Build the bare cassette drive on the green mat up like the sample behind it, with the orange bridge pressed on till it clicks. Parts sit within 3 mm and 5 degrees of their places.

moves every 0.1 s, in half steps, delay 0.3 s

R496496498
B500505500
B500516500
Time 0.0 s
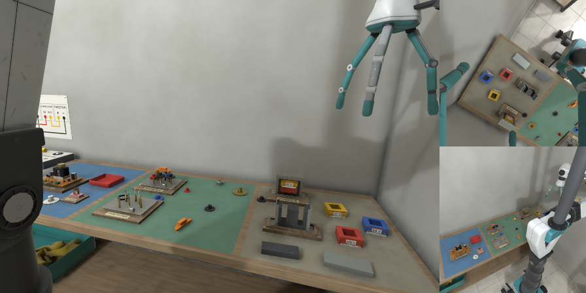C514 R575511369500600500402500519175t500404700i583548700m417548700e567450278

R494496499 B500527500
B500528500
B500518500
hold
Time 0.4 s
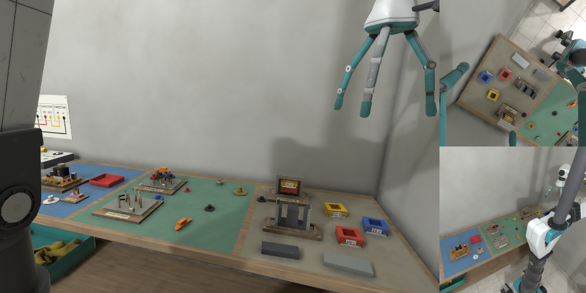C514 R573512370499600500402499520175t500404700i583548700m417548700e565450279

hold
hold
hold
hold
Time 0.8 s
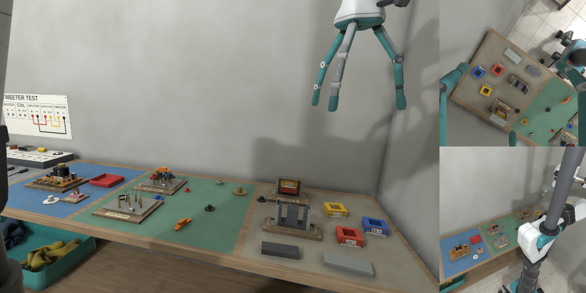C514 R562510372501600500402501519175t500404700i583548700m417548700e556450281

hold
hold
hold
hold
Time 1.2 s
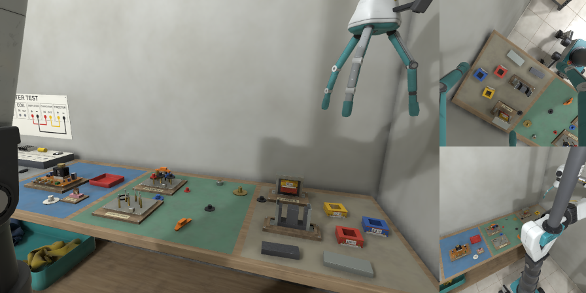C514 R567512371499600500402499520175t500404700i583548700m417548700e558450280

hold
hold
R488506512t500501500i499499500m501499500
R476518529500498500500t500507500i494497500m506497500
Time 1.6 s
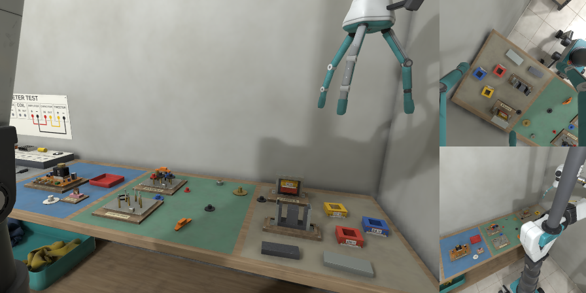C514 R565511371500600500402500519175t500404700i583548700m417548700e557450281

R458532554t500512500i490494500m510494500
R448544571500496500500t500511500i490495500m510495500
R437552586t500511500i491495500m509495500
R432558592500496500500t500511500i490495500m509495500
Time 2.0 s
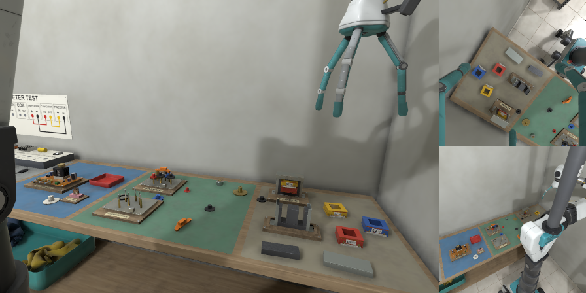C514 R563513374500600500402500519170t500408700i579546700m421546700e558451282

R429562595t500511500i491494500m509494500
R428564597501496498500t500511500i491494500m509494500
R428564597503496499500t500511500i491494500m509494500
R428564597503496499500t500511500i490495500m510495500
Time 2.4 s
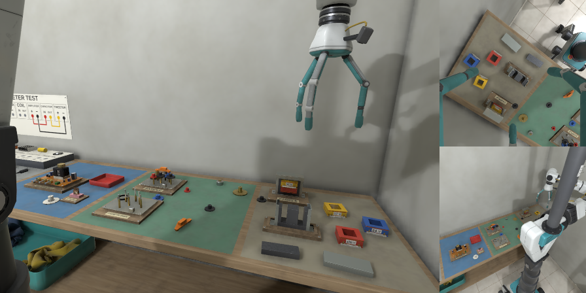C514 R554522388500600499401500517140t500424700i566539700m434539700e561459296

R429564595502496501500t500511500i490495500m510495500
R429564595500496500500t500511500i490495500m510495500
R431564594500494500500t500511500i490494500m510494500e473558598
R431566594t500511500i490494500m510494500e467554597
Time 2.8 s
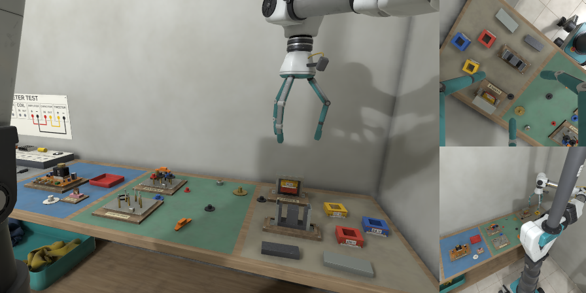C514 R542533405500600500401500515113t500438700i554531700m445531700e561470313

R431564594503494499500t500512500i490494500m510494500e463552593
R429566595t500512500i490494500m510494500e455552594
R429566593503494499500t500512500i490494500m510494500
R431568594t500512500i489494500m511494500
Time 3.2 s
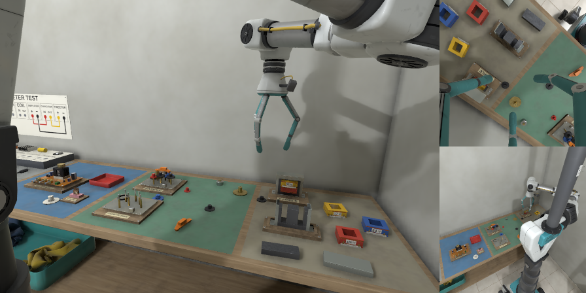C514 R531544421499600499401500512084t500452700i542524700m458525700e557480331

R431568594503496499500t500511500i489494500m511494500
R432572592501496498500t500506500i495497500m505497500
R432572592501496498500t500503500i495497500m505497500
R433574590501496498500t500507498i492495498m508495498
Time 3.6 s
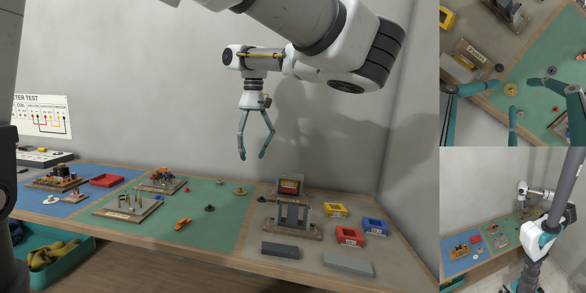C514 R520556437500600499400500509054t500468700i529517700m470517700e548489348

R436574589503496499500t500501500i498499500m502499500
R438576584503496499500
R444574576503496499500
R452570562503496499500t500499500
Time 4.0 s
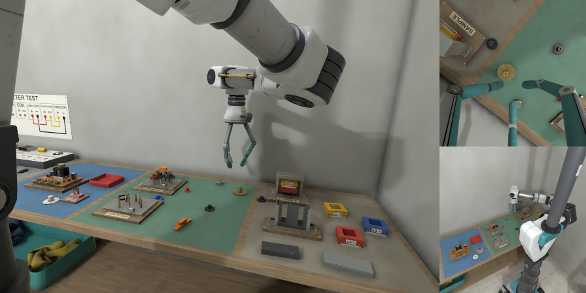C514 R509569453500600499400500507035t500476699i521512699m479512699e536496363

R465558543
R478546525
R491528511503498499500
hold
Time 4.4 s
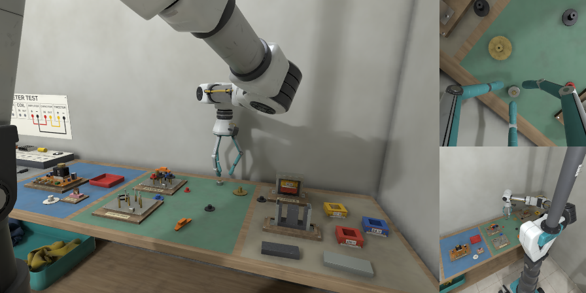C514 R500582465500600499400500505041t500474700i523513700m477514700e522501375

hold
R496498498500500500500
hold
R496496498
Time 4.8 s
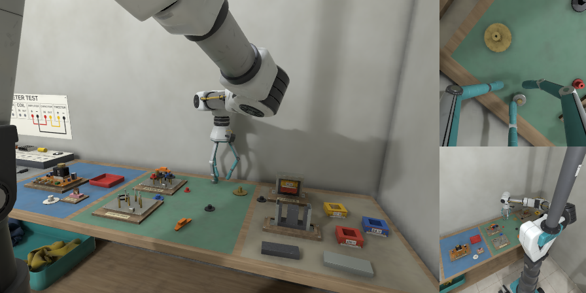C514 R498587468500600500400500504041t500474700i523513700m477514700e516503378

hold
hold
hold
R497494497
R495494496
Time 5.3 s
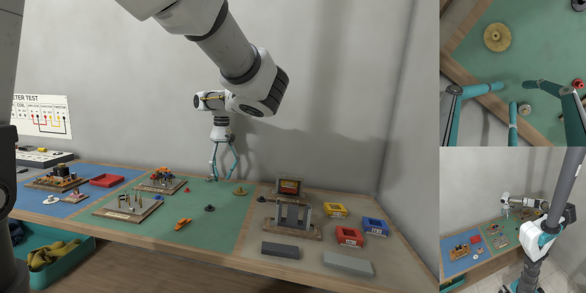C514 R498587468500600500400500504041t500474700i523513700m477514700e516503378

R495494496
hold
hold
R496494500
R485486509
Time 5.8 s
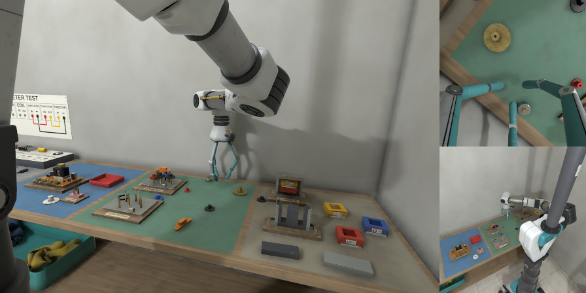C514 R498586468500600500400500504041t500474700i523513700m477514700e517503378

R469476519
R450478532
R437488542
R442508535
R458518525
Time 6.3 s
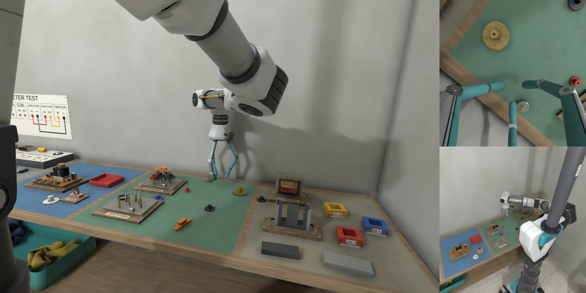C514 R496585469500600500400500504041t500474700i523513700m477514700e515502379

R479516512
R492508503
hold
hold
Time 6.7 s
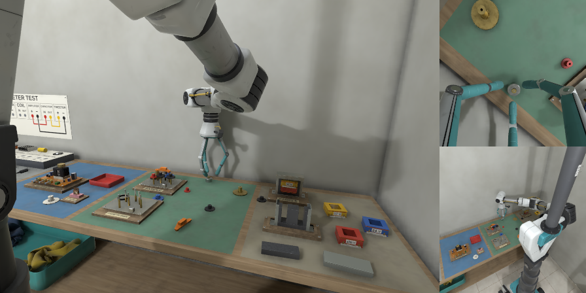C514 R487585475500600499400500504041t500474700i523513700m477514700e506501385

hold
R496514498502500501500t500503500i497498500m503498500
R496530498t500505500i495497500m505497500
R496530498t500505500
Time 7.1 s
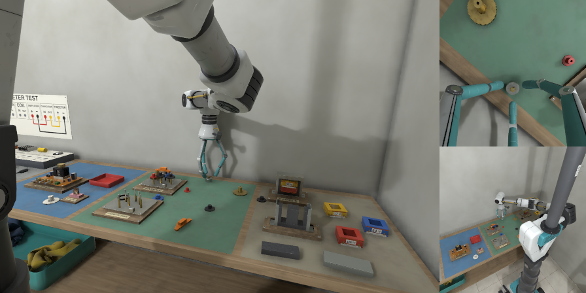C514 R486587476500600500400500504041t500474700i523513700m477514700e504502386

Rt500505500i495497500m505497500
Rt500505500i495497500m505497500
Rt500505500i495497500m505497500
Rt500500499i499499500m501499500
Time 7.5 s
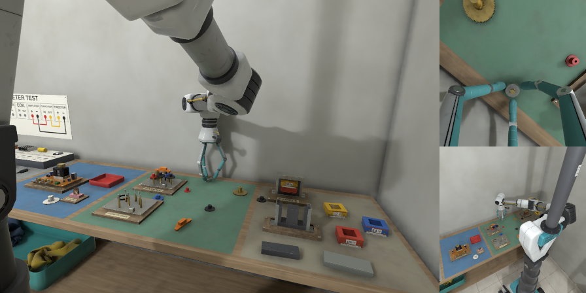C514 R486590476500600500400500504031t500478699i519511700m481511700e503503386

Rt500504498i494496497m506497497
Rt500509497i489493495m511494495
R499498497m511494496
Ri489494496
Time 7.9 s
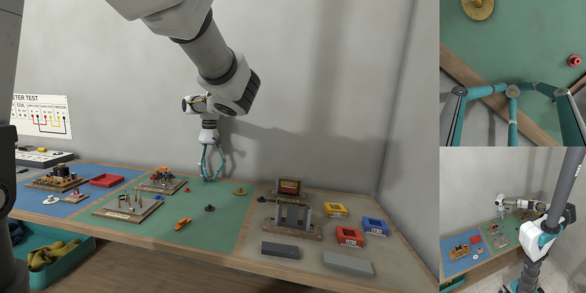C514 R486591476500600500400500504026t500480699i516510700m484509700e503503386

Rt500507498i491494497m508495497
R497490497t500505499i492495498m506496498
R497476497e508488506
R490454493498500499500e515480505
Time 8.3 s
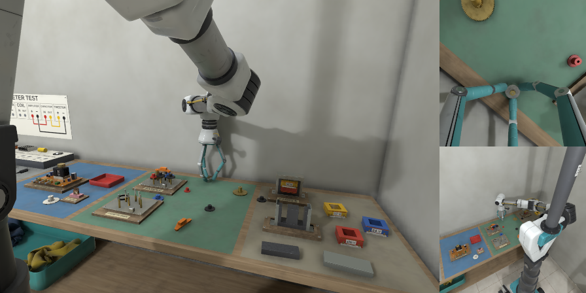C514 R486591476500600500400500504023t500482699i516509699m485509699e503503386

R478434486496500498500
R456424471497500497500
R434424453495500496500
R412436436495500496500
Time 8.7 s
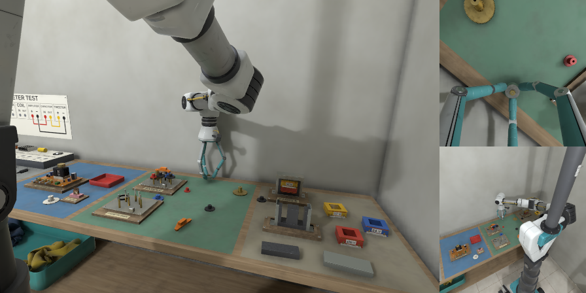C514 R486587475500600500400500504024t500481699i516509700m485509699e505502386

R398452425493500497500
R387468420493500497500t500507498i491494497m508496498
R381482418493500497500t500506498i493495497m507496498
R381490418494500495500
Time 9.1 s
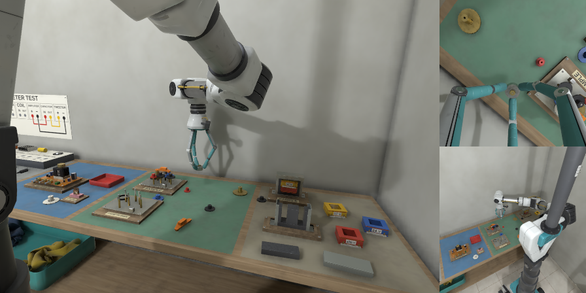C514 R475575468502600498400502504024t500481699i516509700m485509699e509500384

R382500416494500495500
R384506417492500494500
R381512418e459512512
R383520419493500497500e459502517
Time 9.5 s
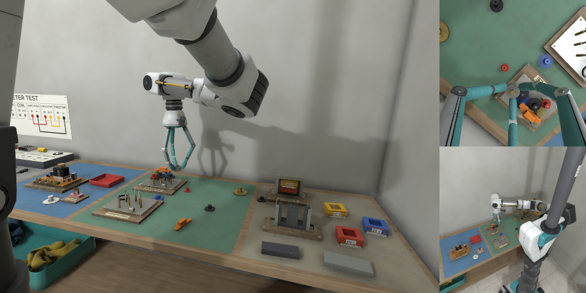C514 R456573454505600495400505504024t500481699i516509700m485509699e507504383

R385526420493500497500e456506515
R390532422493500497500e451508515
R402538430493500497500e453504516
R422538445e459504512
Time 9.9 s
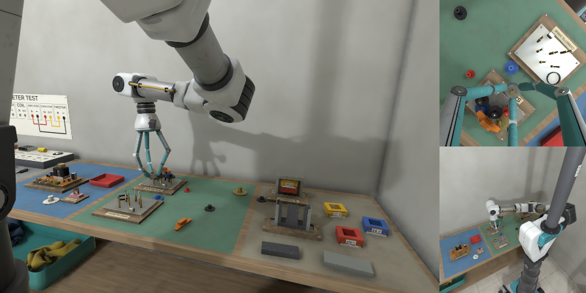C514 R437575440508599491400508504024t500481699i516509699m485509699e500507385

R445536462496500498500
R467528476496500498500
R483516488
hold
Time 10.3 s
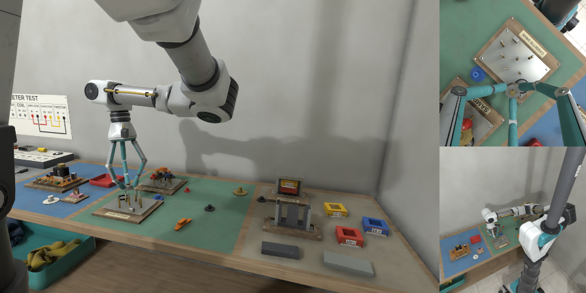C514 R422582429510599488401510503024t500481699i516509699m485509699e492508387

hold
hold
hold
hold
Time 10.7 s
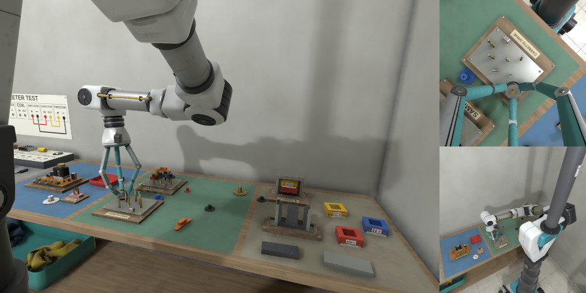C514 R419585427510599486401511503024t500481699i516509699m485509699e489510387

R498498499
R498500499
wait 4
R496500498501500498500
R496502500
R496504500
R496506500
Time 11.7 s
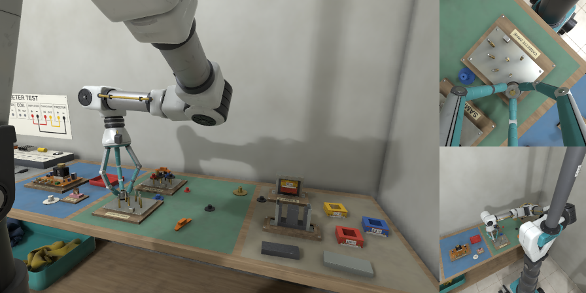C514 R419585427510599486401511503024t500481699i516509699m485509699e489510387

R495504502
R495502502
R496502500505500502500
R499502497510500507500
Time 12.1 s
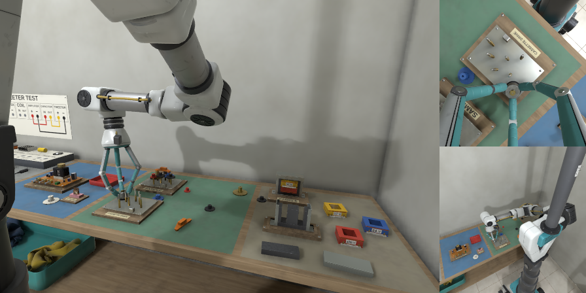C514 R419586427511598486401511503024t500481699i516509699m485509699e488510388

R503504493518500513500
R507504490521500516500
R504508491519500515500i491494497
R503508493513500510500t500507499i490494497m507495498
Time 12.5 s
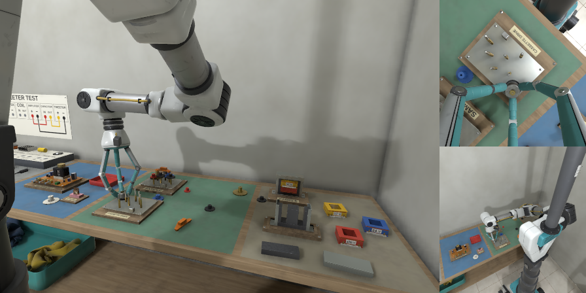C514 R418587428510599489401510503024t500481699i516509699m485509699e489511387

Rt500508498i488493496m508494497
R499504497m508493497
hold
R499504497500500500500
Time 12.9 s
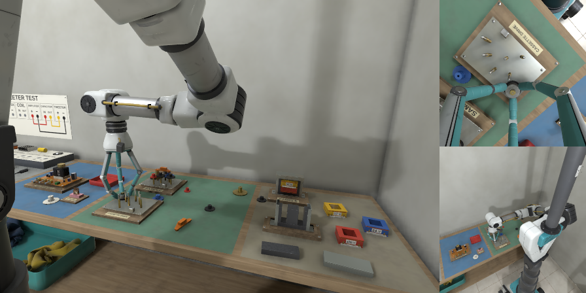C514 R419588427501600499400501504024t500481699i516509699m486509699e497513382

hold
hold
R498502499t500504499i494497498m504497498
R498500499t500499500i500500501m501500500
Ri501500500m499500500
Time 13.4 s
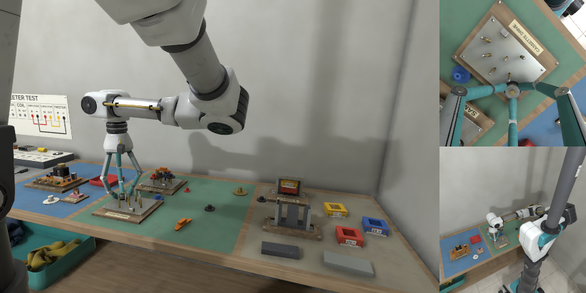C514 R419588427500600501400500504023t500481699i516509699m485508699e498514381

Rt500498500i501501500m498501500
Rt500498500i502501500m498501500
Rt500497500i502501500m497501500
R499494497t500498500i503501500m498501500
R499488497i502501500
R498470499m498501500
R498454499i500501500m498501500
R504444502
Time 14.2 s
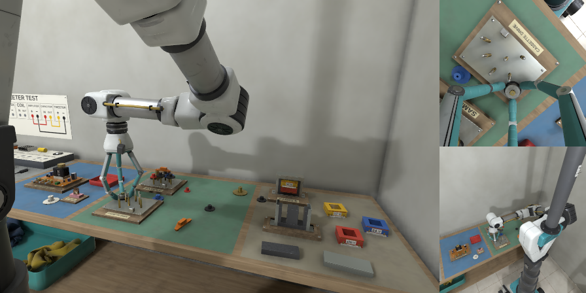C514 R419588427500600500400500504032t500477699i520511700m482510699e498514381

R513444501500502500500m499501500
R536452508500506500500
R562462513500508500500
R592472520500510500500
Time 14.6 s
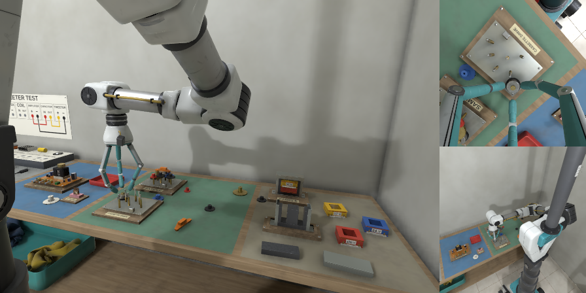C514 R419581427500600501400500504034t500477699i520512700m480511699e499512382

R612482524500510500500
R626488528500510500500
R629494530498510499500
R631498531498512499500
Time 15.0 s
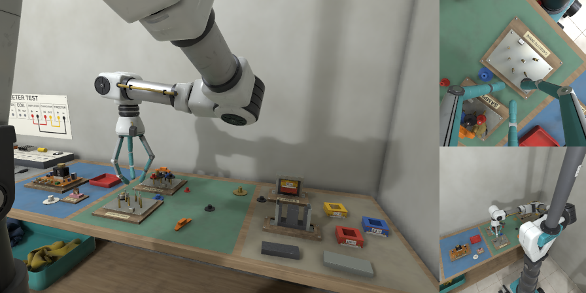C514 R430575430500600501400500508034t500477699i520512700m479512699e506508381

R631502531501514498500e569474459
R632506529501514498500e565474459
R632508529501514498500
R632510529500514500500
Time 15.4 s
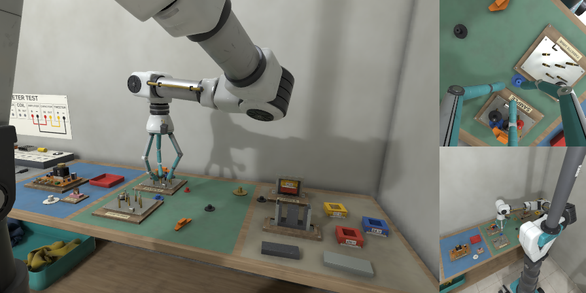C514 R452574435500600500401500515034t500477699i520512700m479512699e519505375

R631510531500514500500
R629512530500514500500
R629514530501512498500
R630518528501512498500
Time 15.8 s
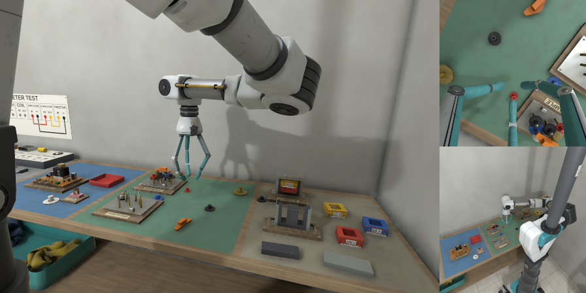C514 R475576440500600500403500523034t500477699i520512700m479512699e529501368

R627520529501512498500
R618524525501512498500
R602526522501510498500
R576524517501508498500
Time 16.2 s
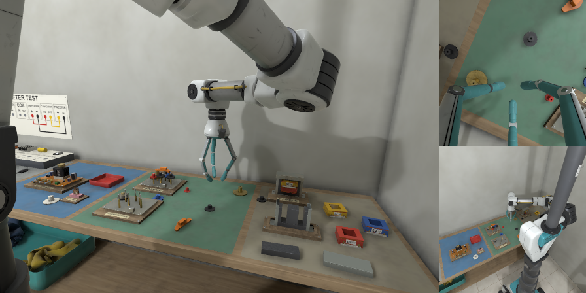C514 R497579446500600500405500530034t500477699i520512700m479512699e535498363

R550522511503508499500
R526514505
hold
R503498499500500500500
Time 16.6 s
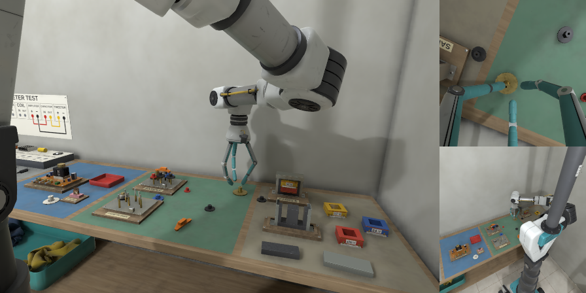C514 R513584450500600500406500535034t500477699i520512700m479512699e537498361

hold
hold
hold
R495498496
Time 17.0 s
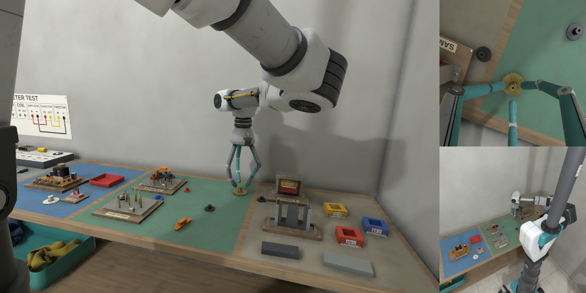C514 R516585450500600500407500537034t500477699i520512700m479512699e537498361

R494500493
R497500492
hold
hold
hold
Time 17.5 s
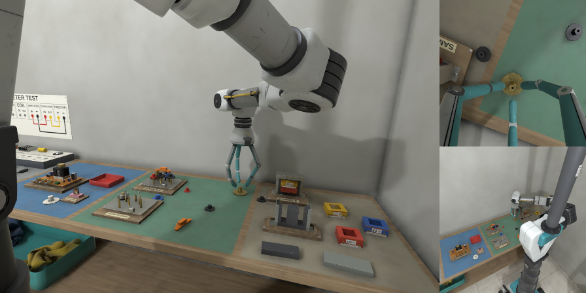C514 R516585450500600500407500537034t500477699i520512700m479512699e537498361

R496518498t500502500i497499500m502499500e496502505
R496536498t500504500i495497500m504498500
R497536497t500504500
R499520497t500504500i496497500m504498500
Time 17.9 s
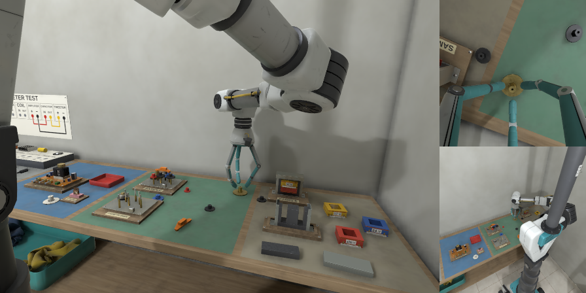C514 R516585449500600500407500537034t500477699i520512700m479512699e537498360

Rt500504500i496497500m504498500
R499498497t500504500i496498500m504498500
Rt500504500i495498500m504498500
Rt500504500i495498500m504497500
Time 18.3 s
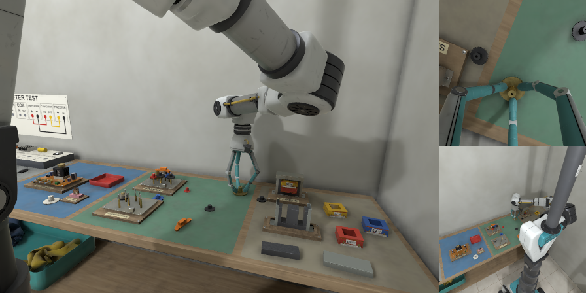C514 R516591449500600500407500537023t500482699i515508700m484509699e536500361

Rt500504500i496497500m504497500
Rt500504500i499499500m504497500
Rt500501499i497498498m502499499
Rt500505498i492495497m507496497
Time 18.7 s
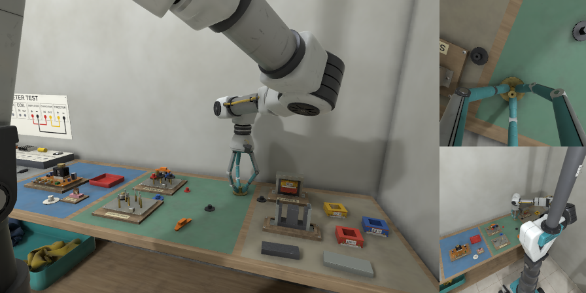C514 R516591449500600500407500537013t500487699i510506700m489507699e536500361

Rt500508497i488493495m510494495
hold
R496490498m510495496
R493478497
R479464493
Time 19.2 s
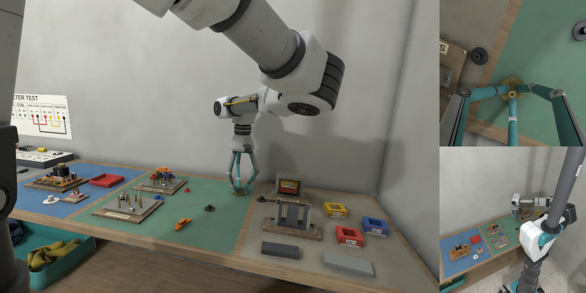C514 R516591449500600500407500537010t500488699i509505699m490506699e536500361

R457456487i490493496
R428454479
R401454471498500499500
R384458465
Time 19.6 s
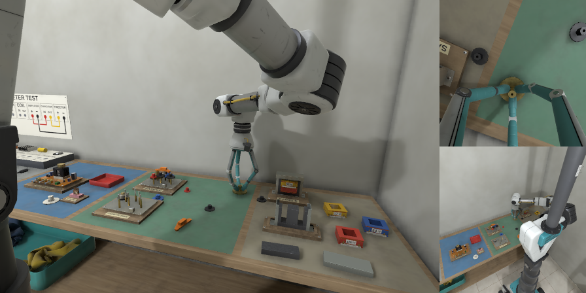C514 R515589449500600500407500537009t500488699i508505699m490505699e536499360

R375462461
R371468459
R369472459e478512519
R368474458500502500500e473512525
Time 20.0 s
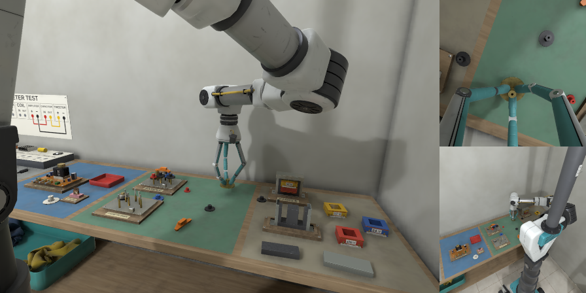C514 R501582445500600500407500537009t500488699i508505699m490505699e537499361

R369476459
R369478460
R369482460
R367484460
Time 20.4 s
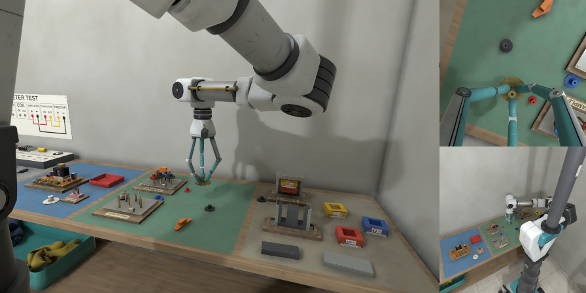C514 R480577438501600500407501537009t500488699i508505699m490505699e533501364

R368486458
R368488458
R369492459
R375496461499500502500
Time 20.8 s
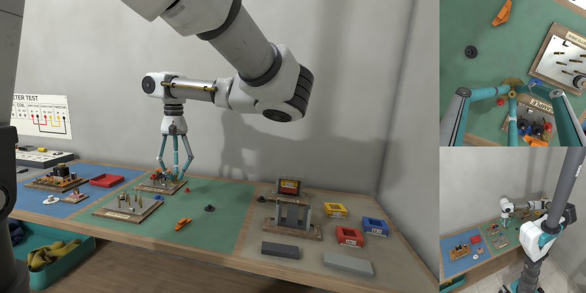C514 R458574432501600500407501538009t500488699i508505699m490505699e525505370

R386500466
R406506471
R431512478
R458512486
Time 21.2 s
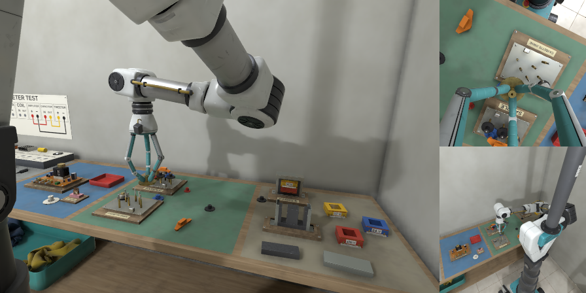C514 R437573425501600500407501538009t500488699i508505699m490505699e513509376

R479506493
hold
Ri491492496m510496497
hold
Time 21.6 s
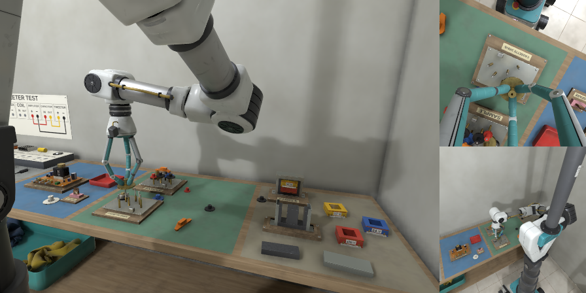C514 R424575421500600499407500538009t500488699i508505699m490505699e504513379

hold
R499498497
R501500498503500499500
R502504496
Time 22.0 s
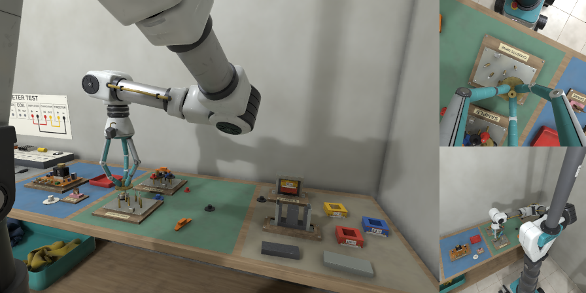C514 R423575421500600499407500538009t500488699i509505699m491506699e504513379

R501508498
R499512497
R498512499
R498512499
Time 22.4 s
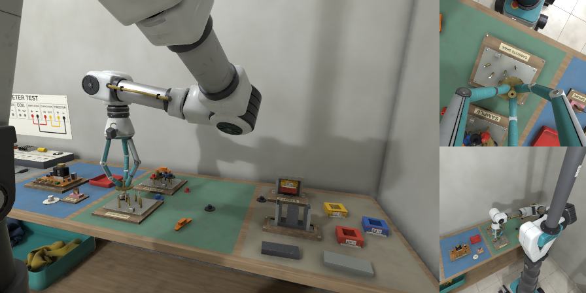C514 R423575421500600500407500538009t500488699i509505699m491506699e504513379

R499514497
R499516497i490494496m508495497
R499518497
R499520497
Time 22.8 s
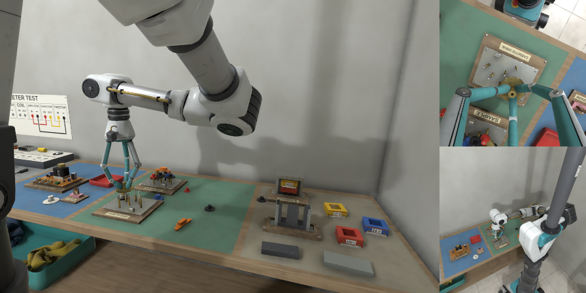C514 R423577421500600501407500538009t500488699i509505699m491506699e504514378

R499520497
R499520497
R499520497
R499520497
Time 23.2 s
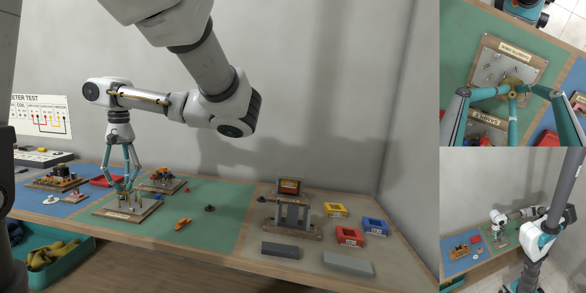C514 R423579421500600501407500538009t500488699i509505699m491505699e504515378

R499520497
R499520497e501500498
R499520497
R499516497
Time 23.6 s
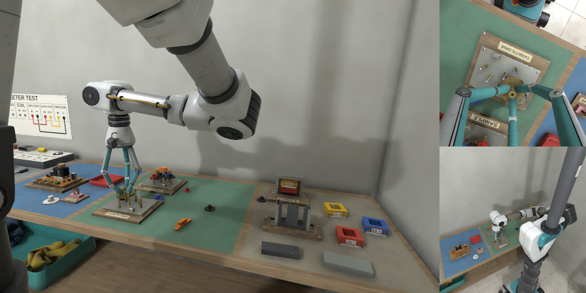C514 R423582421500600501407500538009t500488699i508505699m491505699e504516377

hold
hold
R499506497t500506498i493495497m507497497
R499502497t500502499i498498499m502499499
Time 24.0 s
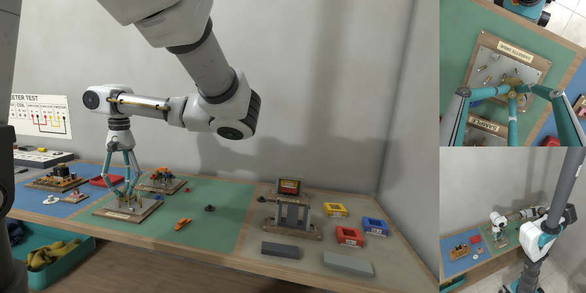C514 R423584421500600501407500538009t500488699i508505699m490505699e504516377

R499500497t500499500i501500500m499500500
Rt500498500i501500500m499500500
R498496499t500498500i502501500m499501500
R498490499t500497500i502501500m498501500
R498476499t500495500i507504500m495503500
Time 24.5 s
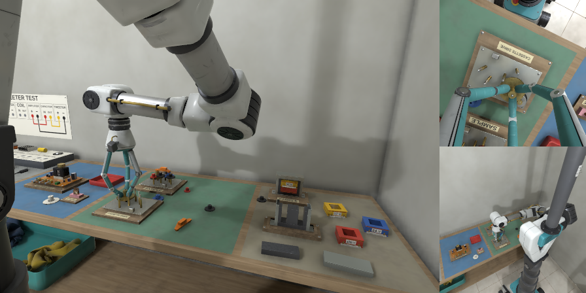C514 R423584421500600501407500538012t500487699i509506699m489506699e504516377

R496460498
R483454499t500497501
R465454500498502499500
R437462502m499501501
R413470507
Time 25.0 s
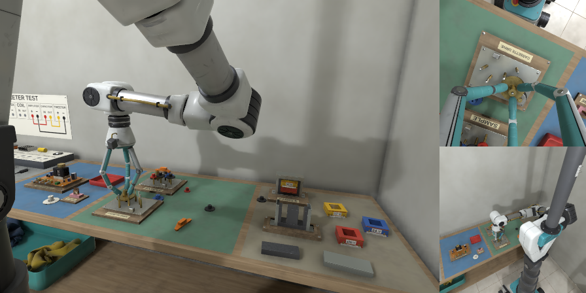C514 R423581421500600501407500538023t500482699i515509699m485508699e504515378

R389480507500502500500
R377486506500504500500
R370494507
R367500508502504501500
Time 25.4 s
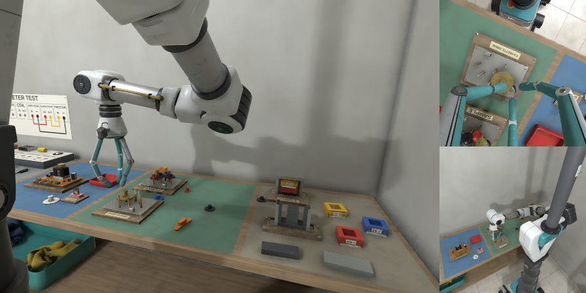C514 R415575421500600500408500539026t500481700i517510699m483510700e497513382

R369508509503504499500
R370516507502504501500
R372524506502504501500
R379532507
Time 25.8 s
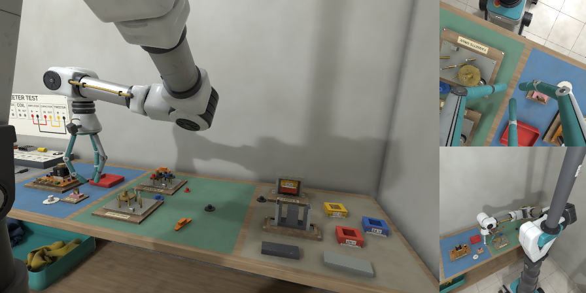C514 R395573423500600499409501540027t500481700i517510699m483510700e478513388

R392542506502504501500
R412550504
R442548502
R469542501502502501500
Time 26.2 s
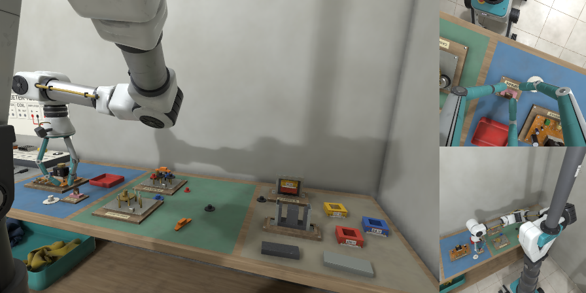C514 R373577424501600500409501542027t500481700i517510699m483510700e457512389

R487526499
R496512498
hold
hold
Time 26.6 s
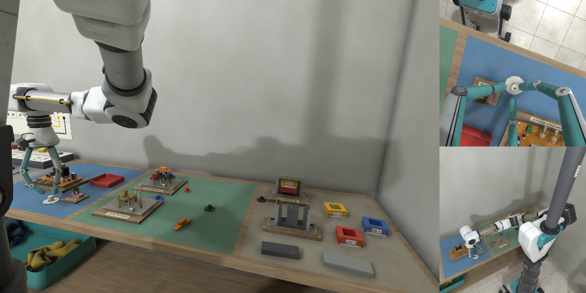C514 R362585425501600500410501544027t500481700i517510699m483510700e445512387

hold
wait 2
R502498496
hold
hold
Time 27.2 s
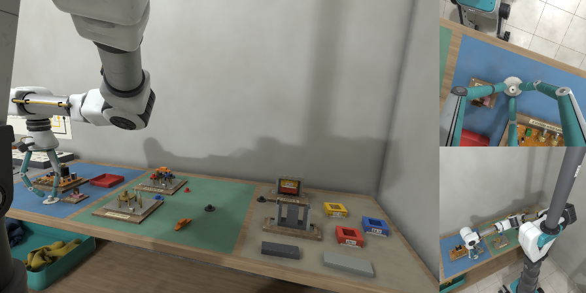C514 R361587425500600500410500544027t500481700i517510699m483510700e444513386

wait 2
R498512499t500506500i497498501m505497500e497498501
R498522499e496500500
R498522499t500506500i497498501m505497500
R498512499499500502500t500506500i495497500m505497500
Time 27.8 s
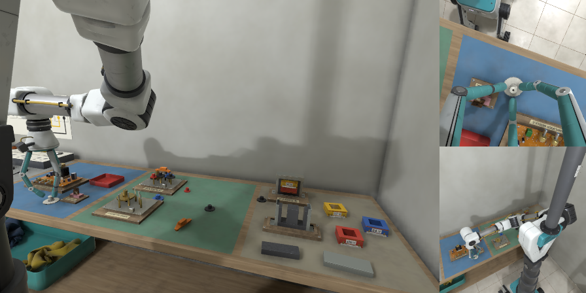C514 R361587425500600500410500544027t500481700i517510699m483510700e445513386

Rt500506500i495497500m505497500
Rt500506500i495497500m505497500
Rt500503498i496498498m504498498
Rt500507497i491494496m509495496
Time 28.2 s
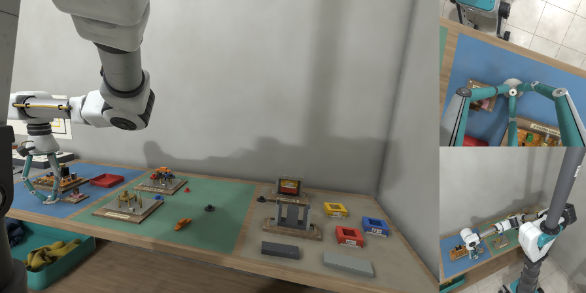C514 R361590425500600500410500544014t500488700i513508700m489507700e444513386

Rt500509496i488493494m512493494
hold
hold
R499482497i489494496m510493496
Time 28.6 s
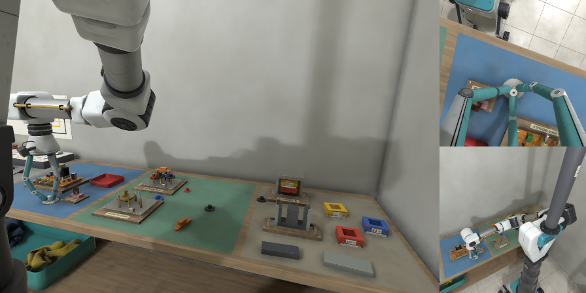C514 R361590425500600500410500544010t500490699i511507700m490506700e445514386

R501466498
R505442498500498500500
R518426499
R541420497500494500500
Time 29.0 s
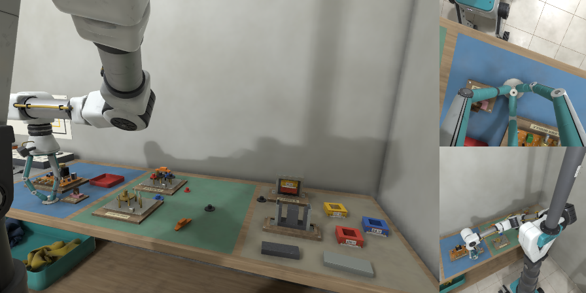C514 R361590425500600500410500544009t500491699i511506699m491505699e445513386

R570424496501492498500
R604438494499492497500
R626450493498490499500
R639466493498490499500
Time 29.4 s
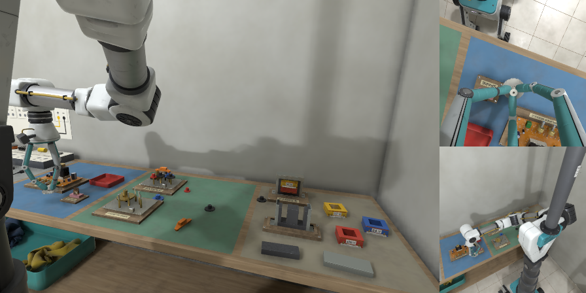C514 R363579425499600500410499543009t500491699i511506700m491505699e448511388

R642476492500488500500e642482501
R642486492500488500500i489493496m511495496e645466500
R644494492499488497500e645464491
R645502491498490499500e637478474
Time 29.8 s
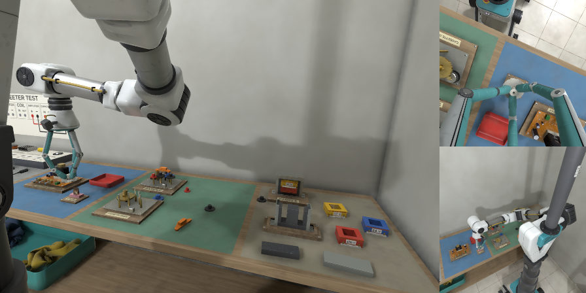C514 R382571424500600500407500538009t500491699i511506700m491505699e467511390

R640508491498490499500
R631514491498490499500
R615520493499490497500
R586522495499492497500i487495495m509493496
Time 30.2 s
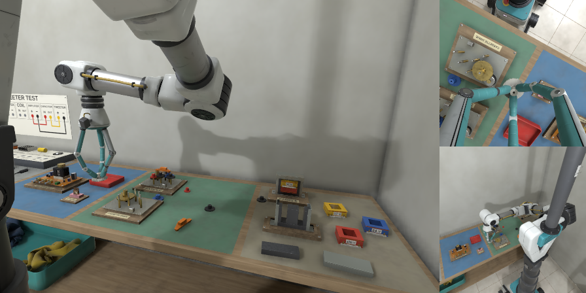C514 R407569423500600500405500532009t500491699i511506700m491506699e492507389

R558522498499494497500
R529514498
R512508499500498500500
hold
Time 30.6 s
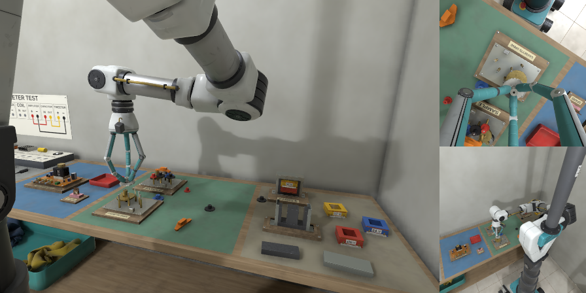C514 R427572422500600500404500526009t500491699i511506700m491506699e509506381

hold
hold
hold
hold
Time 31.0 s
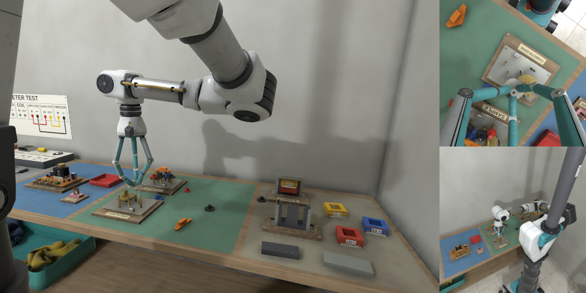C514 R431575422500600500403500525009t500491699i511507700m491505699e512506379

R496498498
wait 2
R496500498
R497502497
R497506497
R497510497
R499512497i488493495m510495496
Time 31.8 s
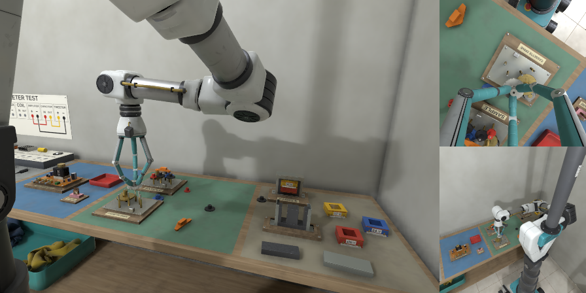C514 R431575422500600500403500525009t500491699i511507700m491505699e512506379

R498512499
R498512499
R496514498
R496514498
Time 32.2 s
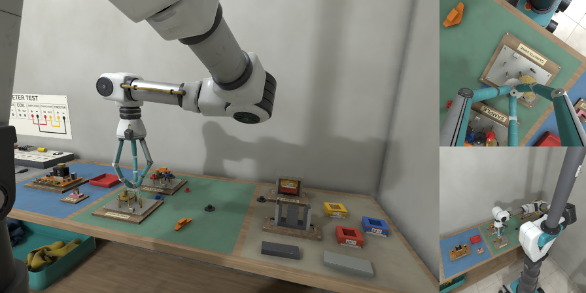C514 R431576422500600500403500525009t500491699i511506700m491505699e512507379

R496514498
R496512498
R496512498
R496512498
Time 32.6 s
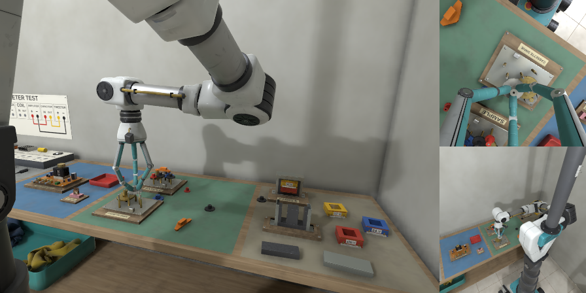C514 R431579422500600500403500525009t500491699i511506699m491506699e511508378

R496514498
R496510498
Ri487495495
hold
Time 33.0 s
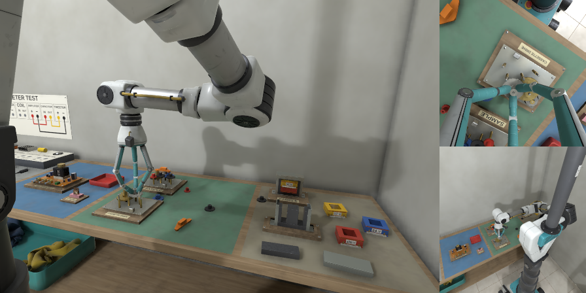C514 R431581422500600500403500525009t500491699i511506699m491506699e511509378

hold
Rt500505498i492497497m506496498
R496498498t500501500i498499500m501499500
Rt500499500i501500500m499500500
Rt500499500i501501500m499501500
R498496499t500499500i502501500m498501500
R498490499t500498500i502502500m498502500
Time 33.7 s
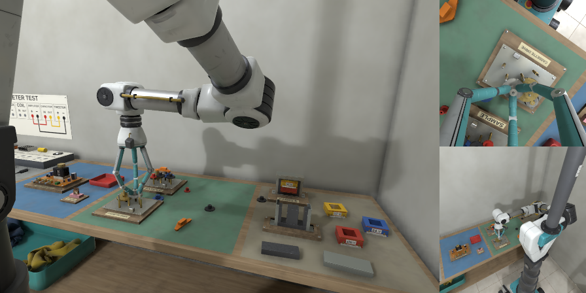C514 R431582422500600500403500525010t500489700i511506700m490505699e511509378

R500476500501502498500t500492500i505503500m495504500
R502466501501506498500i504503500m495503500
R510462507500514500500t500495500
R519466515500524500500
R535478529500532500500
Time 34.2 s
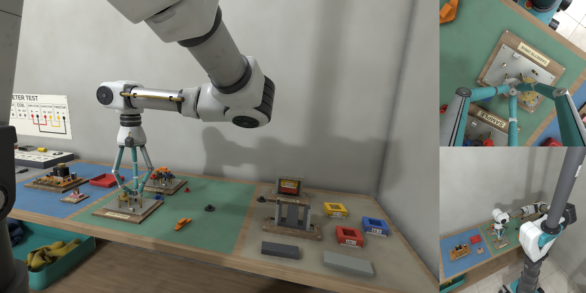C514 R431581422500600500403500525018t500485700i514508700m487508699e511509378

R546494538500538500500
R551514543500540500500
R549530542500542500500
R542546534501542498500
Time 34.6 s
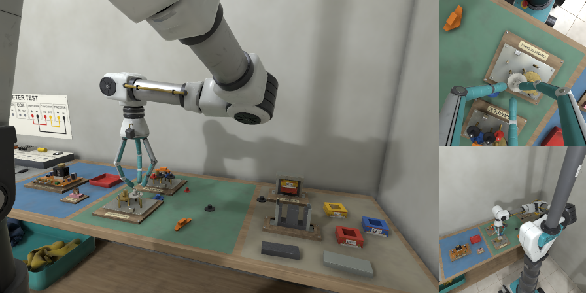C514 R434576424500600500407500536026t500480700i517510700m484510700e513507378

R531554525501542498500
R518550515503536499500
R508538506502530501500
R502522501502520501500
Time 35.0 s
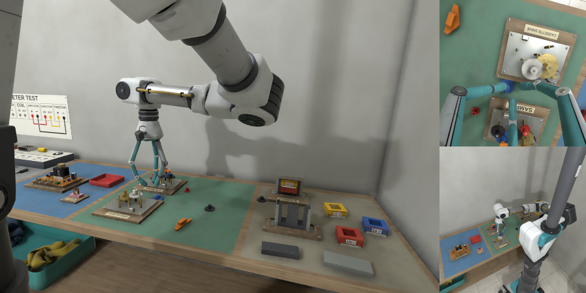C514 R443580432500600499418500557026t500480700i517510700m484510700e515508376

hold
hold
hold
hold
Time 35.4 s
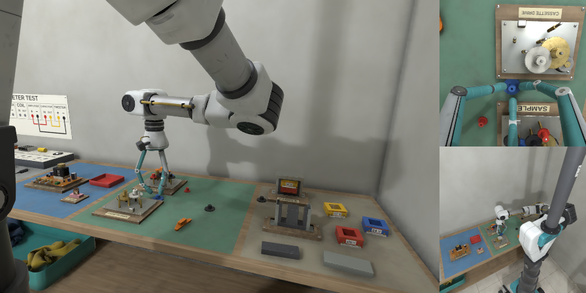C514 R445587434500600500430500571026t500480700i517510700m484510700e514512373

R497512497t500505500i496497500m504497500
R499524497e498502499
R499524497499500497500t500505500i496497500m504497500
Rt500505500i495498500m505498500
Rt500505500i495498500m505498500
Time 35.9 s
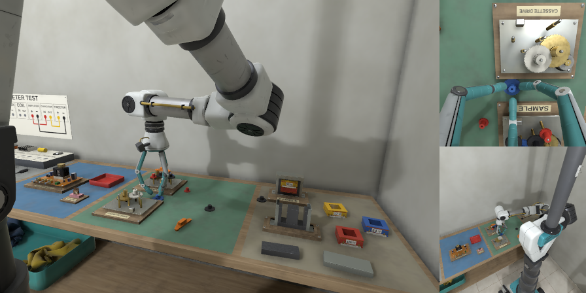C514 R445588434500600500431500572025t500481700i517509700m484509700e514513373

R497500497t500505500i495498500m505498500
Rt500502499i498499499m502498499
Rt500505498i493496497m507495497
Rt500508497i489493495m511493495
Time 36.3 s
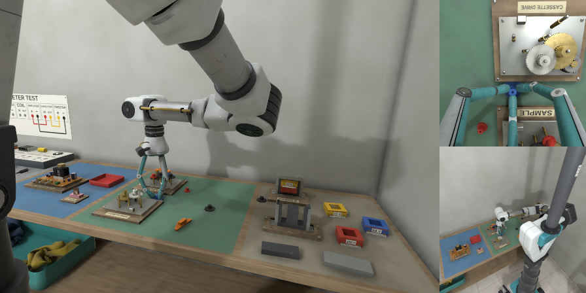C514 R445591434501600500431501572012t500488700i511506700m490506700e513513373

Rt500508497
Ri491494496
Rt500508497
R498490499500498500500
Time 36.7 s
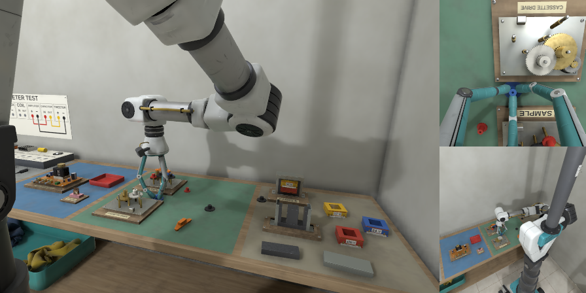C514 R445591433501600500431501572010t500489699i510506699m490506700e513513373

R497476497500494500500
R492454490500488500500
R485432476500480500500
R473418457500472500500
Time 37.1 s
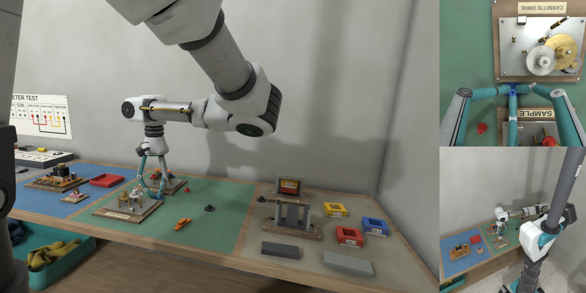C514 R445591433501600500430501572009t500489699i509506699m491506699e513513373

R464414440500466500500
R457428430500462500500
R458452433498462499500
R467482446498464499500
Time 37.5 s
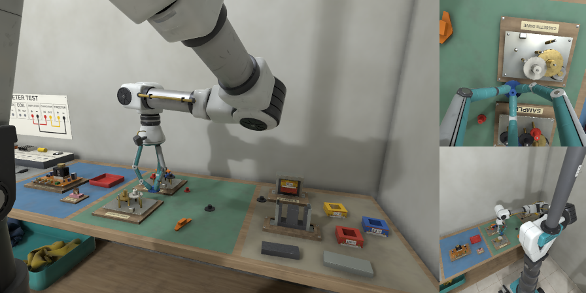C514 R443580429501600500422500563009t500489699i509506699m491506699e515510374

R477508463498468499500
R486518478498476499500
R492514490i492493496m510493495
hold
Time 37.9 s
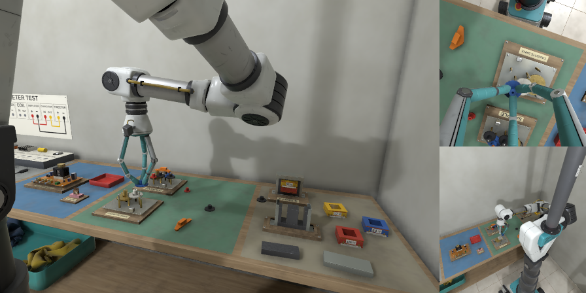C514 R437573419501600500411501545009t500489699i509506699m491506699e516507375

hold
hold
hold
R498502499501500503500
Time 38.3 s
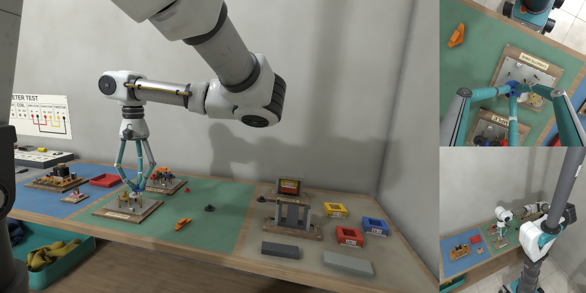C514 R436575417501600500407501537009t500489699i510505699m491506699e516508375

R498504499
R499508497
R499510497
R499512497m509493497
R498514499
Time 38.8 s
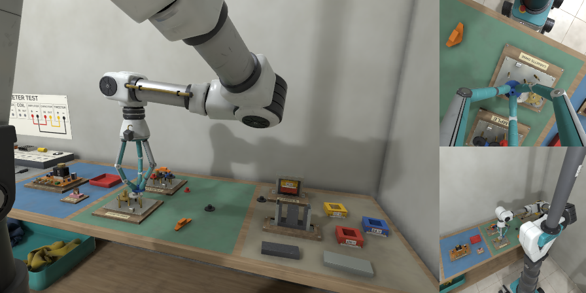C514 R436576417500600500407500537009t500489699i510505699m491506699e516508374

R498514499
R498514499
R498512499
R498512499
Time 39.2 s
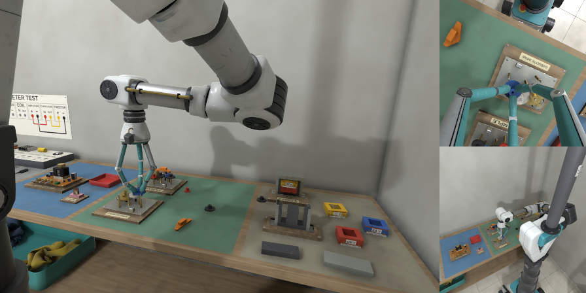C514 R436578417500600500407500537009t500489699i510505699m491505699e516509374

R496514498
R496514498
hold
hold
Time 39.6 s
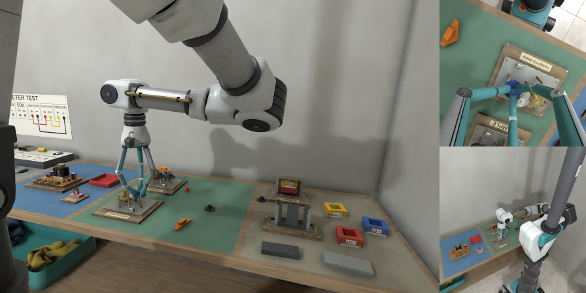C514 R436581417500600500407500537009t500489699i510505699m491505699e516510373

R499502497
hold
hold
R499500497t500504499i495497499m505496498
Rt500501500i499500500m501500500
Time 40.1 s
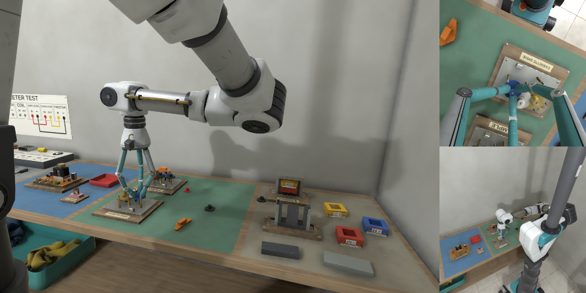C514 R436582417500600500407500537009t500489699i510505699m491505699e516511373

R498498499t500499500i501500500m499500500
Rt500498500i501500500m499501500
R498496499t500498500i502501500m498501500
R499490497t500497500i502501500m498501500
R499480497500502500500t500496500i504503500m495503500
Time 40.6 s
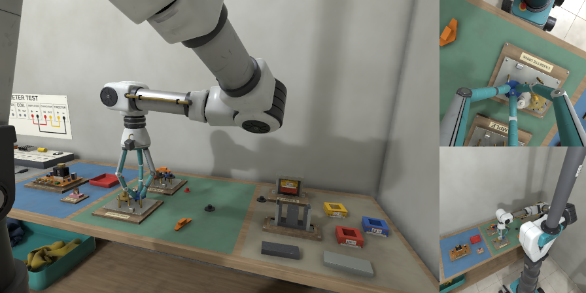C514 R436582417500600500407500537011t500488699i511506699m490506700e516511373

R503472499500504500500i503502500m496502500
R513472499500512500500t500498500
R529478500500520500500t500499500
R547486499500528500500
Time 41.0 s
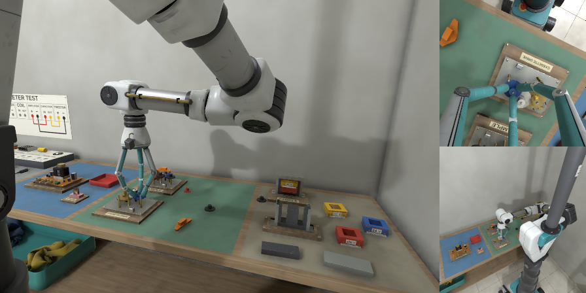C514 R436581417500600500407500538017t500484699i513507699m488508700e516510373

R560492499500532500500e547488469
R575496499500536500500
R586500499500538500500
R592504500500540500500
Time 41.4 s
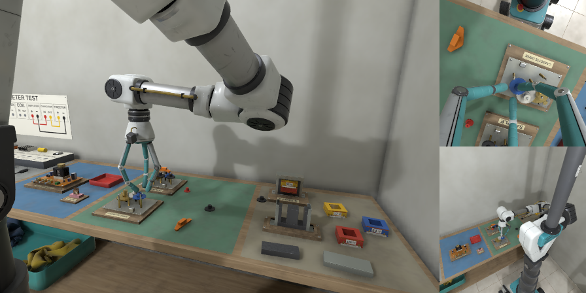C514 R440577417499600500411499546023t500482699i515509699m485509700e519509371

R594508501500542500500
R596510502500544500500
R596514502500546500500
R597516500501544498500
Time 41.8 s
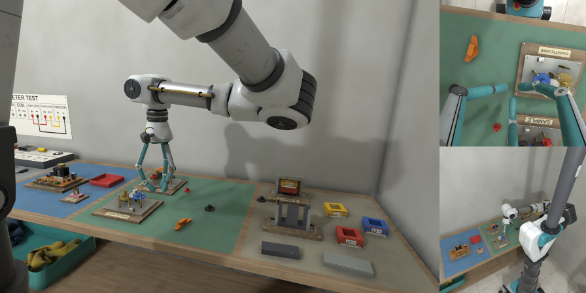C514 R454577417499600500423499564023t500482699i515509699m485509700e529507364

R592520500501544498500
R588522500499542497500
R581524501500540500500
R568526500500538500500
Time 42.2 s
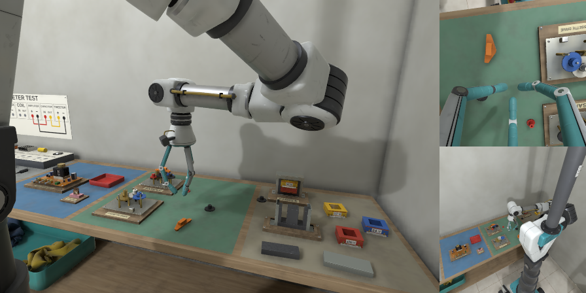C514 R470580418499600500442499582023t500482699i515509699m485509700e537506354

R555526499500534500500
R536524499500530500500
R522520499501526498500
hold
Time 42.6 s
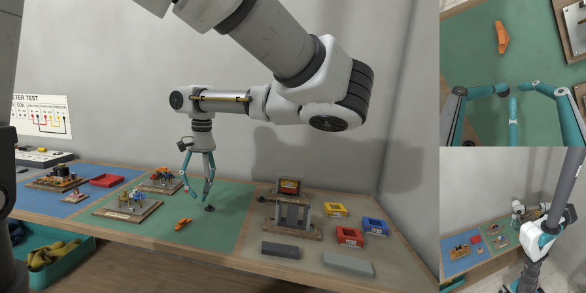C514 R485584418499600500463500593023t500482699i515509699m485509700e542505347

R501506498
R498500499500502500500
hold
hold
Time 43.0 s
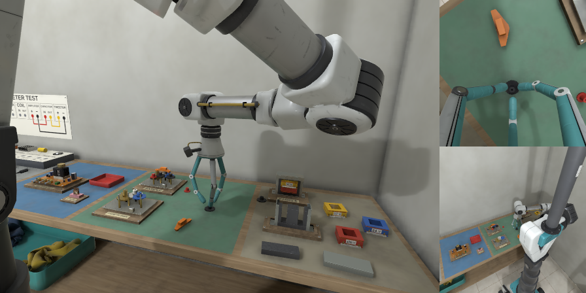C514 R490588418499600500478500598023t500482699i515509699m485509700e543506344

hold
hold
R498508499t500502500i498499500m502498500
R498518499501500498500t500505500i496498500m504497500e499500502
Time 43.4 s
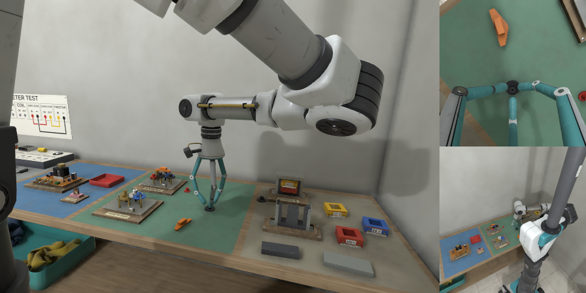C514 R490588418499600500479500598023t500482699i515509699m485509700e543506344

R498518499m504497500
Rt500505500i496498500m505498500
Rt500505500i496498500m505498500
Rt500505500i496498500m505498500
Rt500501500i496497500m501499500
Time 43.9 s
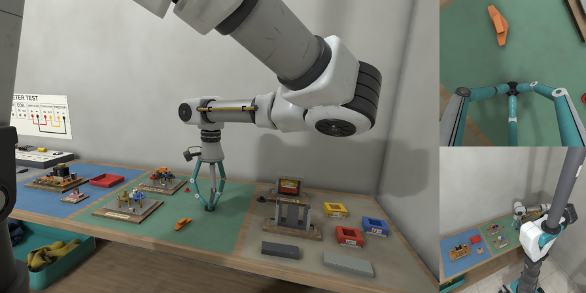C514 R490591418500600500479500598014t500487699i512507699m489506700e542506344

Rt500503499i495497498m505496498
Rt500507496i490494495m510493495
Rt500509496m511494495
hold
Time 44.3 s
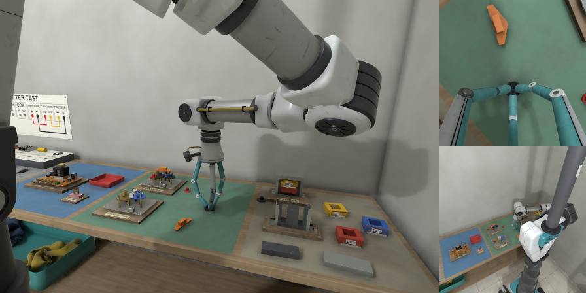C514 R490591418500600500479500598009t500489700i509506700m491506700e543506344

Rt500508498
R495492498
R490480498i492494497m509493496
R475468497
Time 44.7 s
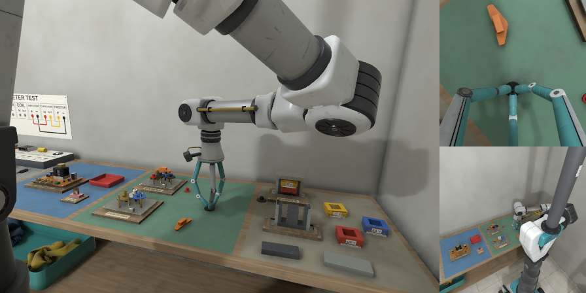C514 R490591418500600500479500598007t500490699i508505699m493505699e542506344

R453460496
R426456495498500499500
R400452494
R382452493
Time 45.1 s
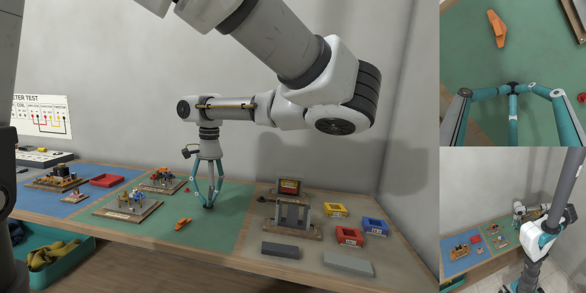C514 R488588418500600501479499598007t500490699i509505699m492505699e543506345

R372456493
R368460491
R366464490
R366468490e427520566
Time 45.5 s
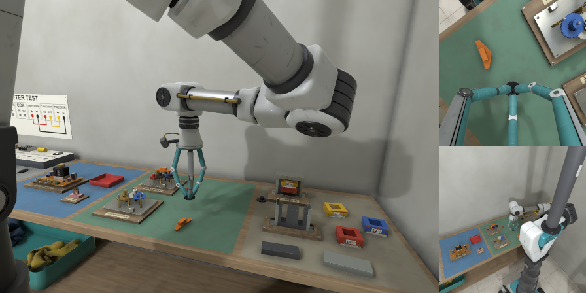C514 R472581417500600500479500598007t500490699i509505699m492505699e537508351

R366474490
R372480493
R382488493e430502558
R407498493e449488549
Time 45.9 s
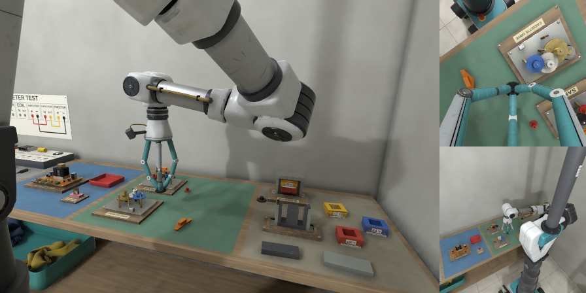C514 R450575416500600500479500598007t500490699i509505699m492505699e526513363

R434508495e467488534
R460514495e483498514
hold
hold
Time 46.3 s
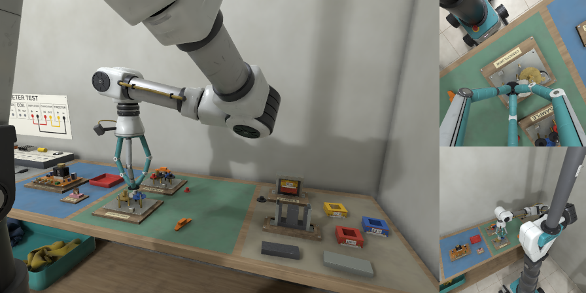C514 R432574415501600500479500598007t500490699i509505699m492505699e513514373

hold
hold
R499500497
R499502497
R499504497502500501500
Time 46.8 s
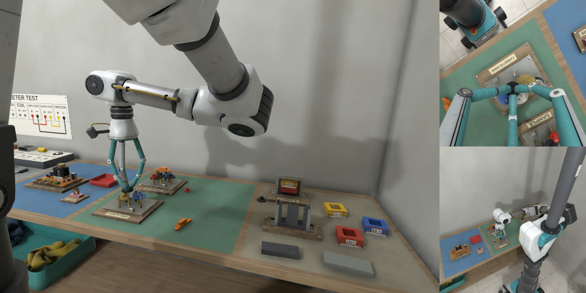C514 R428575415500600500479500598007t500490699i509505699m492505699e510513375

R499508497i492493496m508493496
R499510497
R498512499
R497514501
R498514499
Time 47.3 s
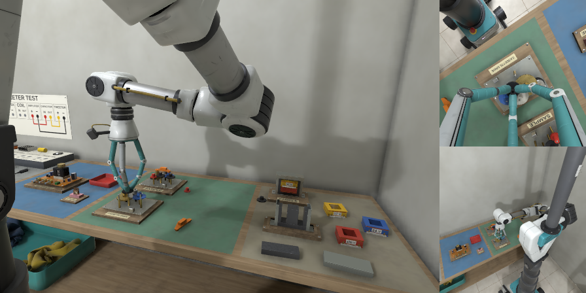C514 R428576414500600500479500598007t500490699i509505699m492505699e510514375

R498514499
R498512499
R498512499
R496508498
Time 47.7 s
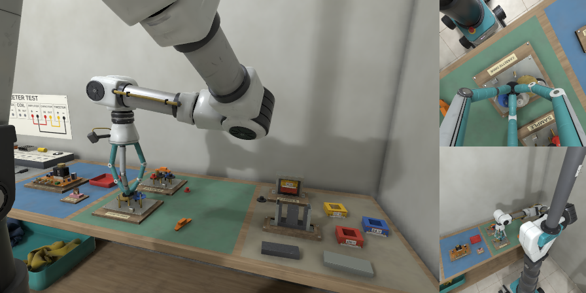C514 R429579415500600500479500598007t500490699i509504699m492504699e510515374

R497504497
hold
Ri491495497m508494497
hold
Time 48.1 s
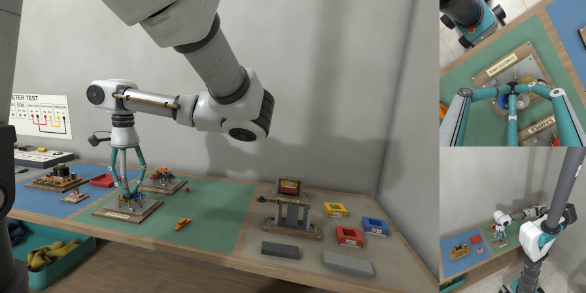C514 R429581415500600500479499598007t500490699i509504699m492504699e510515373

hold
R498500499t500504498i495497498m505496498
R498498499t500501500i500499500m501500500
Rt500499500i501500500m499500500
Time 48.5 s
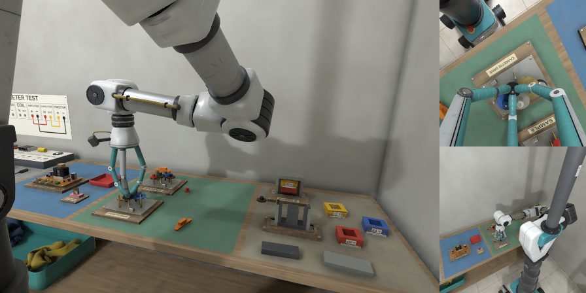C514 R429581415500600501479499598007t500490699i509505699m492504699e510516373

Rt500498500i501500500m499501500
R497494497t500498500i502501500m498501500
R499490497t500497500i502501500m498501500
R504478500t500495500i505503500m495503500
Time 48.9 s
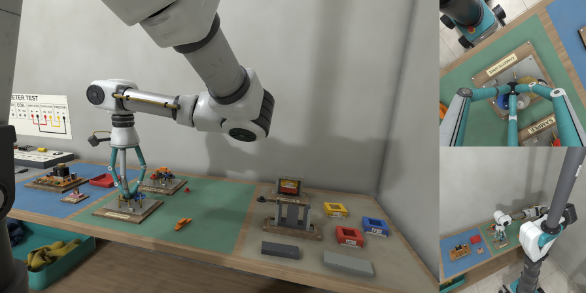C514 R429581415500600500479499598009t500489699i510505699m491505699e510515373

R518470504t500495500m495503500
R544468509500498500500
R573474513500496500500
R604482518500494500500
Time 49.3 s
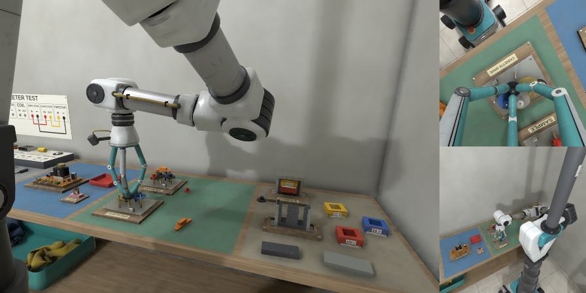C514 R429580414500600500479499598015t500485699i512507699m489507699e510515373

R624490521498494499500
R636496524498494499500
R638500525500492500500e584456446
R640504526501492498500
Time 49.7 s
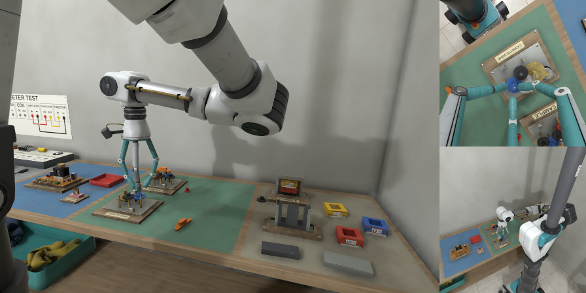C514 R439575417499600501478499597023t500482699i516509699m485509699e518511371

R640506526501492498500
R640508526501492498500
R639510528500492500500
R640512526500492500500
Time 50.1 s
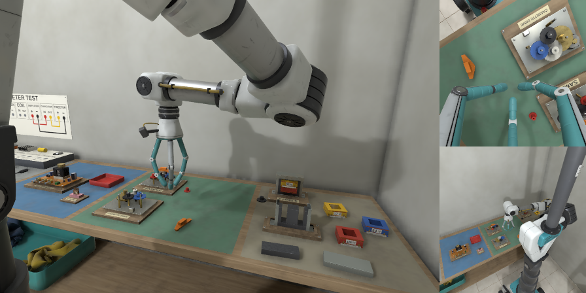C514 R462575421499600500473500596023t500482699i516509699m485509699e532505362

R640514526500492500500
R640516526501492498500
R638518525501492498500
R638520525501492498500e522476475
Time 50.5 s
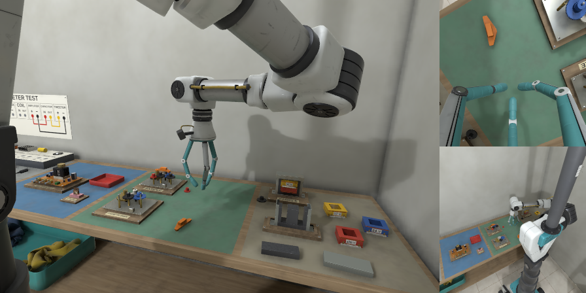C514 R486577426499600500469500595023t500482699i516509699m485509699e541499353

R636522524501492498500e517480481
R625524524e511484490
R612528520501494498500
R583528516
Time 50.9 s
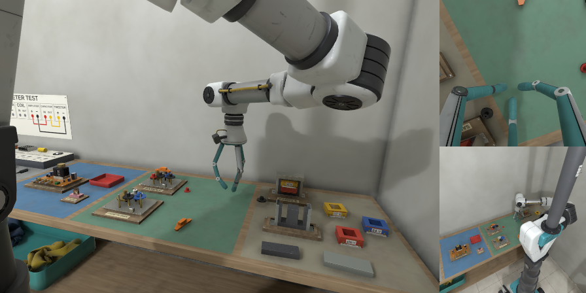C514 R510581430500600500465500593023t500482699i516509699m485509699e546495347

R557524510501494498500
R526516505
R511506500
R501500498
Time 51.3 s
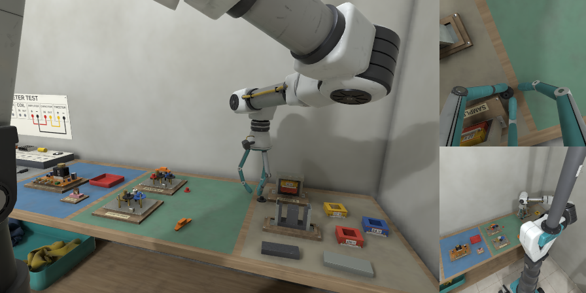C514 R530586434500600500461500592023t500482699i516509699m485509699e548493346

hold
hold
R496510498t500502500i498499500m502499500
R496520500t500504500i496498500m504498500
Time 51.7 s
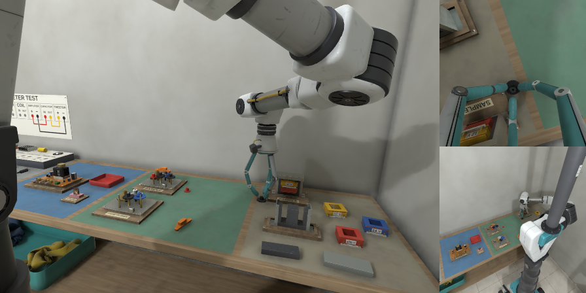C514 R534588435500600500460500591023t500482699i516509699m485509699e547494346

R496520500t500504500
Rt500504500i496498500m504498500
Rt500504500i496498500m504497500
Rt500504500m504497500
Rt500504500i496498500m504497500
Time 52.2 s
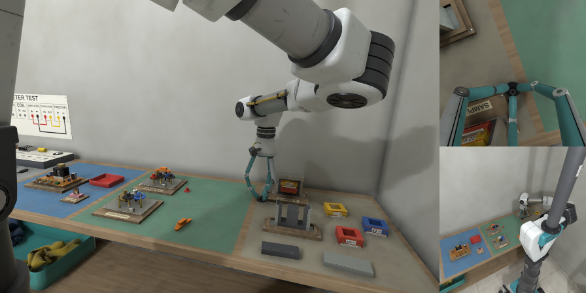C514 R533591435500600500460500591016t500486699i512507699m488507699e547495347

Rt500501499i498499499m502499499
Rt500505498i493496497m507496497
Rt500508497i489494495m511494495
Ri490494496
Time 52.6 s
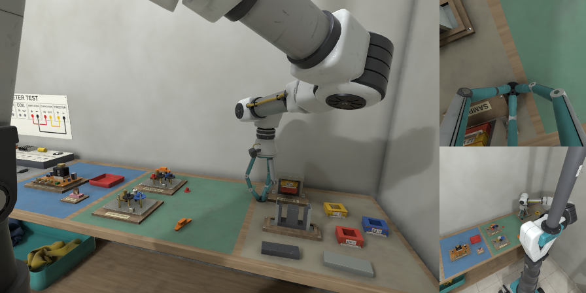C514 R533591435500600500460500591009t500489700i510506700m491505700e546495347

Rm510495496
R496490498t500506498
R493478497
R479464493502498501500
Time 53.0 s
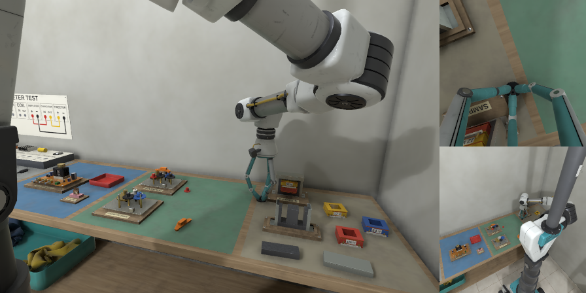C514 R533591435500600500460500591007t500490699i509505699m492504699e546495347

R457456487502496501500
R429454481500494500500
R401456475500492500500
R381460473500490500500
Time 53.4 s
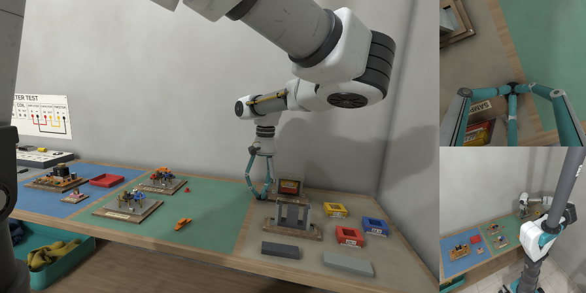C514 R532589435500600500459500591007t500490699i509505699m492504699e547495346

R372464468499490502500
R368468467497490501500e490504517
R366472466497490501500
R366474466498490499500
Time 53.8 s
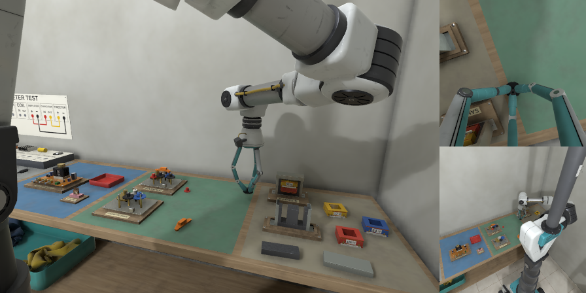C514 R519582432500600501456499590007t500490699i509505699m492504699e548494345

R366476466500490500500
R366478466500488500500
R366482466500488500500m510497496
R365484468499488502500
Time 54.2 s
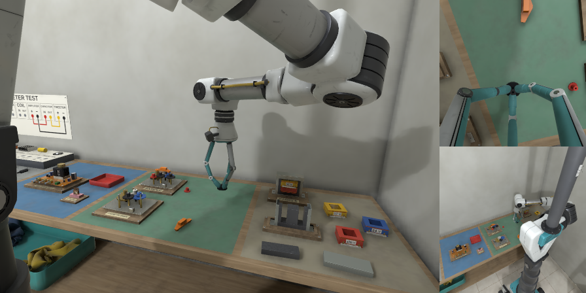C514 R497577426500600500451500587007t500490699i509505699m492504699e545495349

R365486468499490502500e454524549
R366488466499490502500t500505498i492495497m508497497e448524551
R366492466500490500500t500504499i493496497m506497498e442526555
R372496467500490500500
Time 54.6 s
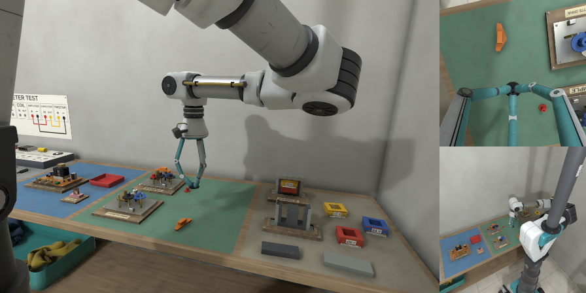C514 R475574421500600500445500583007t500490699i509505699m492505699e539500356

R383500472500490500500
R405504477
R429510481500494500500
R457512487500496500500
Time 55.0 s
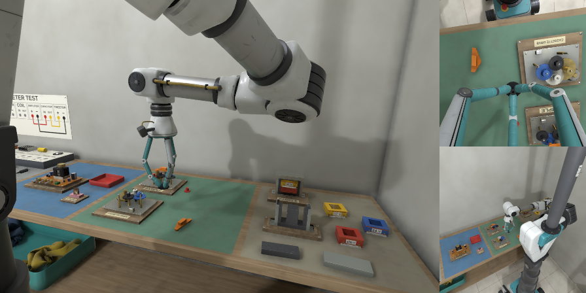C514 R453573415500600500440500580007t500490699i509505699m492505699e529504366

R479508493
hold
hold
hold
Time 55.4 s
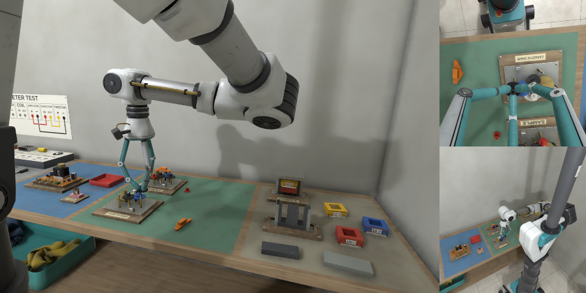C514 R439575412500600500437500578007t500490699i509505699m492505699e521508371

hold
R497502497
R497506497
R499510497
R499512497
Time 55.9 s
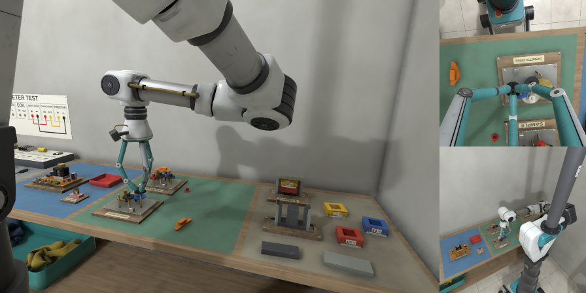C514 R439575412500600500437500577007t500490699i509505699m492505699e520509371

R498512499
R498512499
R498512499
R498512499
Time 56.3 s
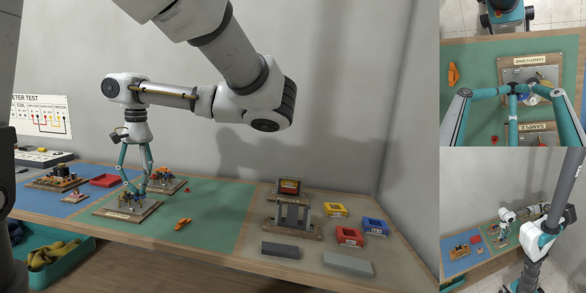C514 R439577412500600500437500577007t500490699i509505699m492505699e520510371

R496514498
R496514498
R496512498
Ri492497497m505496498
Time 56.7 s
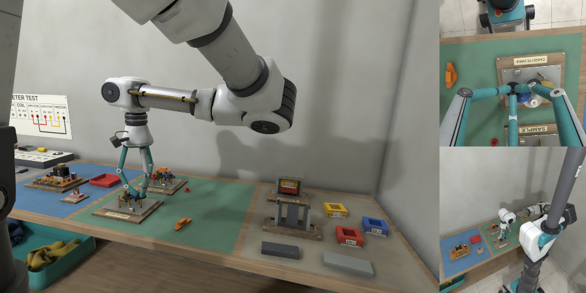C514 R439579412500600500437500577007t500490699i509505699m492505699e520511370

hold
Rt501506498i491496497m507496498
Rt501507497i490495496m508496497
Rm509495496
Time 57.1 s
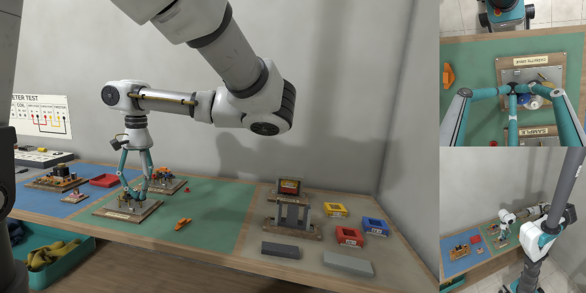C514 R439581412500600500437500577007t500490699i509505699m492505699e520511370

Rt500506498i491496497m508496497
R499500497t500502500i496498499m503499499
R499498497t500500501i501500500m500501500
Rt500499500i501501500m499501500
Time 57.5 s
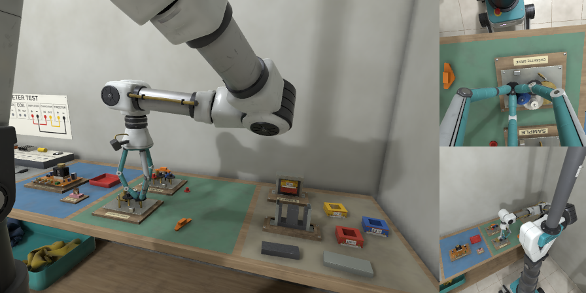C514 R439581412500600500437500577007t500490698i509505699m492504699e520511370

Rt500498500i502501500m498501500
R498496499t500497500i502501500m498501500
R498492499t500495500i504502500m495503500
R499480502500496500500t500494500i505503500m494503500
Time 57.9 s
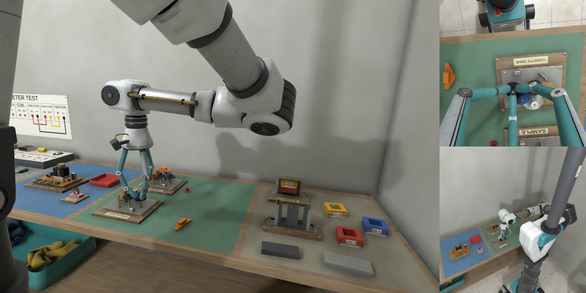C514 R439581412500600500437500577010t500489699i510506699m491505699e520511369

R502468505500492500500i503502500
R513466519500486500500
R527472537500480500500m500501501
R545488560500474500500
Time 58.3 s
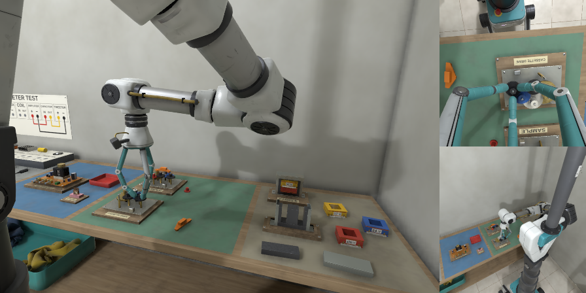C514 R439580412500600500436500577021t500483699i515508699m486508699e520511370

R559500579500470500500
R568512592501468498500
R572520598500466500500
R574528599501464498500e505472513
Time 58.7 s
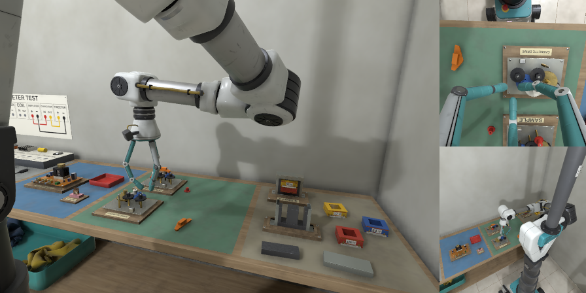C514 R444576419500600500427500569023t500482699i515509699m485509700e522507371

R574532599502464501500e500476515
R568534592503464499500e493480516
R559536579502466501500
R544532559503470499500
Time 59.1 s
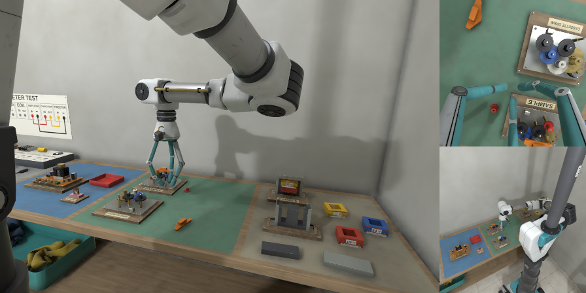C514 R456580435500600499415500553023t500482699i515509699m485509700e523502373

R528530539503476499500
R515520520501484498500
hold
hold
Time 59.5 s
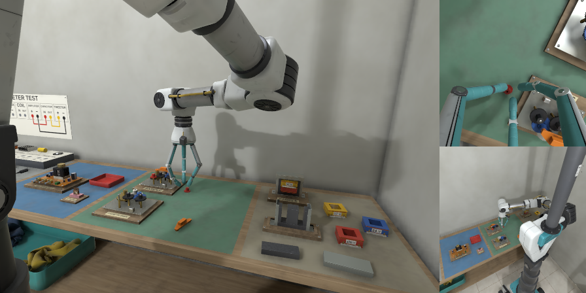C514 R466586448499600500407500536023t500482699i515509699m485509700e521499376

R498498499
hold
hold
R499510497502500501500t500503501i497498501m504497500
R499520497t500504501m505497500
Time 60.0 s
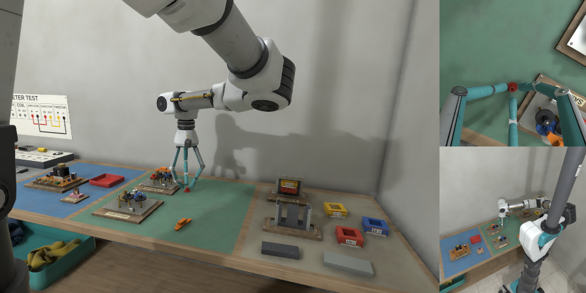C514 R468588450500600500405500531023t500482699i515509699m485509700e520500377

R500520496t500504500i496498500
Rt500506500i495497500m505497500
R498502499t500506500i495497500m505497500
Rt500505500i496498500m505497500
Ri497498498m504498498
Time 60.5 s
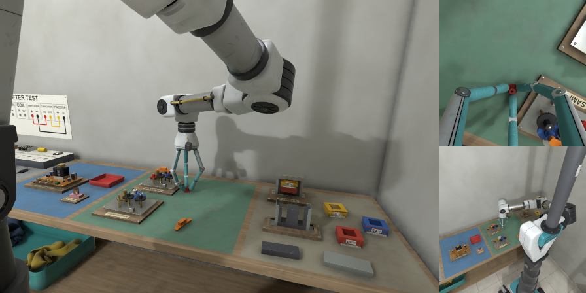C514 R468591450500600500405500531015t500486700i512507700m489507700e520501376

Rt500506497i491495496m508494496
Rt500509496i489493495m511493494
hold
Rm510493496
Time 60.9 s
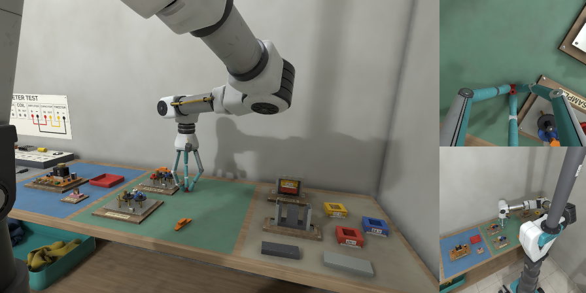C514 R468591450500600500405499531009t500489700i510506700m492506701e520501376

Rm509493496
R496490498
R494478495
R484464486
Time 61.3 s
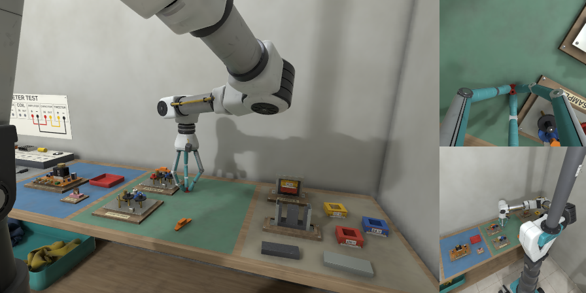C514 R468591450500600500405499531007t500490699i509505699m493505699e520501376

R468454473
R448450455
R427448438
R413450426
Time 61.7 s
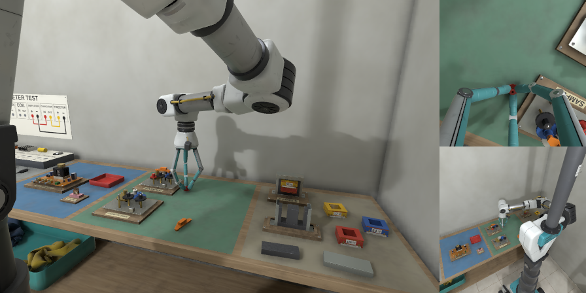C514 R467589450500600500405499531007t500490699i509505699m493505699e521500376

R405454418e493500506
R403460414e487504509
R401466414e479508512
R399472413e471514515
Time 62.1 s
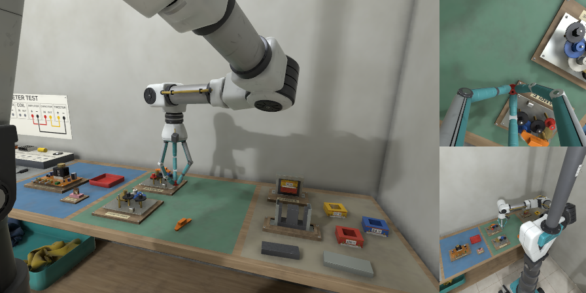C514 R457581441500600501405499531007t500490699i509505699m493505699e522500376

R399478413
R404484417
R414492424
R430502440
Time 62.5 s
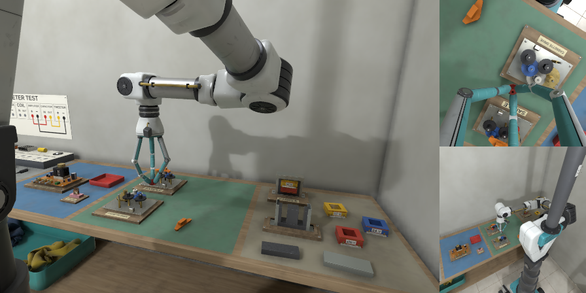C514 R441575427500600501405500531007t500490699i509505699m493505699e518501377

R449512457
R469514475i490493496m509492496
R484510486
hold
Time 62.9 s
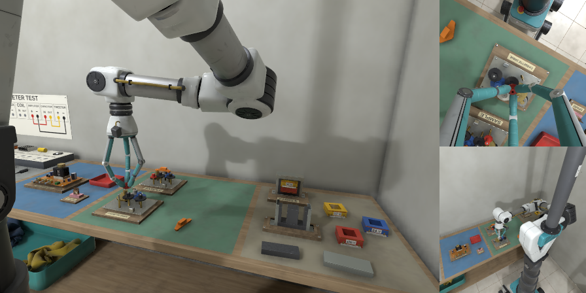C514 R426573414500600501405500531007t500490699i509505699m493505699e511505380

hold
hold
hold
R498500499
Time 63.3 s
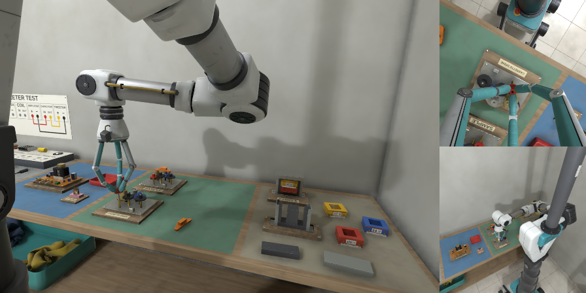C514 R423575411500600500405500531007t500490699i509505699m492505699e509507380

R497502501498500499500
R497506501
R497508501
R496512500
R498512499
R498514499
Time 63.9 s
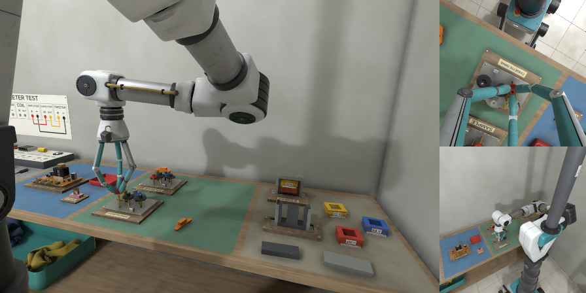C514 R423576411500600500405500531007t500489699i509505699m492505699e509507380

R498512499
R498514499
R496512498i491492496m509492496
R497512497
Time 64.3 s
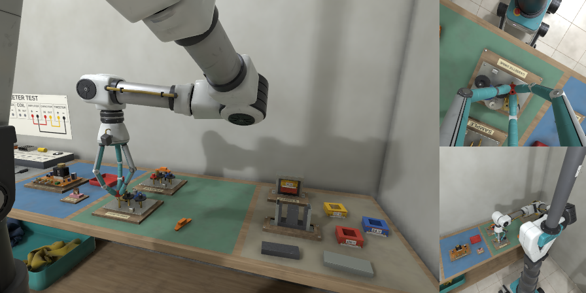C514 R423578411500600499405500531007t500490699i509505699m492505699e508508380

R497508497
R498506499
R498502499
hold
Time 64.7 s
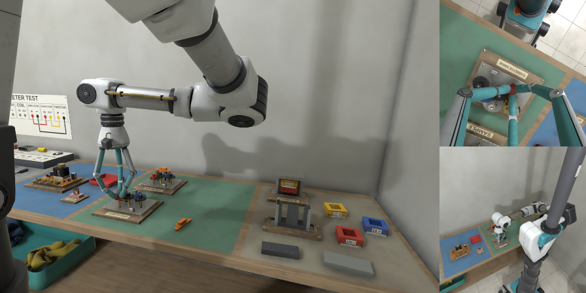C514 R423581411500600499405500531007t500489699i509505699m492505699e508509379

R499502497501500498500
hold
hold
R498500499t500505498i494496498m505496498
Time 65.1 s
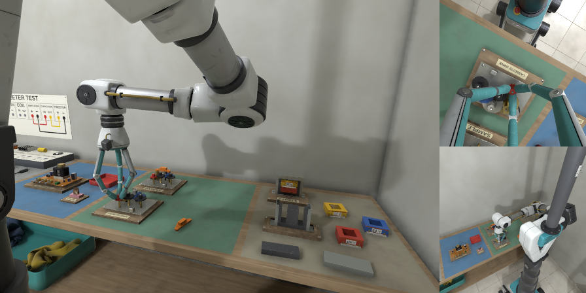C514 R422581411500600500405500531007t500489699i509504699m492504699e508509379

R498498499t500501500i499499500m501499500
Rt500499500i501500500m499500500
Rt500499500i501501500m499501500
R498494499t500498500i502501500m498501500
R499488497t500497500i502501500m498501500
R502474496t500493500i506504500m493504500
R509464495500502500500t500493500i507504500m492504500
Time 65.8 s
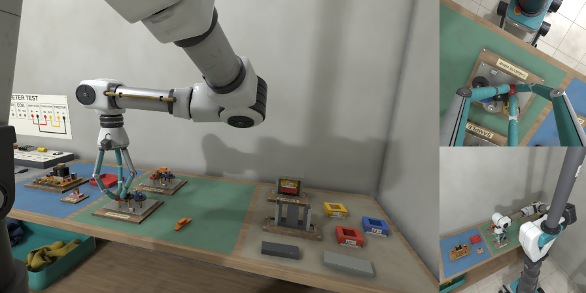C514 R423581411500600500405500531010t500487700i510505700m491505700e508509379

R529460489500506500500
R552468482500510500500
R581484471500512500500m499501500
R604498464500512500500
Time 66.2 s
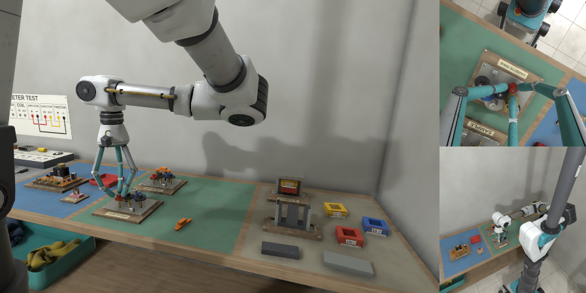C514 R423578411500600500405500531023t500481700i516509700m485509700e509508380

R619512459500512500500
R625522457500512500500
R625532456498512499500e600478400
R621538456498514499500e590476398
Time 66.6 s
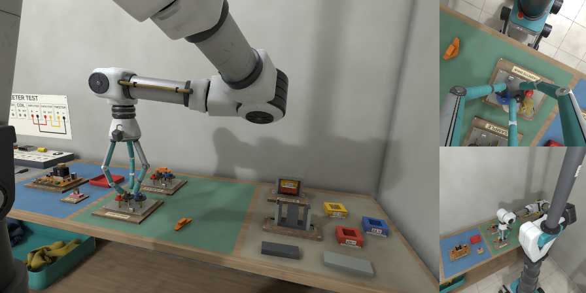C514 R435574407500600500407500537029t500479700i518510700m482510700e520506373

R610540460499514497500e577478403
R594542466501512498500e561480413
R571538475501510498500
R547532484500508500500
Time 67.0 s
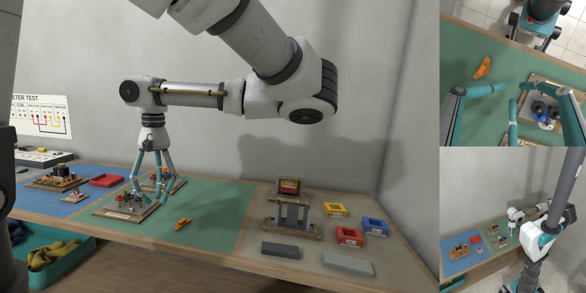C514 R456579400500600500410500543029t500479700i518510700m482511700e537503357

R524520491
hold
hold
hold
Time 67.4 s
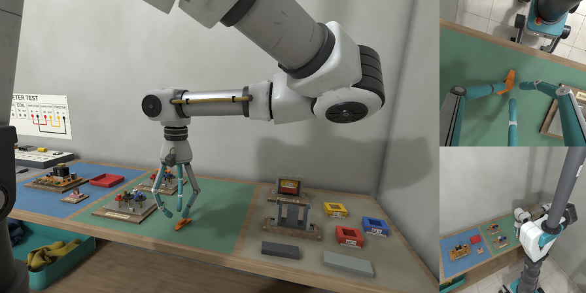C514 R470586396500600500413500549029t500479700i518510700m482511700e545501346

hold
R496510498t500505500i495498500m505497500
R495520496
R495520496t500505500i495498500
Rt500505500i495497500m505497500
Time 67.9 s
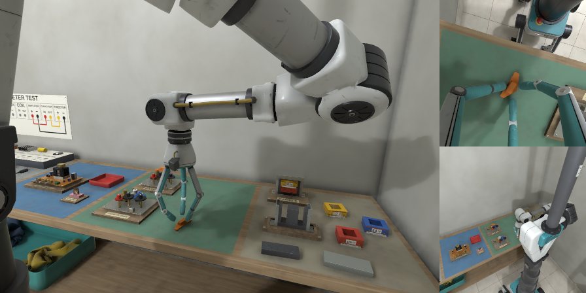C514 R471587395500600500413500550029t500479700i518510700m482511700e545501344

R498502499t500505500m505497500
Rt500501500i500499500m501499500
Rt500505498i495496498m504497498
Rt500509496i490493495m509494495
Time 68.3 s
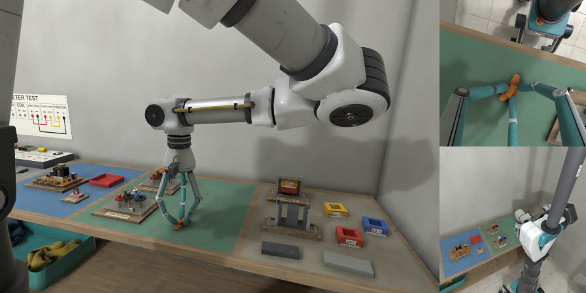C514 R471590395500600500413500550018t500485700i513508700m487508700e545502344

Rm509493496
Rt500510497
Rt500509498i494493498m506493498
Ri495493498m505493498
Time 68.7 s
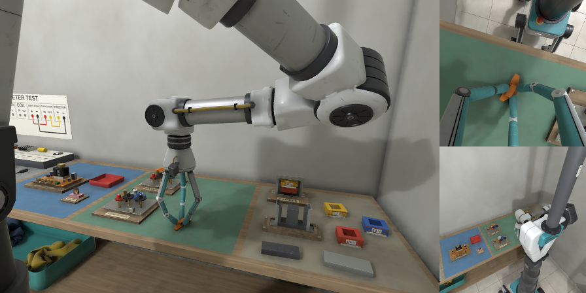C514 R471590395500600500413500550013t500486699i510507699m490507699e545502344

Rt500509497m505492498
hold
R496492500501504498500
R492480503501512498500i493494497m508494497
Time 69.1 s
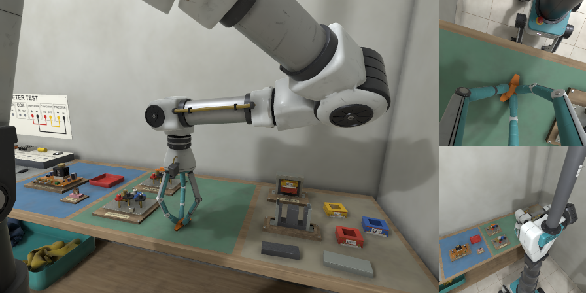C514 R471590395500600500413500550011t500486700i508507699m492507699e545502344

R477462512501524498500
R456448524500540500500
R432440539500556500500
R413436553500568500500m505493497
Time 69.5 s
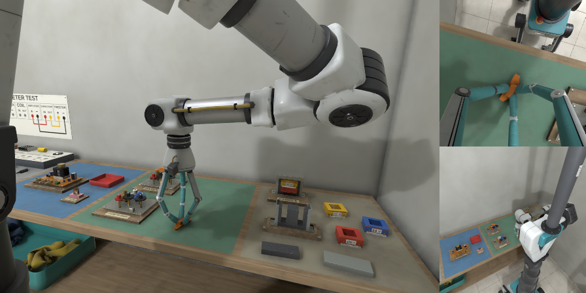C514 R471590395500600500415500552011t500486699i508507698m492506699e544502344

R398436561500576500500
R391438567500580500500
R388446568500584500500e406524591
R388458568500586500500
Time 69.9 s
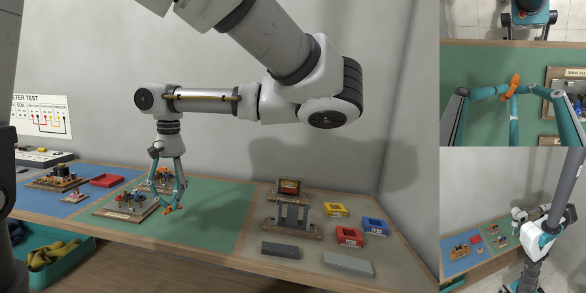C514 R462581401500600500432500574009t500486699i507507698m493507699e539505353

R395474562502584501500e407514574
R410494554503578499500e422502561
R434510540503570499500i494492497m504492497e443502540
R456524524502562501500e462514516
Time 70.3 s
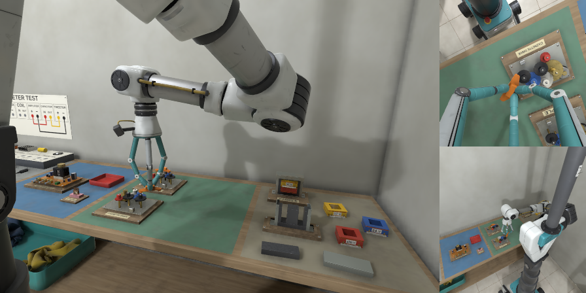C514 R444572412500600499473501596009t500486699i507507698m493507698e523509368

R477526512502546501500i494494497m506494497
R490518502502528501500
hold
hold
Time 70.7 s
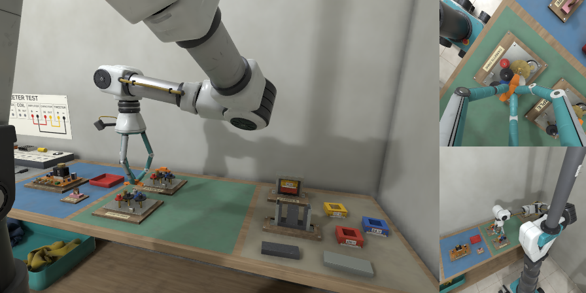C514 R431572420501600500516500599009t500486699i507506698m493506698e510510377

hold
hold
hold
R497500497497498501500
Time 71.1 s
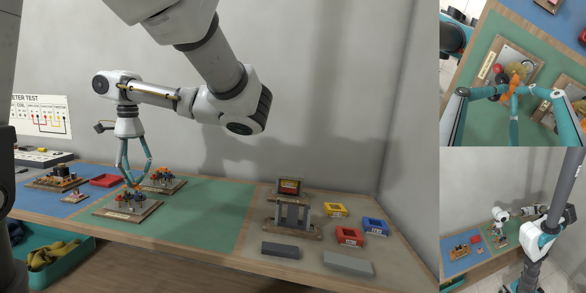C514 R430575421500600500528500596009t500486699i507507698m493507698e509513376

R497504497
R499508497
R498512499498500499500
R498514499
R496514498
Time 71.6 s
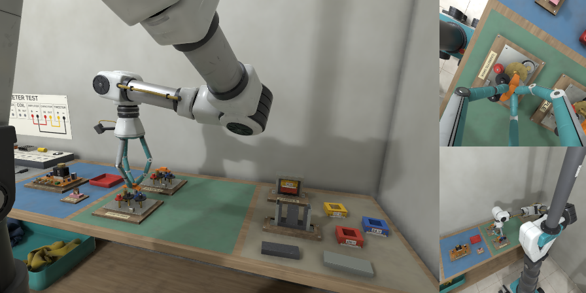C514 R430575421500600499527501596009t500486699i507507698m493507698e509513376

R497514497
R499518497
R499522497
R499524497
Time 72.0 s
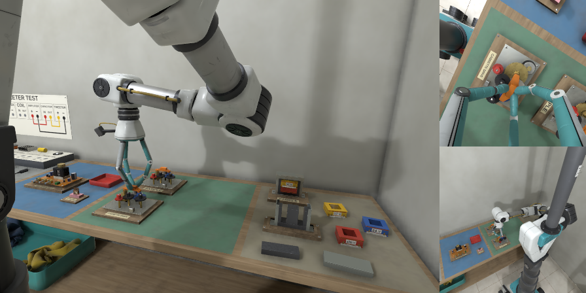C514 R430577421500600499527501596009t500486699i506507698m493507698e509513376

R499526497
hold
hold
R497514497
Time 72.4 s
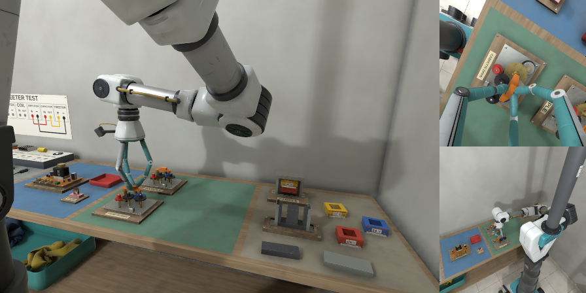C514 R430577421500600499527501596009t500486699i506506697m493506697e509514376

R497506497
R497498497
R498492495
hold
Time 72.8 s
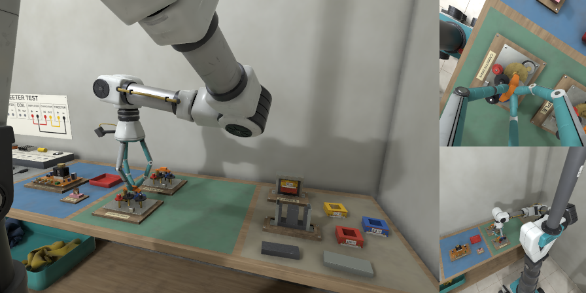C514 R430578421500600499527501596009t500486699i506506697m493506697e509514376

R499492497
Rt500508498i494493497m506492497
hold
hold
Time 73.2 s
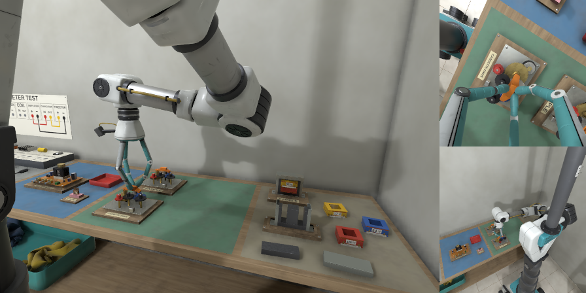C514 R430577421500600498527502596009t500487699i507507698m494507698e509514376

R497498497t500504499i497496499m503496499
Rt500501500i501500500m500501500
R497500497t500499500i501501500m499501500
Rt500499500i502501500m498501500
R498496499t500498500i502501500m498500500
R498490499t500497500i503501500m497501500
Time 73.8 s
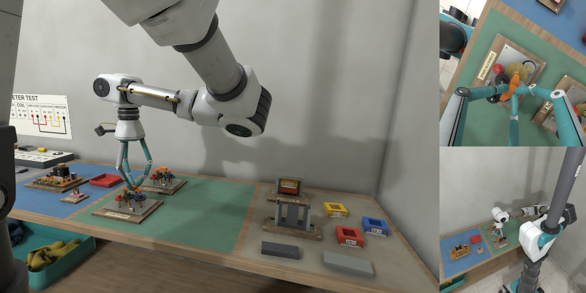C514 R430577421500600499527501596010t500486699i506507698m494507698e509514376

R499474497t500491500i512504501m488504501
R498458495t500489500i514505501m486505501e511478509
R497438483i512504501m488504501e522454519
R496422470m494502500e529438524
R495412452500500500500e537422525
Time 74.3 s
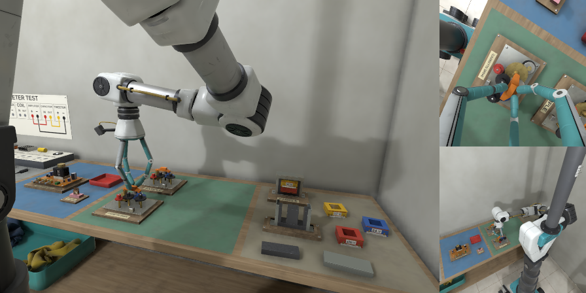C514 R430576420500600498527501596020t500481700i511510698m489510699e509513376

R495410438i501500500m499500500e537414525
R494416436500500500500e534414522
R495428443500500500500e526432516
R495442458e519448511
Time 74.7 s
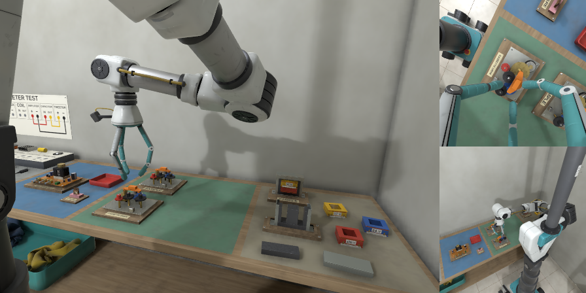C514 R430564417500600499527501596041t500473700i523514699m477514699e512505380

R497458472e514460508
R498472486
hold
hold
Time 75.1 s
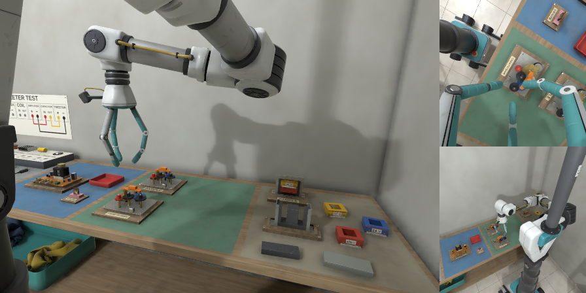C514 R430552407500600500527500596042t500472700i523514699m477514700e517492383

hold
hold
hold
hold
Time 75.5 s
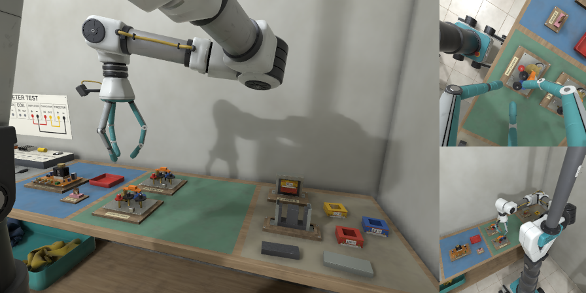C514 R430549405500600499527501596042t500472700i523514699m477514700e517489384

hold
hold
hold
hold
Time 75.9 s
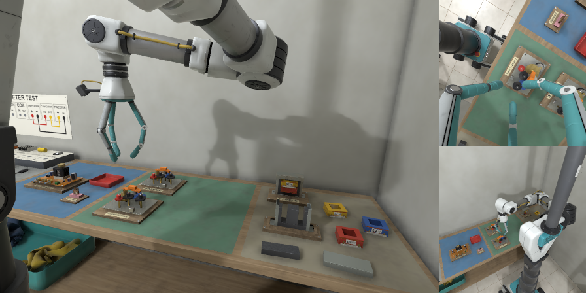C514 R430549406500600499527501596042t500472700i523514699m477514700e517489384

hold
hold
hold
hold
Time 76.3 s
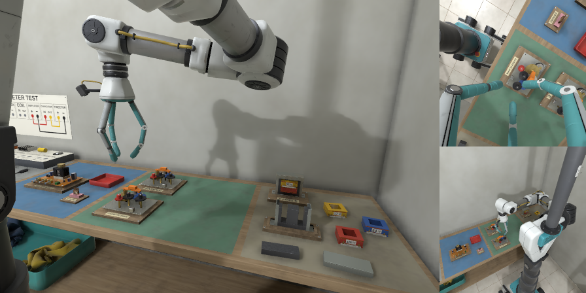C514 R430549406500600499527501596042t500472700i523514699m477514700e517489384

done
